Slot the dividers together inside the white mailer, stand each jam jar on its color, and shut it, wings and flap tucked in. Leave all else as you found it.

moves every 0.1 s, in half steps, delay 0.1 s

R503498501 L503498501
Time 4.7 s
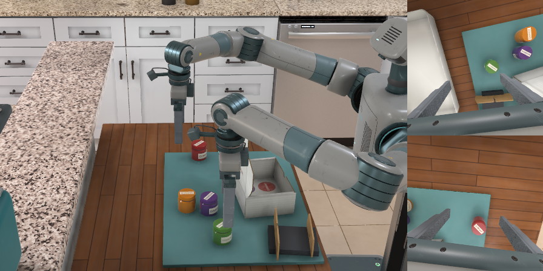C529 R482722652500600500502500600128e539668713 L514710533500600500501500600128e584656486

R502498506 L500498504 B500500501
R504498509500502500500 L498498510500502500500 B500500503
R503498518 L492496517 B500500506
R506498528500504500500 L488496523500504500500 B500500509
R507498536500506500500 L484496529500506500500 B500500512
R508498544500508500500 L481498537500508500500 B500500515
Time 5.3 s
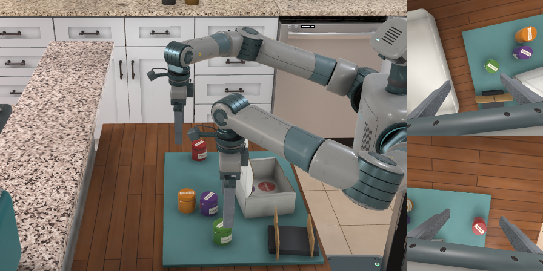C529 R482722651500600500501500600128e539668713 L514710533500600500501500600128e584656486

R511498550500508500500 L477498543500508500500 B500500517
R509498557500508500500 L472498547500508500500 B500500519
R512498562500510500500 L470498552499510503500 B500500520
R511498567500510500500 L467498555499510503500e455486541 B500500522
R513498571500512500500 L466498558501512502500e454484544 B500500523
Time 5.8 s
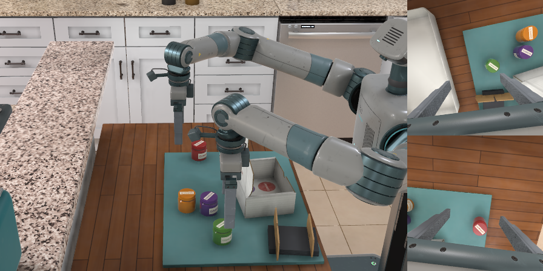C529 R482722650500600500501500600128e535668715 L515710532501600500501500600128e586654487

R514498572500512500500 L464498559500512500500 B500500524
R514498572500512500500 L465498561500512500500 B500500524
R513498571500512500500 L463498562500512500500 B500500523
R512498569500510500500 L464498559501510502500 B500500523
R511498567500510500500 L467498555501510502500 B500500522
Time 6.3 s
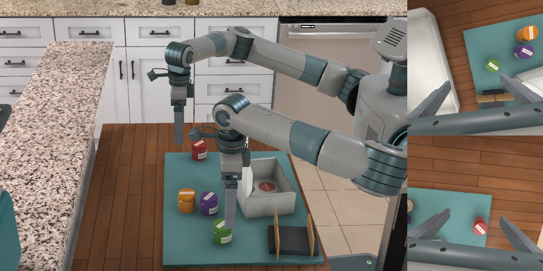C529 R482722650500600500501500600128e532669718 L515710532500600500501500600128e589651490

R512498562500510500500 L469498550501510502500 B500500520
R509498557500510500500 L472496547500510500500 B500500518
R510498552499508498500 L475498543500508500500 B500500516
R506498545499508498500e511502530 L478498536500506500500 B500500514
R507498536e510496524 L482498529500506500500 B500500511
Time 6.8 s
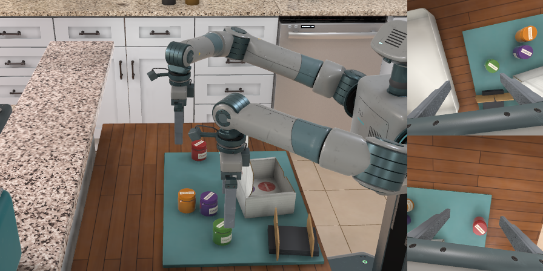C529 R482722651500600500501500600128e529670720 L515710532500600500501500600128e590650493

R505498526500504500500e507498517 L488498523 B500500508
R505498517 L494498516 B500500505
hold
hold
hold
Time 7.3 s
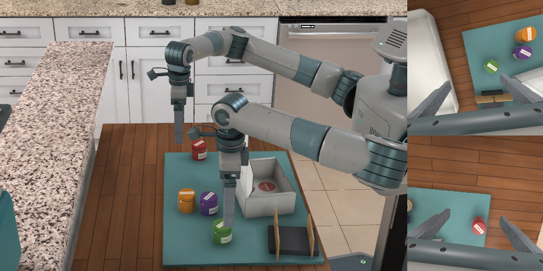C529 R482722652500600500501500600128e529669722 L515710533500600500501500600128e590650494

hold
L507500501500494500460
L515504504500484500460
L525508507500472500460
L533512510500462500460
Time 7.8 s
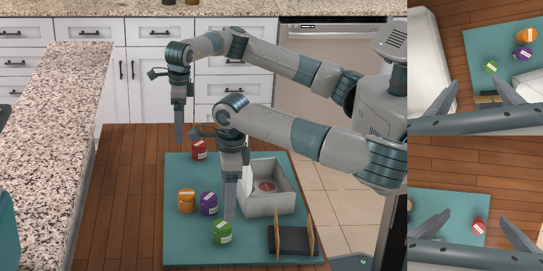C529 R482722652500600500501500600128e529669722 L516710534501600500496500600088e590650494

L537514510500456500460
L540516511500454500478
L540516511500454500500e519492489
L540516511500454500500
L540514511500454500500
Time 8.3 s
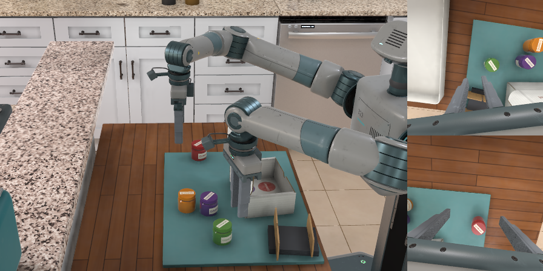C529 R482722652500600500501500600128e529669722 L523714536500600500465500593034e595649491

L540514511500452500500
L540516511500452500500
L540516511500452500500
L540516511500454500500e518492492
L540514513500454500500e517490495
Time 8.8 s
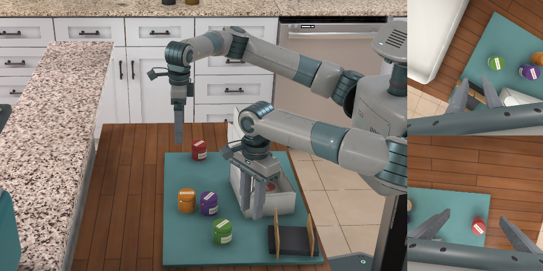C529 R482722652500600500501500600128e529669722 L531718538500600500435500576034e599648488

L540516513502454499500e517490495
L540516513502452499500
L540516511500452500500
L540516511500452500500
L540514511500454500500
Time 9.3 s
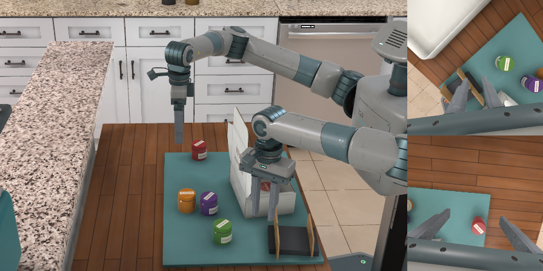C529 R482722652500600500501500600128e529669722 L539721541500600500413500549034e604645487

L540516511500454500500
L540516511500454500500e514490498
L538516512500456500500e513488499
L533512510500462500500e511490500
L525508509502472499500e506494499
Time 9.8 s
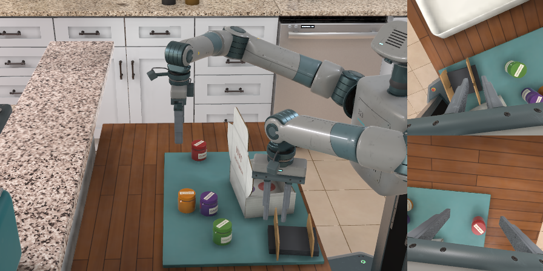C529 R482722652500600500501500600128e529670722 L546725543500600500402500520034e608643486

L517504504502482499500e503498501
hold
L503498501500498500500
hold
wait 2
L503498501
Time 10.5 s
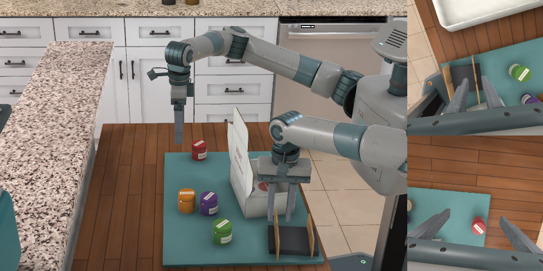C529 R482722652500600500501500600128e529669722 L549726544500600500400500507034e609642486

L504498500
hold
hold
L503498501
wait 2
L503512501
L501530502
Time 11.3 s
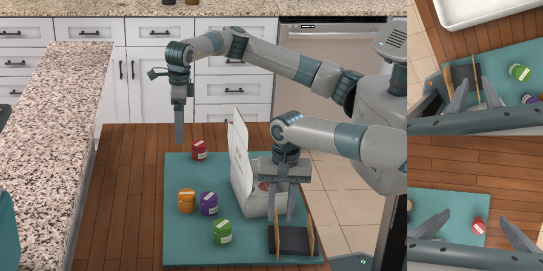C529 R482722652500600500501500600128e529669722 L549726544500600500400500507034e609642486

L500552500
L500564500
L502564499
L502554499
L502534499
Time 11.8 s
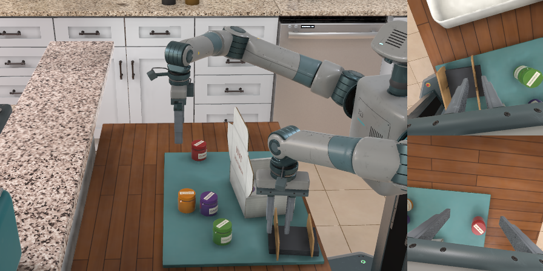C529 R482722652500600500501500600128e529669722 L549737544500600500400500507034e606647484

L503518501
hold
hold
hold
L500498500500500500466
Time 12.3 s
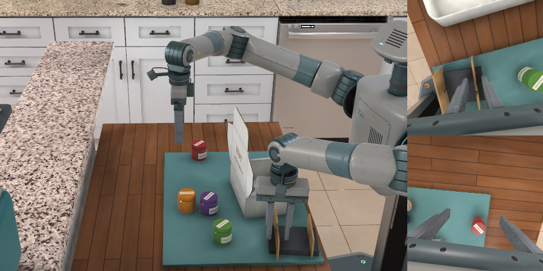C529 R482722652500600500501500600128e529669722 L549741544500600500400500507034e605649484

Le496494506
hold
L503498501
L503496501
L503484501
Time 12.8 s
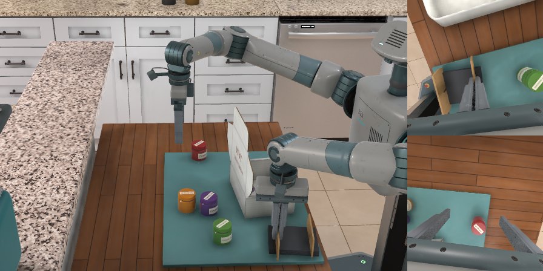C529 R482722652500600500501500600128e529669722 L549741544500600500400500507003e605648484

L503464501
L503436501
L502414506
L506402524500498500500e512454523
L510406548500496500500
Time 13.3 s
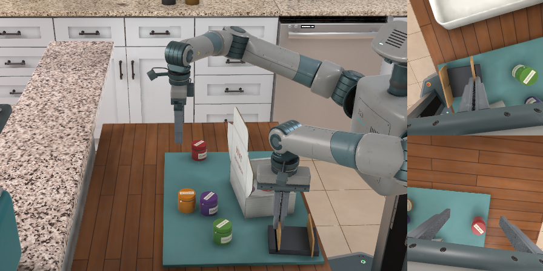C529 R482722652500600500501500600128e529669722 L549730544500600500400500507003e607645485

L515432581
L518462608500496500500
L516488624500494500500e441454580
L510500629500492500500e434456589
L499502629500488500500e430460600
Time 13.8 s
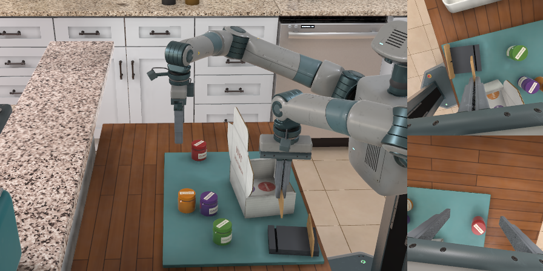C529 R482722652500600500501500600128e529669722 L552719563500600499400500503003e603634495

L488504629502482499500e430468604
L476504626502476499500e429474609
L469502620503474501500e436480608
L470502598503476501500e447486590
L478500575503482501500
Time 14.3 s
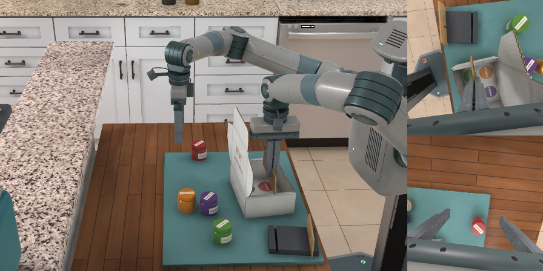C529 R482722652500600500501500600128e529670721 L548720587501600499400501491003e589626518

L489500540
L496498517501496502500
hold
L502498499
hold
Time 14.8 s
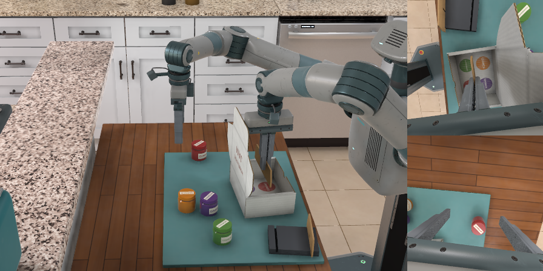C529 R482722652500600500501500600128e529669722 L545721597500600500402500483003e585624527

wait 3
L503498497
hold
L503498497
hold
hold
L502514499
L501534497
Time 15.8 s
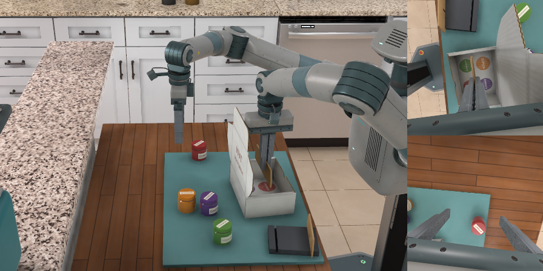C529 R482722652500600500501500600128e529669722 L545721597500600500402500483003e585624527

L501562497
L501580497
L502584499e465534509
L504576500e469530509
L504558500e475524508
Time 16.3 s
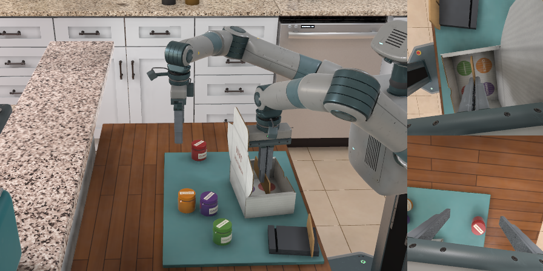C529 R482722652500600500501500600128e529669722 L545733597500600500402500483003e579629528

L502540499e482520503
L502524499e487514501
L502514499500500500523e492510501
Le494506501
hold
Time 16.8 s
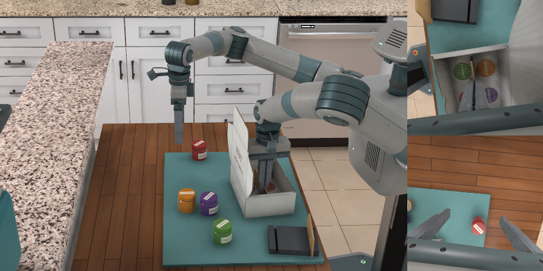C529 R482722652500600500501500600128e529669722 L545742597500600500402500483004e576632530

hold
L502494499
L502478499
L501454497
L506422493
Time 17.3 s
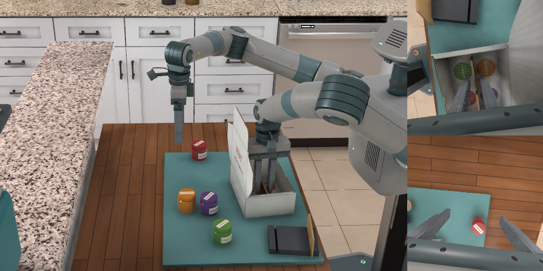C529 R482722652500600500501500600128e529669722 L545742597500600500402500483026e576632530

L512402482500502500500e547466469
L531416452502506499500e560472442
L550444420502512499500e569486413
L567474393500516500500e575504391
L571490382500518500508e579516385
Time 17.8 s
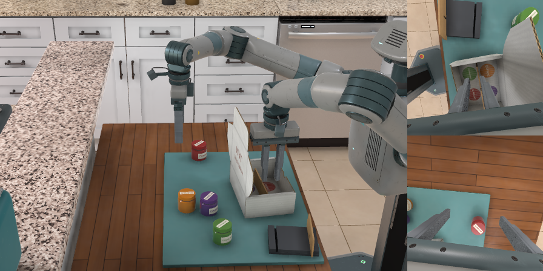C529 R482722652500600500501500600128e529669722 L550725588500600500401500487026e587626521

L573498381500518500500e583526386
L573502381499520498500e589534388
L574504383499518498500e595540392
L569504387497518499500
L559504405498514501500
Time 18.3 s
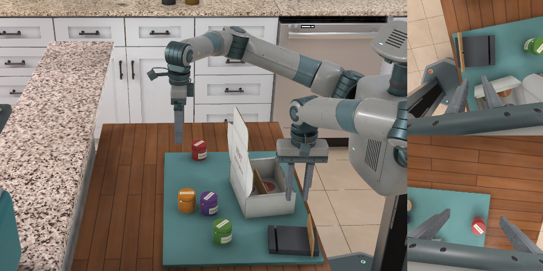C529 R482722652500600500501500600128e529670722 L565725563500600501400500500034e606631496

L545502428497512499500
L527502458
hold
hold
L503498501500500500500
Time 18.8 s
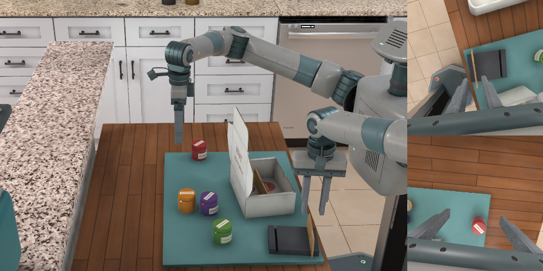C529 R482722652500600500501500600128e529670722 L572726551500600500400500507034e619638483

hold
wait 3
L501498502
hold
L501498502
L501498502
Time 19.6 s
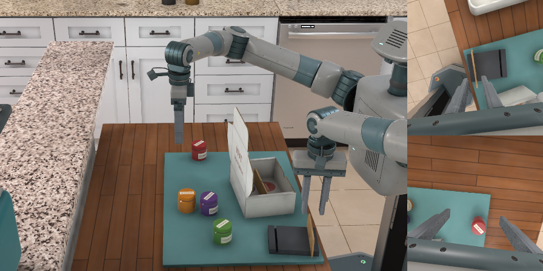C529 R482722652500600500501500600128e529670721 L572726551500600500400500507034e619638483

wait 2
L501514502
L501530502e484506503
L503552501
L503564501
L503564501
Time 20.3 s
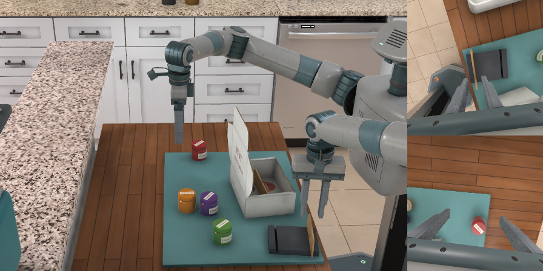C529 R482722652500600500501500600128e529669721 L572730552500600500400500507034e617639483

L501552502
L501534502
L503518501
L502506499
hold
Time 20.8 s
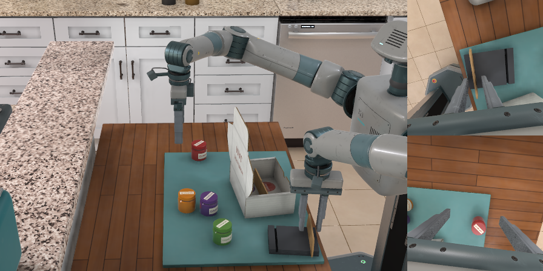C529 R482722652500600500501500600128e529669722 L572740552500600500400500507034e612644483

hold
L501498502500500500466
hold
hold
hold
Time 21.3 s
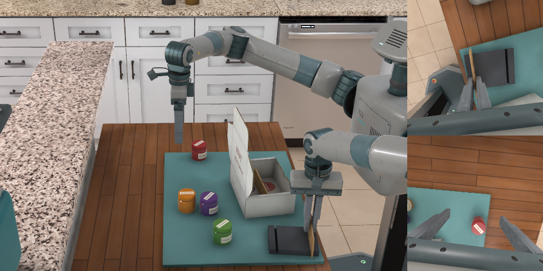C529 R482722652500600500501500600128e529669722 L572741552500600500400500507003e612644483

L502496499
L502482499e506488504
L503464501
L501438506498506501500
L496422515498514501500
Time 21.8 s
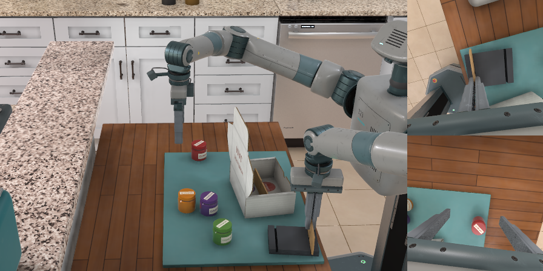C529 R482722652500600500501500600128e529669722 L572737552500600500400500507003e613642483

L490428526500526500500
L485446537500538500500e481476528
L481466543500544500500e466482532
L480476545500548500500e460486533
L481480547500548500500
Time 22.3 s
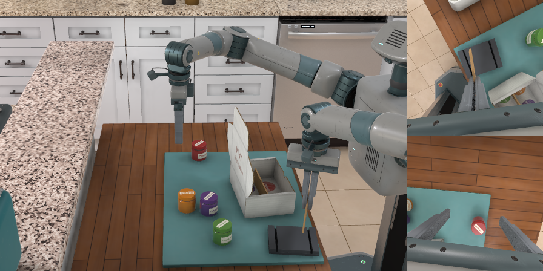C529 R482722652500600500501500600128e529670721 L569725558500600500404500529003e613637487

L481482547500548500500
L480482545500546500500
L481480547502546499500
L478478555502546499500e455494537
L475478563501548502500e448492546
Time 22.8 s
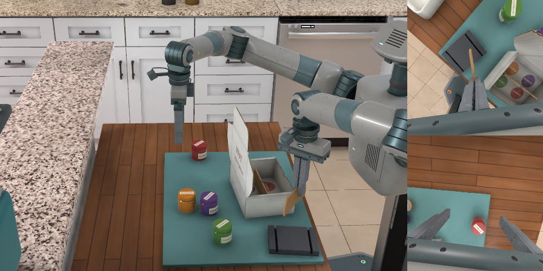C529 R482722652500600500501500600128e529669721 L565722567500600499418501558003e604635494

L470484572501548502500e439492557
L468488577501548502500e435498561
L465492580500546500500e432502564
L465496580500546500500e433508566
L465498580500548500500e435512565
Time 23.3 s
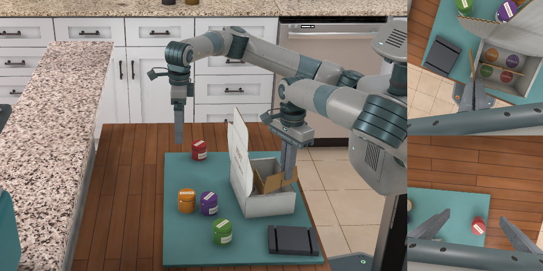C529 R482722652500600500501500600128e529669722 L558719583500600499446501584003e592633506

L465500580503548501500e436516565
L464506579503548501500e438520564
L467514575503544501500
L477530553501532502500
L487542532501518502500
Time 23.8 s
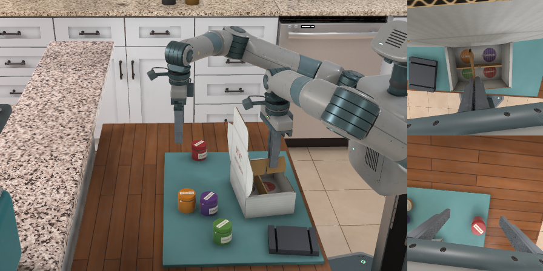C529 R482722652500600500501500600128e529669722 L550720600500600500477500597003e578636520

L498534510
hold
L504504498
hold
hold
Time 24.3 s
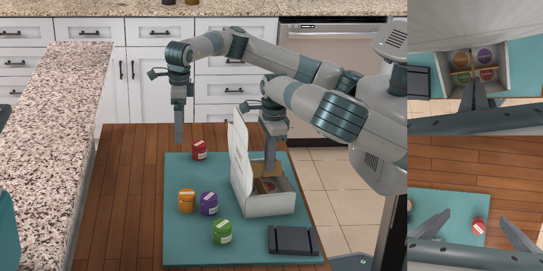C529 R482722652500600500501500600128e529669722 L549725603500600500482500598003e574640523

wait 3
L501498497
hold
hold
R504500479501498502460 L503508497
R507502456500496504460 L504516494
R511506419501494506464 L504522494
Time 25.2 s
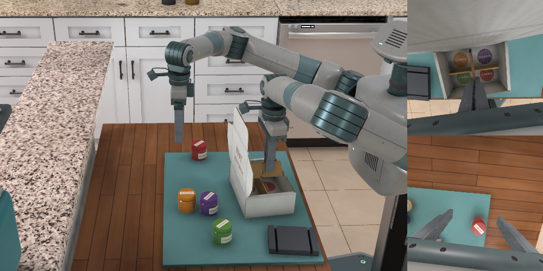C529 R482722651500600500501500600099e528669721 L549726602500600500482500598003e574640523

R512508392499492509500 L505524496
R515510374499490509500 L504524498
R515510367498490510500 L504526498e491512504
R516510365498490510500 L502530499e489514505
R516510365498490512500 L504538498e486518504
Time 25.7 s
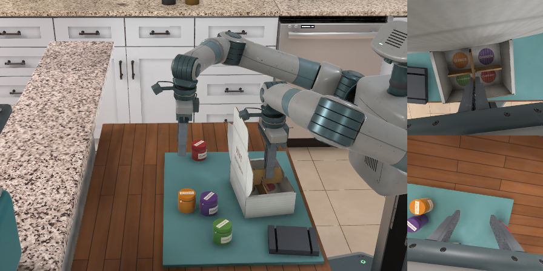C529 R484724630495600500495500600078e524669706 L549731602500600500482500598003e572642523

R516510365498488512500 L502544499e482524503
R516512365498488512500 L502546499e482528503
R514512366498488512500 L502542499e484526503
R514512372498490512500 L502540499
R512508392499492509500 L502530499
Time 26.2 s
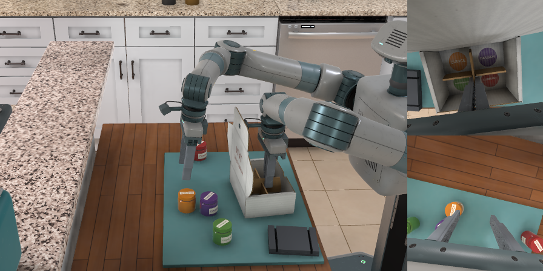C529 R487727599486599498486500599078e521669683 L549740602500600500482500598003e570646524

R511506419499494507500 L502520499
R506502454 L502508499
R504500479 L502502499
L502494499
L502488499
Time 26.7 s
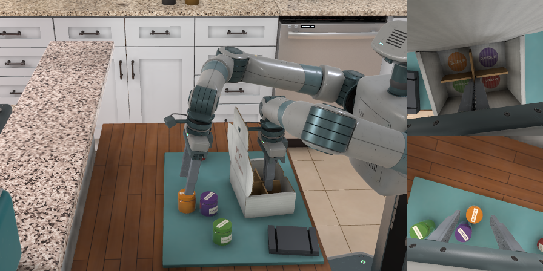C529 R488728586483598498483500599078e522669669 L549742602500600500482500598003e569647524

L502486499
hold
L503494501
hold
hold
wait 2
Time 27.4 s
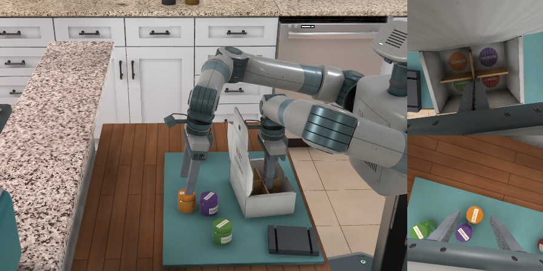C529 R488728585483598497483500599078e522669669 L549741602500600500482500598003e569647524

L502498504
R503498501
hold
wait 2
R503510501 L502504499
R503524501 L501508502
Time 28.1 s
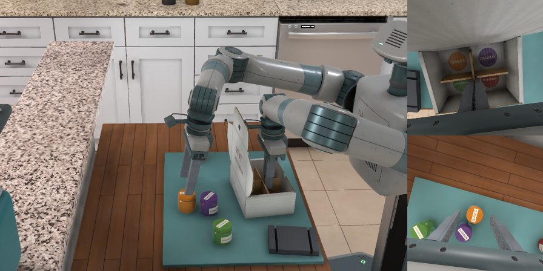C529 R488728585483598497483500599078e522669669 L549740602500600500482500598003e569647524

R503542501 L501510502
R501554502 L501508502499500498521
R501552502e494526502
R501544502
R503528501
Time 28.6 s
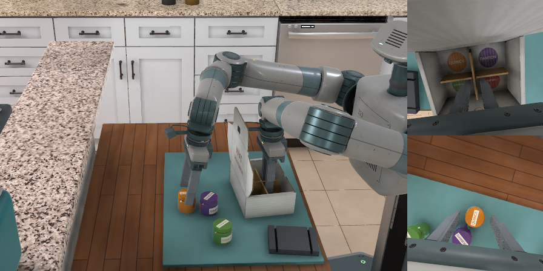C529 R488738585483598497483500599078e521673670 L549742602501600500482500598024e568648524

R503516501500498500460 L503496501
R502504499500498500460 L503478501
R502500499500500500460 L502454499e515476495
R503498501500500500460 L501420491e529462487
R503494501500500500490 L500402476e541458474
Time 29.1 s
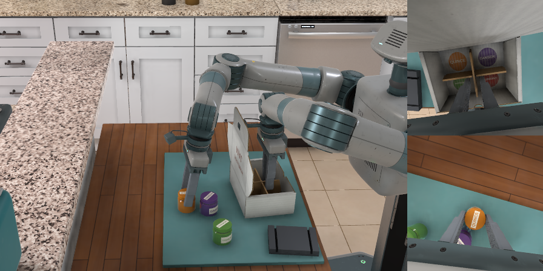C529 R488741585483598497482500598051e521675670 L549740602501600500482500598024e569646524

R502478504500500500490 L497416438501500502500e553474440
R500458511500500500490 L496448399e558498412
R499444542 L495478372e562520392
R495440580 L494494361498500501540e564532390
R493448614 L494500359499500503540e570536394
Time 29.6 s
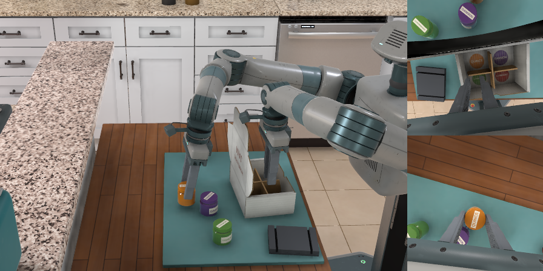C529 R488735589483598497482500598051e521672672 L548725585500600501482499598024e580642511

R493452629 L493504362497500503540e570540400
R494460633 L488506361499500503540e570542409
R499462633 L484508361498500501540e565544419
R509464631 L470508365497500503540e558544432
R524466631 L453508376497500503522e540542450
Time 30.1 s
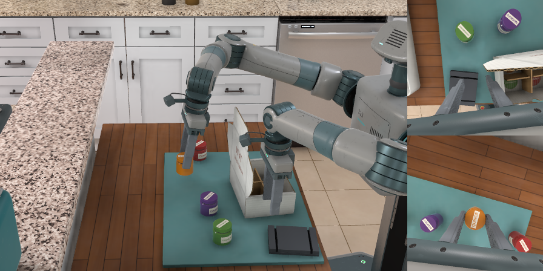C529 R486726616483598497482500598051e522668696 L545726555498600501483499598064e596650489

R543468625 L422506416496500506500e500528485
R560468620 L394504461497500508500e460516519
R579472607 L376502510495500513500e428502551
R596476596 L374502541496500515500e417500564
R610480579 L394500552495500519500e428498560
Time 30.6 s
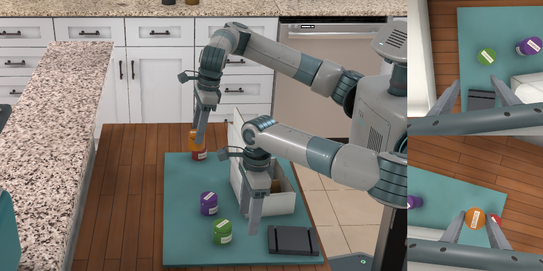C529 R495720639482598497482500598051e530666722 L529728542495600500483499598078e596655486

R622482561 L419500550496500521500e448498546
R629484531 L453500533
R631486500 L477498518
R616490456e491466465
R596496419e474458420
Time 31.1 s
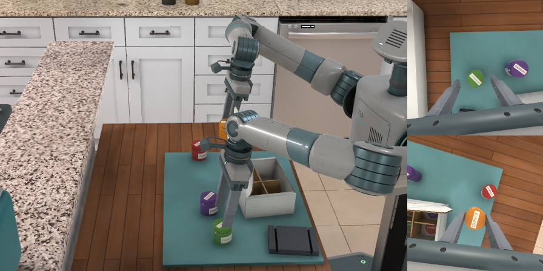C529 R522717650482598497482500598051e538663736 L513728550484599497482500598078e587654495

R569500387e461456384
R549504372e457466366
R531504365e459474359
R521504362e465482358
R515504363e474486359
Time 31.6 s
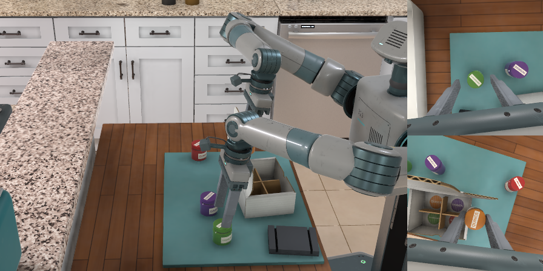C529 R534717626483599498483499598051e531655713 L512728550484599497483500598078e586654495

R513506364e481492360
R512506366e489496363
R512506371e494500370
R510504391e499502392
R507502416e502502419
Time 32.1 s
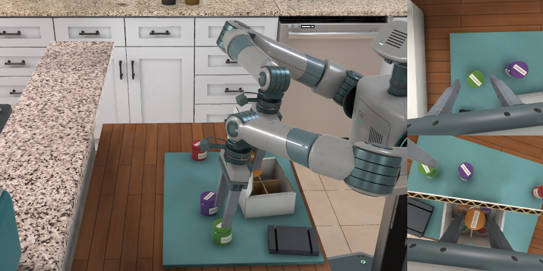C529 R537719597484599498483499598051e527652684 L513728550483599497483500598078e586654495

R505500452
hold
hold
hold
hold
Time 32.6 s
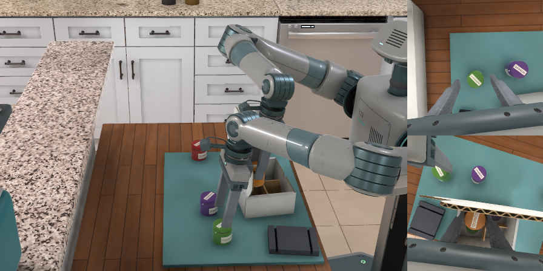C529 R537719589483599497483500598051e528652673 L513728550483599497483500598078e586654495

hold
R501518502 L503510501
R501542502 L503524501
R501576502 L501542502
R501596502 L501554502
R502590504 L502552504
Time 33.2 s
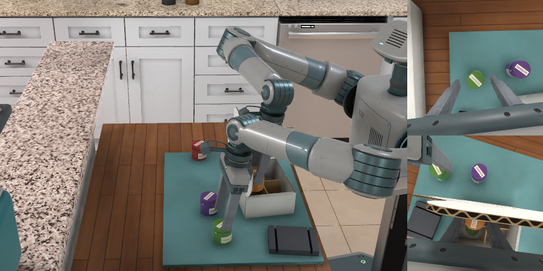C529 R537725589483599497483500598051e526655672 L513732550483599497483500598078e586656494

R502570504 L503542503
R503540503 L503526503
R503520503 L503514501
hold
R501500502
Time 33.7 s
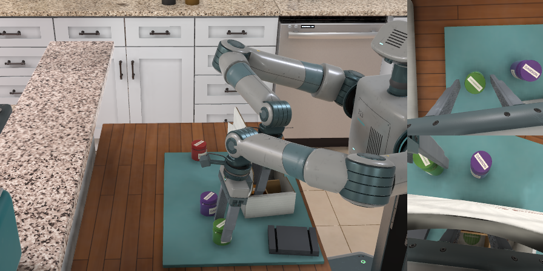C529 R537740589483599497482500598051e523664671 L513740550483599497483500598078e584660493

hold
R501500502500500500510 L501498502499500503460
R501500502498500501506 L501498502499500503460
L501498502500500500460
L501498502500500500460
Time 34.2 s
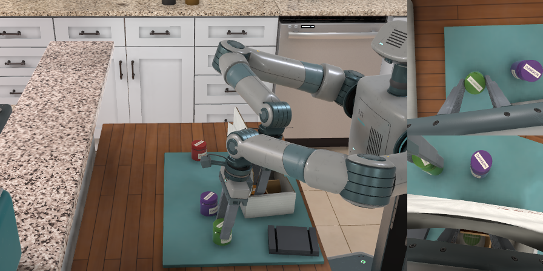C529 R537740589483598497482500598057e523664671 L513741550483598497483500598051e584661493

R501498502500500500500 L501498502500500500490
L502498504500500500490
L503498503500500500490
hold
R503486501 L503486501
R503466501 L503468501
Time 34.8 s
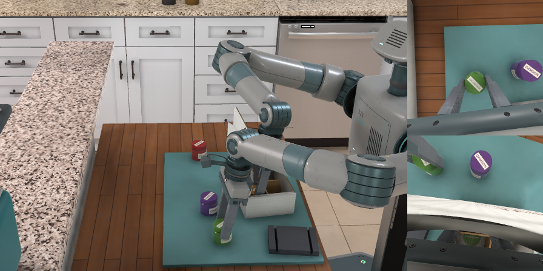C529 R537740589483598497482500598057e523664671 L513741550483598497483500598051e584661493

R501434508e513460510 L516444491e520472496
R499406518 L542426477
R496406547 L570416465
R493432586 L593418464
R488466618 L606426478
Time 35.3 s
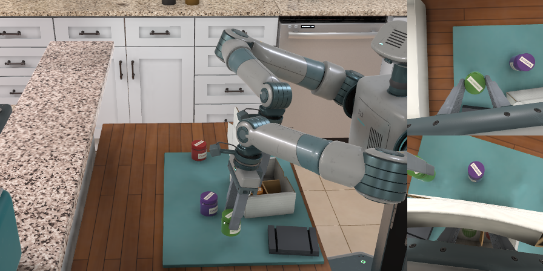C529 R537726593483598496482500598057e526656675 L520729546482598497483500598051e591655490

R483490638e506506639 L613438505e570468470
R482500645500500500521 L612448537e552462489
R484506644 L607460565e527456508
R481508643 L593472589e499454529
R476510641 L573486608e469452550
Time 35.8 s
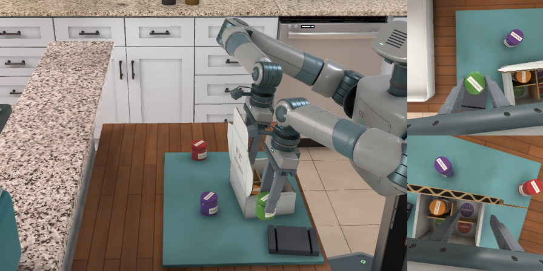C529 R533724621482598496482501598078e528657704 L542717550482598497483500598051e605648484

R469510640 L553496623e447452569
R459510637 L537506632e430456585
R440510624 L529510633e425458598
R416510599 L524514631e424462602
R392508568 L518512618e433470597
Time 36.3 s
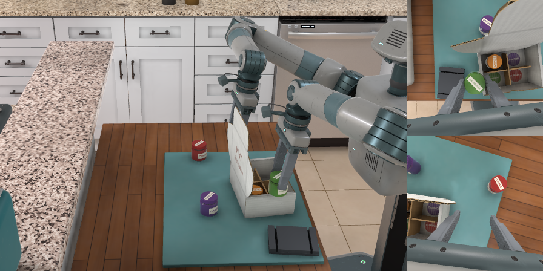C529 R524726649483598496482501598078e536665735 L552718576483598496482501598051e596637498

R377508542 L514510594e448478581
R380508524 L512506562
R399504509 L507502532
R431502501
hold
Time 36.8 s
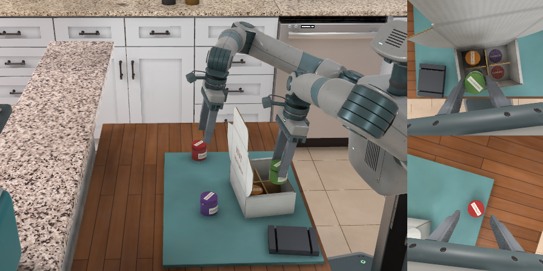C529 R502728658484599496482501598078e538671741 L554720592483598497483500598051e586632514

R488498497
hold
hold
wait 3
R502496495 L503498497
hold
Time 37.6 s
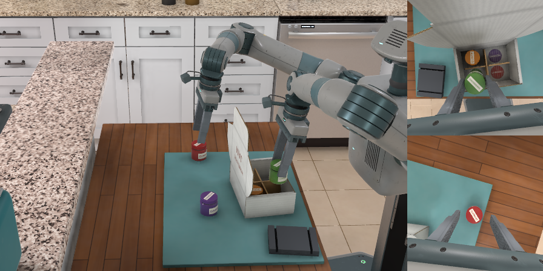C529 R497728657483598496482501598078e537672739 L554720592483598497483500598051e586632514

hold
hold
hold
R502510499 L502518499
R504522498 L502542499
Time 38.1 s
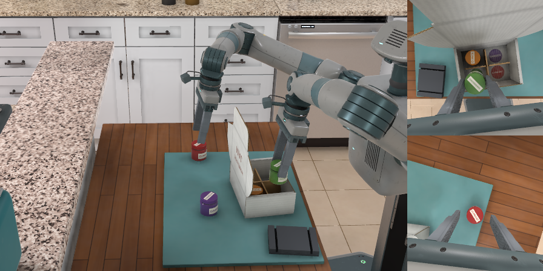C529 R497728657483598496482501598078e537672739 L554720592483598497483500598051e586632514

R504542498502500499500 L502576499
R504554498 L502594499e458544509
R502554499 L502588499
R503544501 L504568500
R503526501 L504540500
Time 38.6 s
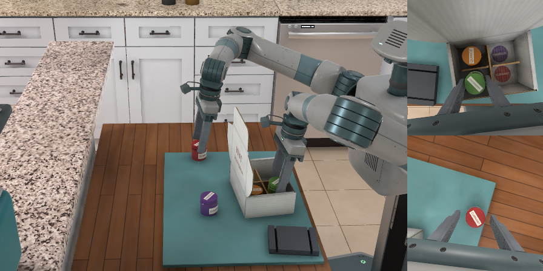C529 R497738657483599497482500598078e536676739 L554736592483598497483500598051e579639515

R504512498 L504522500
R504504498
hold
hold
R502498499500500500460 L502498499500500500510
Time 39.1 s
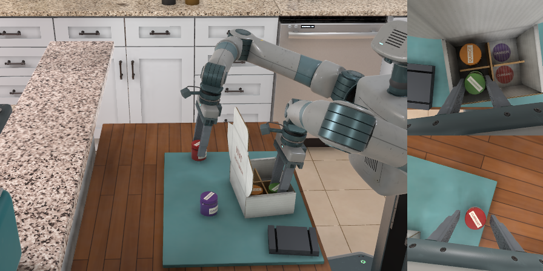C529 R497741657483599497482500598078e536678739 L554740592483598497483500598051e577642516

R502498499500500500460 L502498499500500500506
R502498499500500500460
R502498499500500500490
R502498499500500500490
R502498499500500500490
R502494499 L502496499
R504478498 L502480499
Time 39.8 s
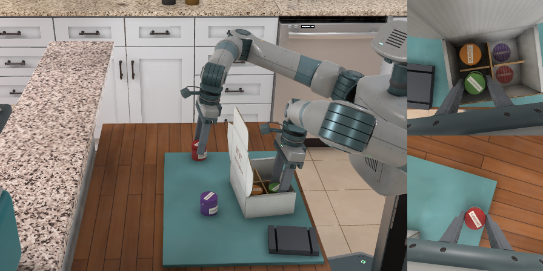C529 R497741657483599497482500598051e536678739 L554740592483598497483500598057e577642516

R512456497 L501456497
R544436492e508462499 L501424493500502500500e536464487
R580428487 L499402483500506500500
R611432478 L487418449500518500500
R623440471 L474448413500530500500
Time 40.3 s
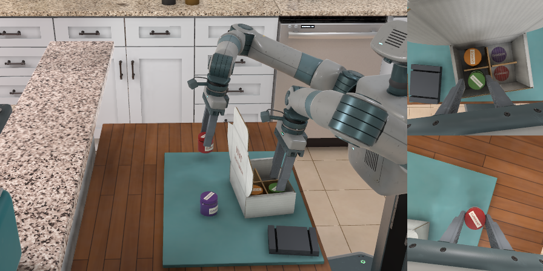C529 R505731656483598497482500598051e537673740 L554728590483598497485500599057e582637514

R619448453 L463482385500540500500e559556385
R614454436 L459500374500544500521e562568386
R602456414e475438417 L459508374500546500500e562570397
R594462400e473436396 L455512376499546503500e560572407
R585466389e469438378 L450512378499548503500e552570423
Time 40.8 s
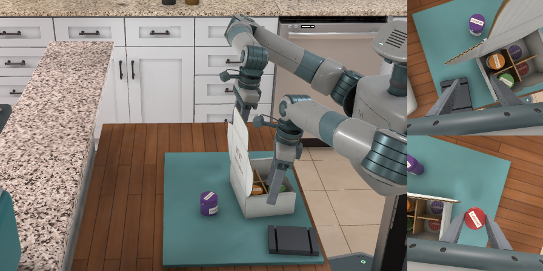C529 R528721644483598497482500598051e536663732 L545724567483599503514499599078e595646492

R581474385e472444369 L439512385499546503500e540566441
R579486385e476452364 L424508400498544501500e515554465
R576498393e482462368 L407506420498540501500e489540490
R567508412e487476388 L391498460498532501500e452522521
R553512436e491486414 L383496502498522501500e425510548
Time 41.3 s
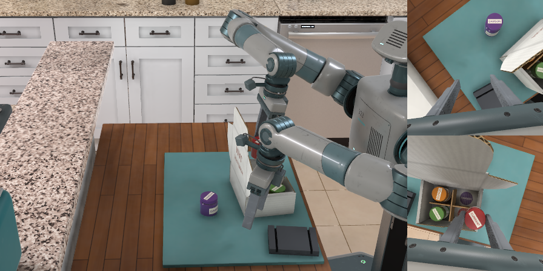C529 R545717620483599498483499598051e531650705 L530727545485598509545499589078e602659480

R532510464 L389494550498514501500e405498572
L402496586497510503500
L426498612497510503500
L449500629499508503500
L466504634499508503500e422494588
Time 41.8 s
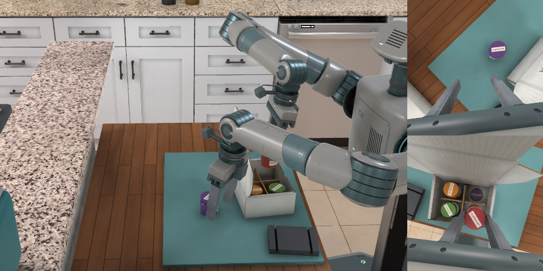C529 R550719614483599497482500598051e530648694 L510727554486599509553500585078e585660493

L477508630501506502500e432492586
L484506609
L490504583501504502500
L495502548
L499500522
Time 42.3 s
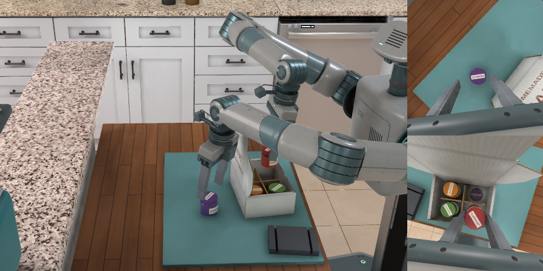C529 R550719614483599497482500598051e530648694 L505728580486599509557500582078e572658510

L501498506
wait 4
R503498501
R503498503 L503496501
hold
hold
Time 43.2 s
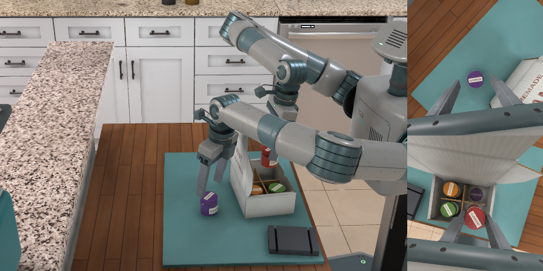C529 R550719614483599497482500598051e530648694 L504728582486598510558500582078e570658511

L501498502
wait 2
R500518500 L503510501
R500544500 L503524501
R502578499 L503544501
R502596499 L503556501
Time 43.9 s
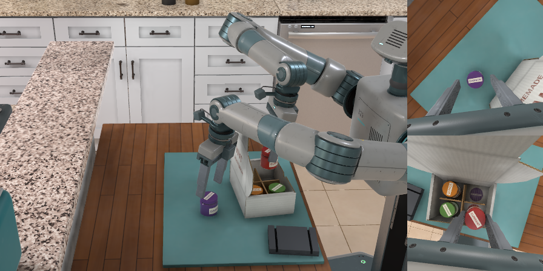C529 R550722614483599497482500598051e529650694 L504730582485598510558500582078e570659512

R503588501e477554486 L503554501
R503568501e484538489 L502544499
R503540501e491524493 L503528501
R504520500 L503514501
R503508501
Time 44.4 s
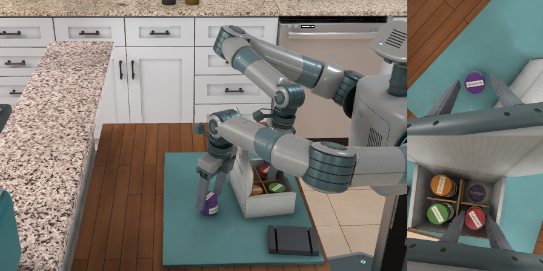C529 R550738614483599497482500598051e525659691 L504739582486598510558500582078e568664511

hold
hold
R503502501500500500510 L502498499500500500460
R503502501500500500506 L502498499500500500460
L502498499500500500460
L503498501500500500490
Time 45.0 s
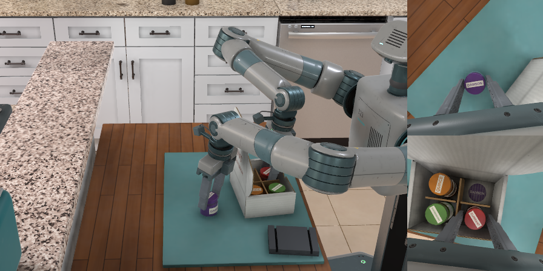C529 R550740614483599497482500598061e524660690 L504741582486598510558500582055e568664511

L503498501500500500490
L503498501500500500490
R502486499 L502488499
R502466499 L502470499500498500500
R499436503500502500500 L503452477500492500500e516476491
R498406510500504500500 L507444440500480500500e533470471
R490402528498512494500 L513446403500470500500e550472448
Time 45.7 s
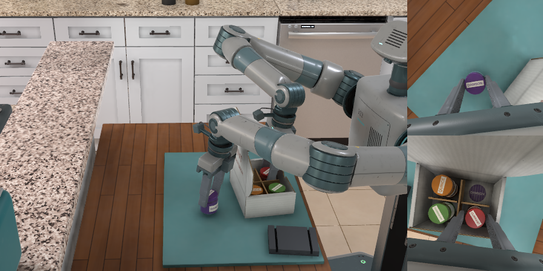C529 R550737614483599497482500598057e525657691 L504739582486598510557500582051e569663510

R478420551493524490500 L518456381500462500500e560482433
R466450572491536484500 L530464378500458500500e568484429
R458470584492542482500 L548466384500456500500e576484428
R457480586492544482500 L570464400500458500500e583480429
R458484585492544482500 L593460418500460500500
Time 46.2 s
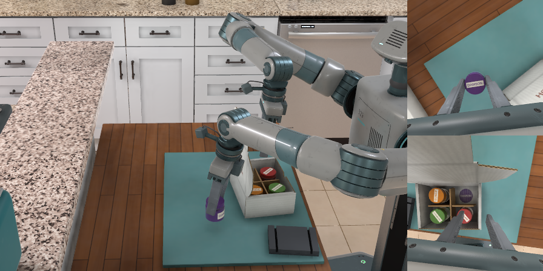C529 R546722622489599495497504600057e530654710 L508729561484598507536500593051e583657497

R460488583492544482500 L612460441499462498500
R458490579492542482500 L623462462499464498500
R458490575492542482500e534532588 L622464491499466498500e572470469
R459488566492542482500 L617466524499468498500e550462489
R458486555492544482500 L595470564499472498500e513450520
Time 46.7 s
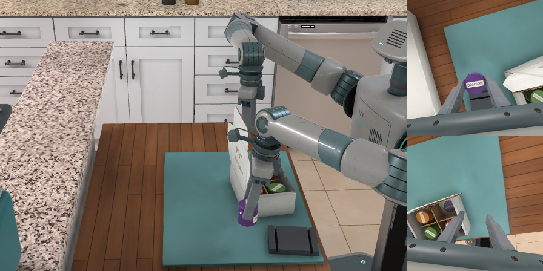C529 R535719641502599490533509594057e536661732 L531721546482598501505500600051e602652484

R457486542492544482500 L564478599499476498500e472446551
R455486526490544482500 L531488622499482498500e439446576
R456484510490542482500 L505496633501488497500e420452593
R456482489490542482500 L490500633502492499500e414460603
R458478468492542482500 L481504632502494499500e413468607
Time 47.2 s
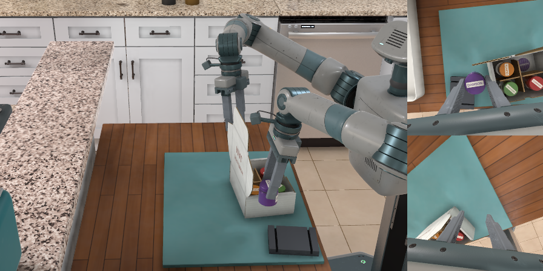C529 R526716650512598481562508578057e541665743 L543717565482598497488501599051e598641494

R455476452492542482500 L476504630e418476612
R449472443493542483500 L471506630501496502500e422482617
R448470446492538486500 L470504628501496502500e428486616
R451470452493532488500 L472504627501496502500e433490618
R463476466494522492500 L475504613503496501500e445496604
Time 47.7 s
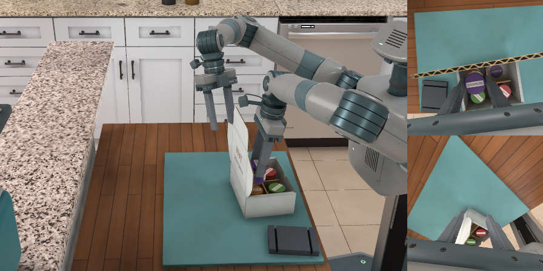C529 R515711641517594471583502556057e538664736 L537719593483598497484501599051e581635518

R480486478 L481502593
L489500559
L496498530
R504496498
L502498499500500500500
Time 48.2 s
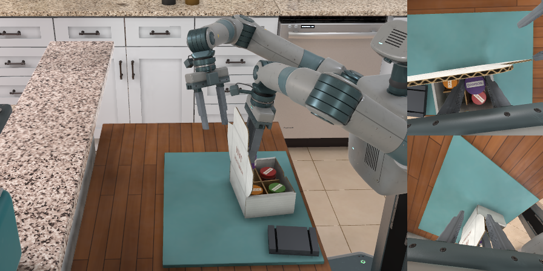C529 R510708637518593467588500547057e536663733 L533719611483598497483500598051e572634535

hold
L502498499
L502500499
L502518499
L503542497
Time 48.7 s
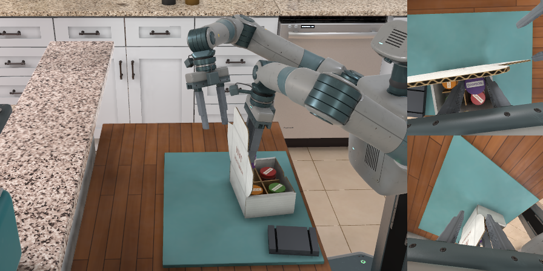C529 R510708637518593467588500547057e536663733 L533720611483599497483500598051e572634535

L503574497e476534504
L503594497e469542509
L504590498
L502568499
L504540498
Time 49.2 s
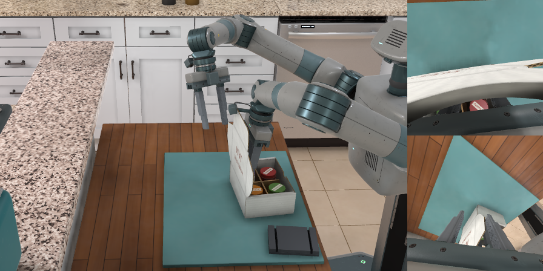C529 R510708637518593467588500547057e536663733 L533736611483599497483500598051e568641536

L504520498500498500510
L504508498500498500506
hold
hold
L502496499
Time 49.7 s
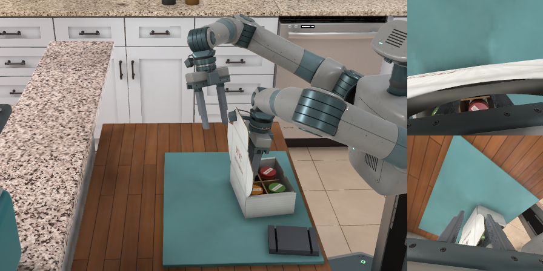C529 R511708637518593467588500547057e536663733 L533740611483599497482500598057e566644537

L502478499
L502454499
L501420497501500502500
L502392495504502500500e536458478
L503374486515502500500e548462444
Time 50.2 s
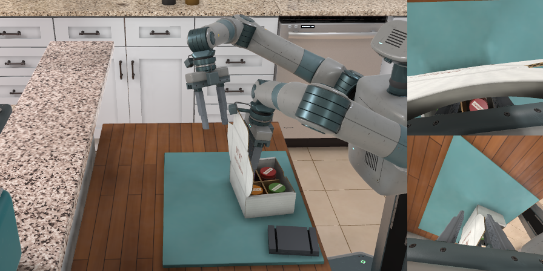C529 R510708637518593467588500547057e536663733 L533732611483598497482500598057e567641536

L504370474526504500500e557480410
L503372462538504501500e560502382
L503374455544504501460e561520374
L503374455546504500460e561530378
L503376455546506500463e556540389
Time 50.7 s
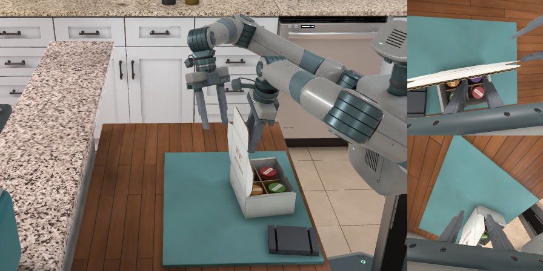C529 R510708636518593467588500547057e536663733 L533705605483597519485478596022e580637518

L501376456546506502500e553544401
R502498499 L500376454548506501500e549546411
L491382454548504499500
L481396456544504501500
L472440466533504501500
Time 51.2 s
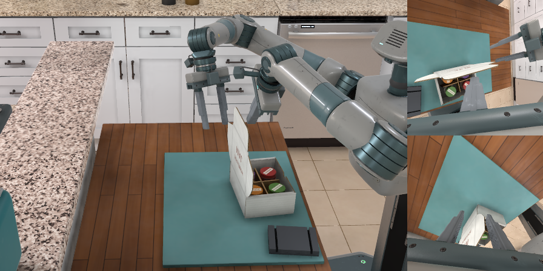C529 R511708636518593467588500547057e536663733 L532679595484584552488447584000e591645496

L473484479522504501500
L482510493511502500500
hold
hold
hold
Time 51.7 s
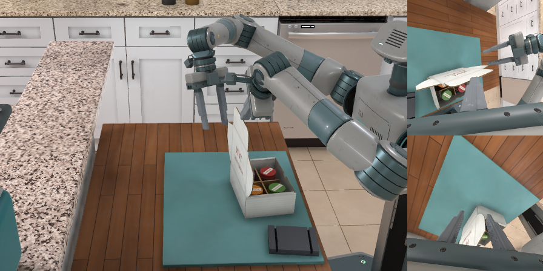C529 R510708636518593467588500547057e536663733 L528676592485577562490436576000e592653491

hold
hold
L504508500
L507518501
L513520501
L520514502
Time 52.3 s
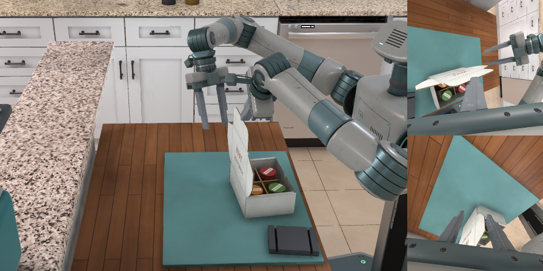C529 R510708636518593467588500547057e536663733 L528677592485577562490436576000e592653490

L533508505e515500489
L544510507e518500486
L551514508e521500484
L551518508e520502485
L549524507e518504486
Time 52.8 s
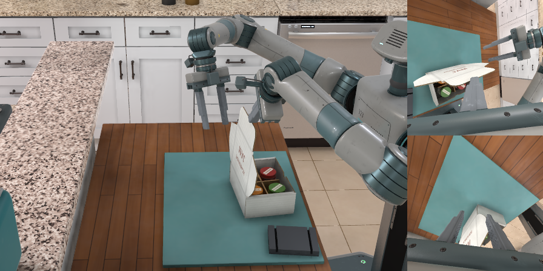C529 R511708636518593467588500547057e536663733 L533679593484576563490436576000e596653487

L547532508e515508485
L544544507e513514484
L542556506e510520483
L533570505e506524484
L523574503e503526486
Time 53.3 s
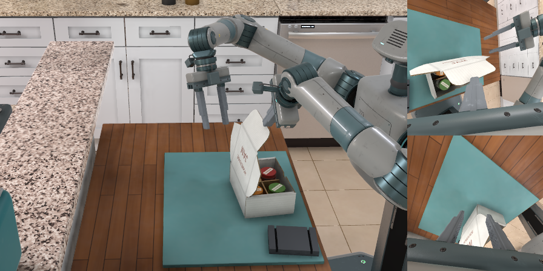C529 R511708636518593467588500547057e536663733 L544682595484576563490435575000e600655484

L509566501e498524490
L497558499
L490542498
L489524496
L497494493500500500500
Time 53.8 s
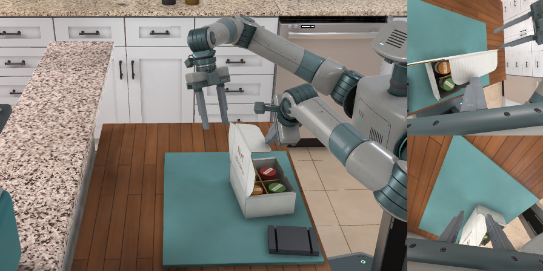C529 R511708636518593467588500547057e536663733 L546697595485576563490436576000e600660481

L507468486
L517434469
L524414450e539480485
L518422420e552492473
L508446397e557512465
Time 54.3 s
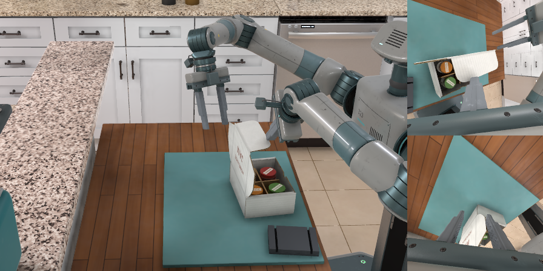C529 R510708636518593467588500547057e536663733 L547690591485576563490436576000e603659480

L495472378e553530462
L486490371497502499500e546538465
L477514377495506498500e528536475
L470542389489512496500
L461574414484518494500
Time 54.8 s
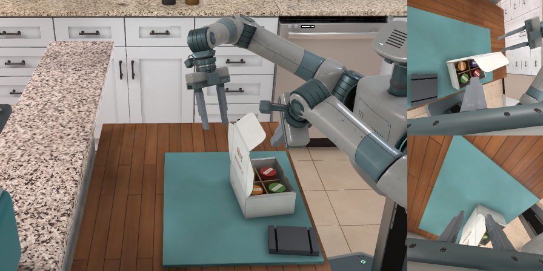C529 R511708636518593467588500547057e536663733 L546683566485577562490436576000e615663472

L454598439480522493500
L450612469477524492500e434524524
L451608493480524493500e427520532
R504498494 L464578518485518496500
R506498484 L476544536490510498500
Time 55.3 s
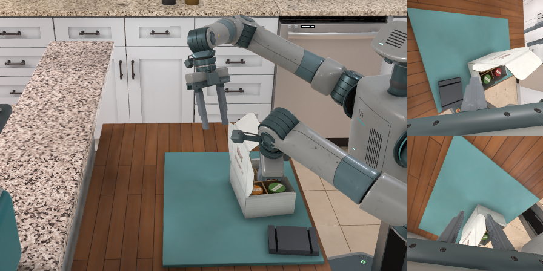C529 R510708636518593467588500547057e536663733 L536702554499584554500446584000e606670474

L490516533
hold
R503498497
hold
R502498499
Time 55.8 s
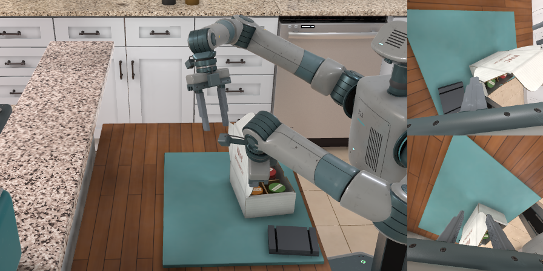C529 R511708634518593467588500547057e535663731 L533708558502587550503450587000e600670478

hold
R504498500 L502498506
R507498495 L504496509
R513498494 L510496513
R522498495 L519498514
R530500498 L528500514
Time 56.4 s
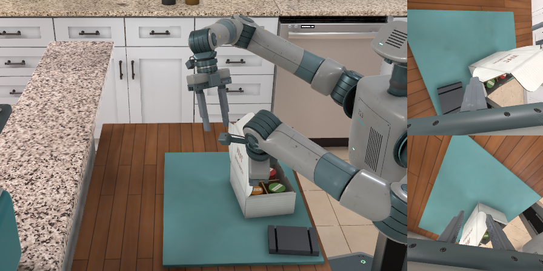C529 R511708633518593467588500547057e535663731 L533708559502587550503450587000e600670478

R539502499 L536500517
R544504496 L541502519
R550504494 L545504524e518498490
R553506486 L546504530
R553506477 L543504540
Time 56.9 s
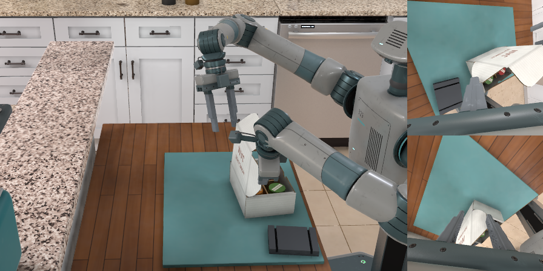C529 R519708633518593468588500548057e536662733 L540709562501587549503451587000e603670476

R551506467 L539504551
R547504458e492486475 L536504558
R540504452e489484470 L529504562
R531502452 L521504559
R529506461 L519512549
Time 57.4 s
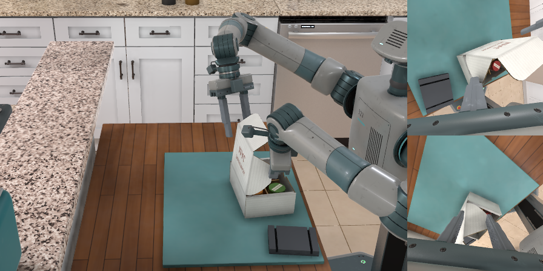C529 R529710626518593468588500548057e536660730 L548710572501587550503450587000e603668477

R529514477 L522526532
R532526493 L527546517
R533536501 L525562509e504528489
R533538505500498500500 L517570504e505532487
R532536508500492500500 L508568499e502530490
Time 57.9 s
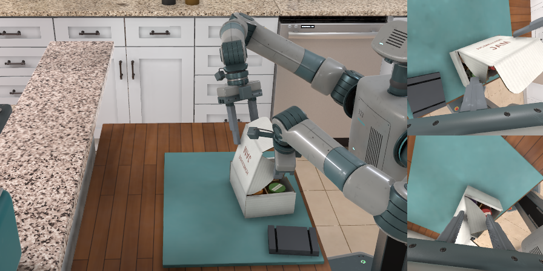C529 R534713622517593467588500547057e534660727 L552715578502587550503450587000e601670477

R527528508500488500500 L504556494
R523524508499484498500 L503540492
R518516505501484497500 L508514488
L510488478
R508504503 L523454477494494501500
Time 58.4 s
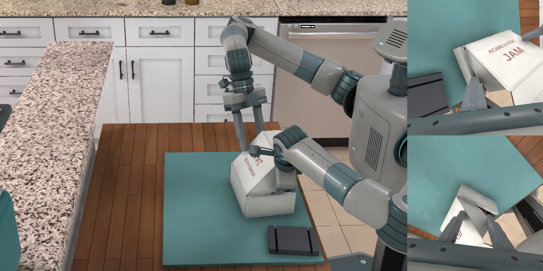C529 R539719623519593468585501553058e534663729 L553727578502587550503450587000e602675475

L539426485485488500500
R505502502 L557408506473482498500e508404525
L569402523466478497500e495378548
L569404540462476497500e482362569
L563412556463476496500e471362589
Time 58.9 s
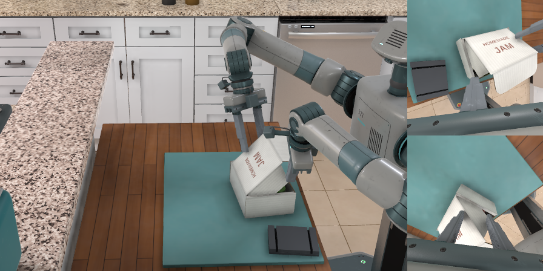C529 R540720623521593469583500556058e534664729 L560716575499591542496458591000e606662477

L543432579471482497500e453376603
L519462605e435404613
L497492619493496499500e422436612
L484516620e419464605
L479540594e428490581
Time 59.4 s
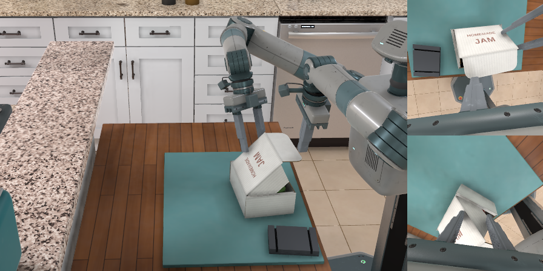C529 R540720623521593469583501556058e533663728 L569701593496598520483479596000e596637498

L478564555e444516546
L473572518
L466564497
L466544493
hold
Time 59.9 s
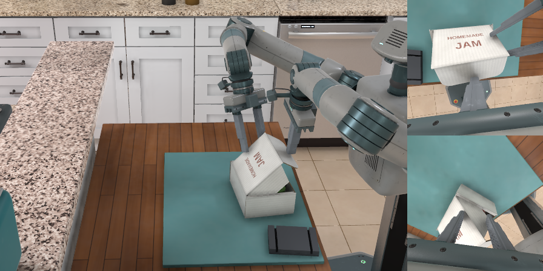C529 R540720623521593469583501556057e533664728 L564713605496598520483479596000e584639509

hold
hold
L500500500
hold
L500502500
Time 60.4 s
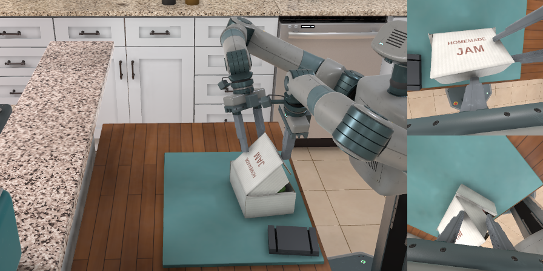C529 R540720623521593469583500556058e534664728 L561716604496598521483479596000e583641508

R510508502 L503516501
R517516504 L505532502
R519524505 L507544501
R517524504 L509546501e486516504
R514522503 L511542500
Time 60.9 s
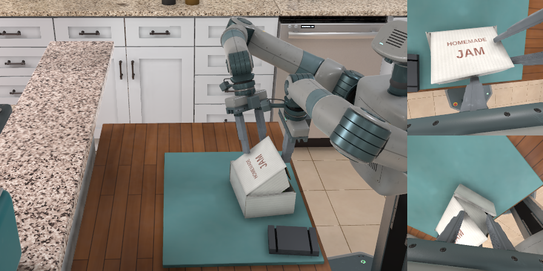C529 R541721623520593468583501556058e534664729 L561719605496598521483479596000e581643508

R512520503 L512538502
R510520502 L513532501
R510520502 L513526501500498500500
R510520502 L513506501
R508520503 L513484501
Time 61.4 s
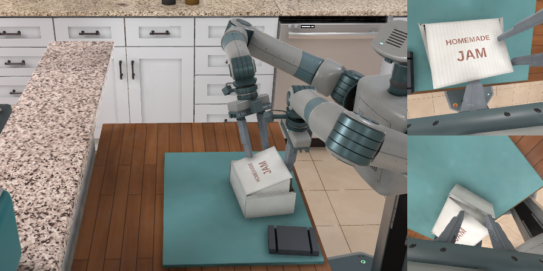C529 R543725624520593468583501556057e533666730 L563728605496598521483479596000e579645509

R507520501e497504499 L505462502
R507518501 L495456498
L473470494
L462494492e495510498
L465522494e487520501
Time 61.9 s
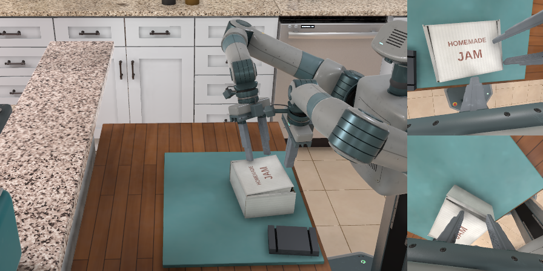C529 R544728624520593468583501556057e533666730 L563722605496598521482479596000e581643508

R503504503 L479542496
R503488507 L492544497
R502466514 L499536498
R496430532 L499522498
R492408551500500500540 L502510499
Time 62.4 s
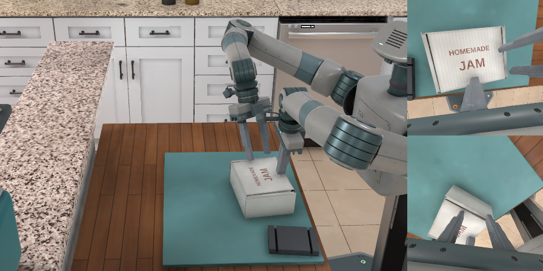C529 R544727625521593469583500556057e534666730 L558729604497598521482479596000e578648508

R489400575500500500540e545472559 L502490499
R487408586500500500540 L501466497
R488424579500500500531 L502434488
R492444562 L504408474500500500540e541466478
R495466535 L506402449500500500540e558470458
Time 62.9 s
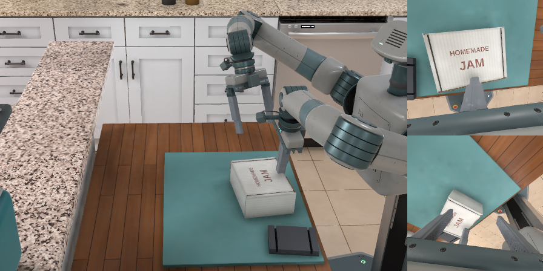C529 R542710638521593469583500556114e543661742 L558727604496598521482479596000e579646508

L507408425500500500540
L509416409500500500540
L510424406500500500540
L508438423500500500540e558502449
L508454442498500501533
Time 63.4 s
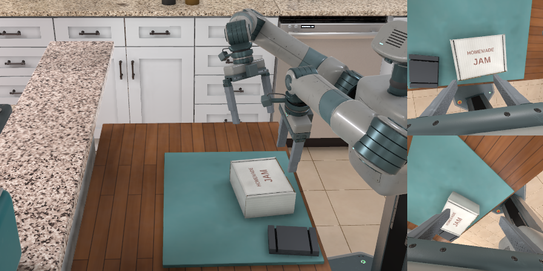C529 R541704644521593469583500556128e545661745 L559708591496598521482479596093e593643496

L505474465
hold
hold
hold
L503498501
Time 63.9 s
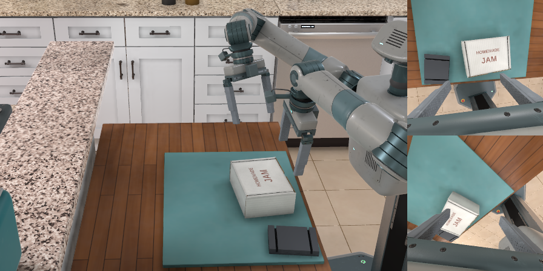C529 R541704644521593469583500556128e545661745 L560701581496598521482479596128e600643491

hold
hold
hold
hold
hold
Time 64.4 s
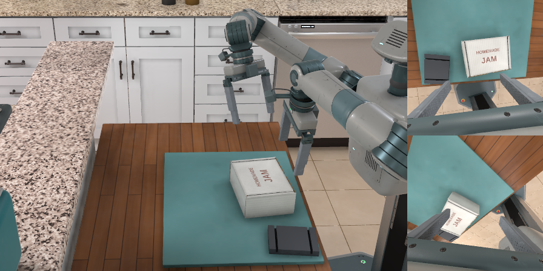C529 R541704644521593469583500556128e545661745 L560701581496598520482479596128e599642492

hold
hold
hold
hold
hold
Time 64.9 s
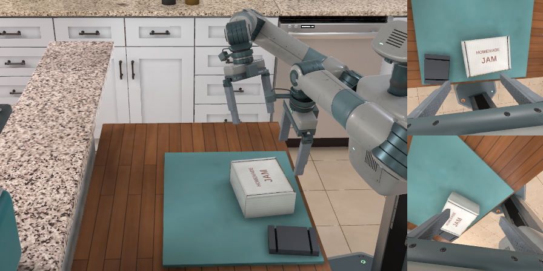C529 R541704644521593469583500556128e545661745 L560701581496598520482479596128e599642492

done
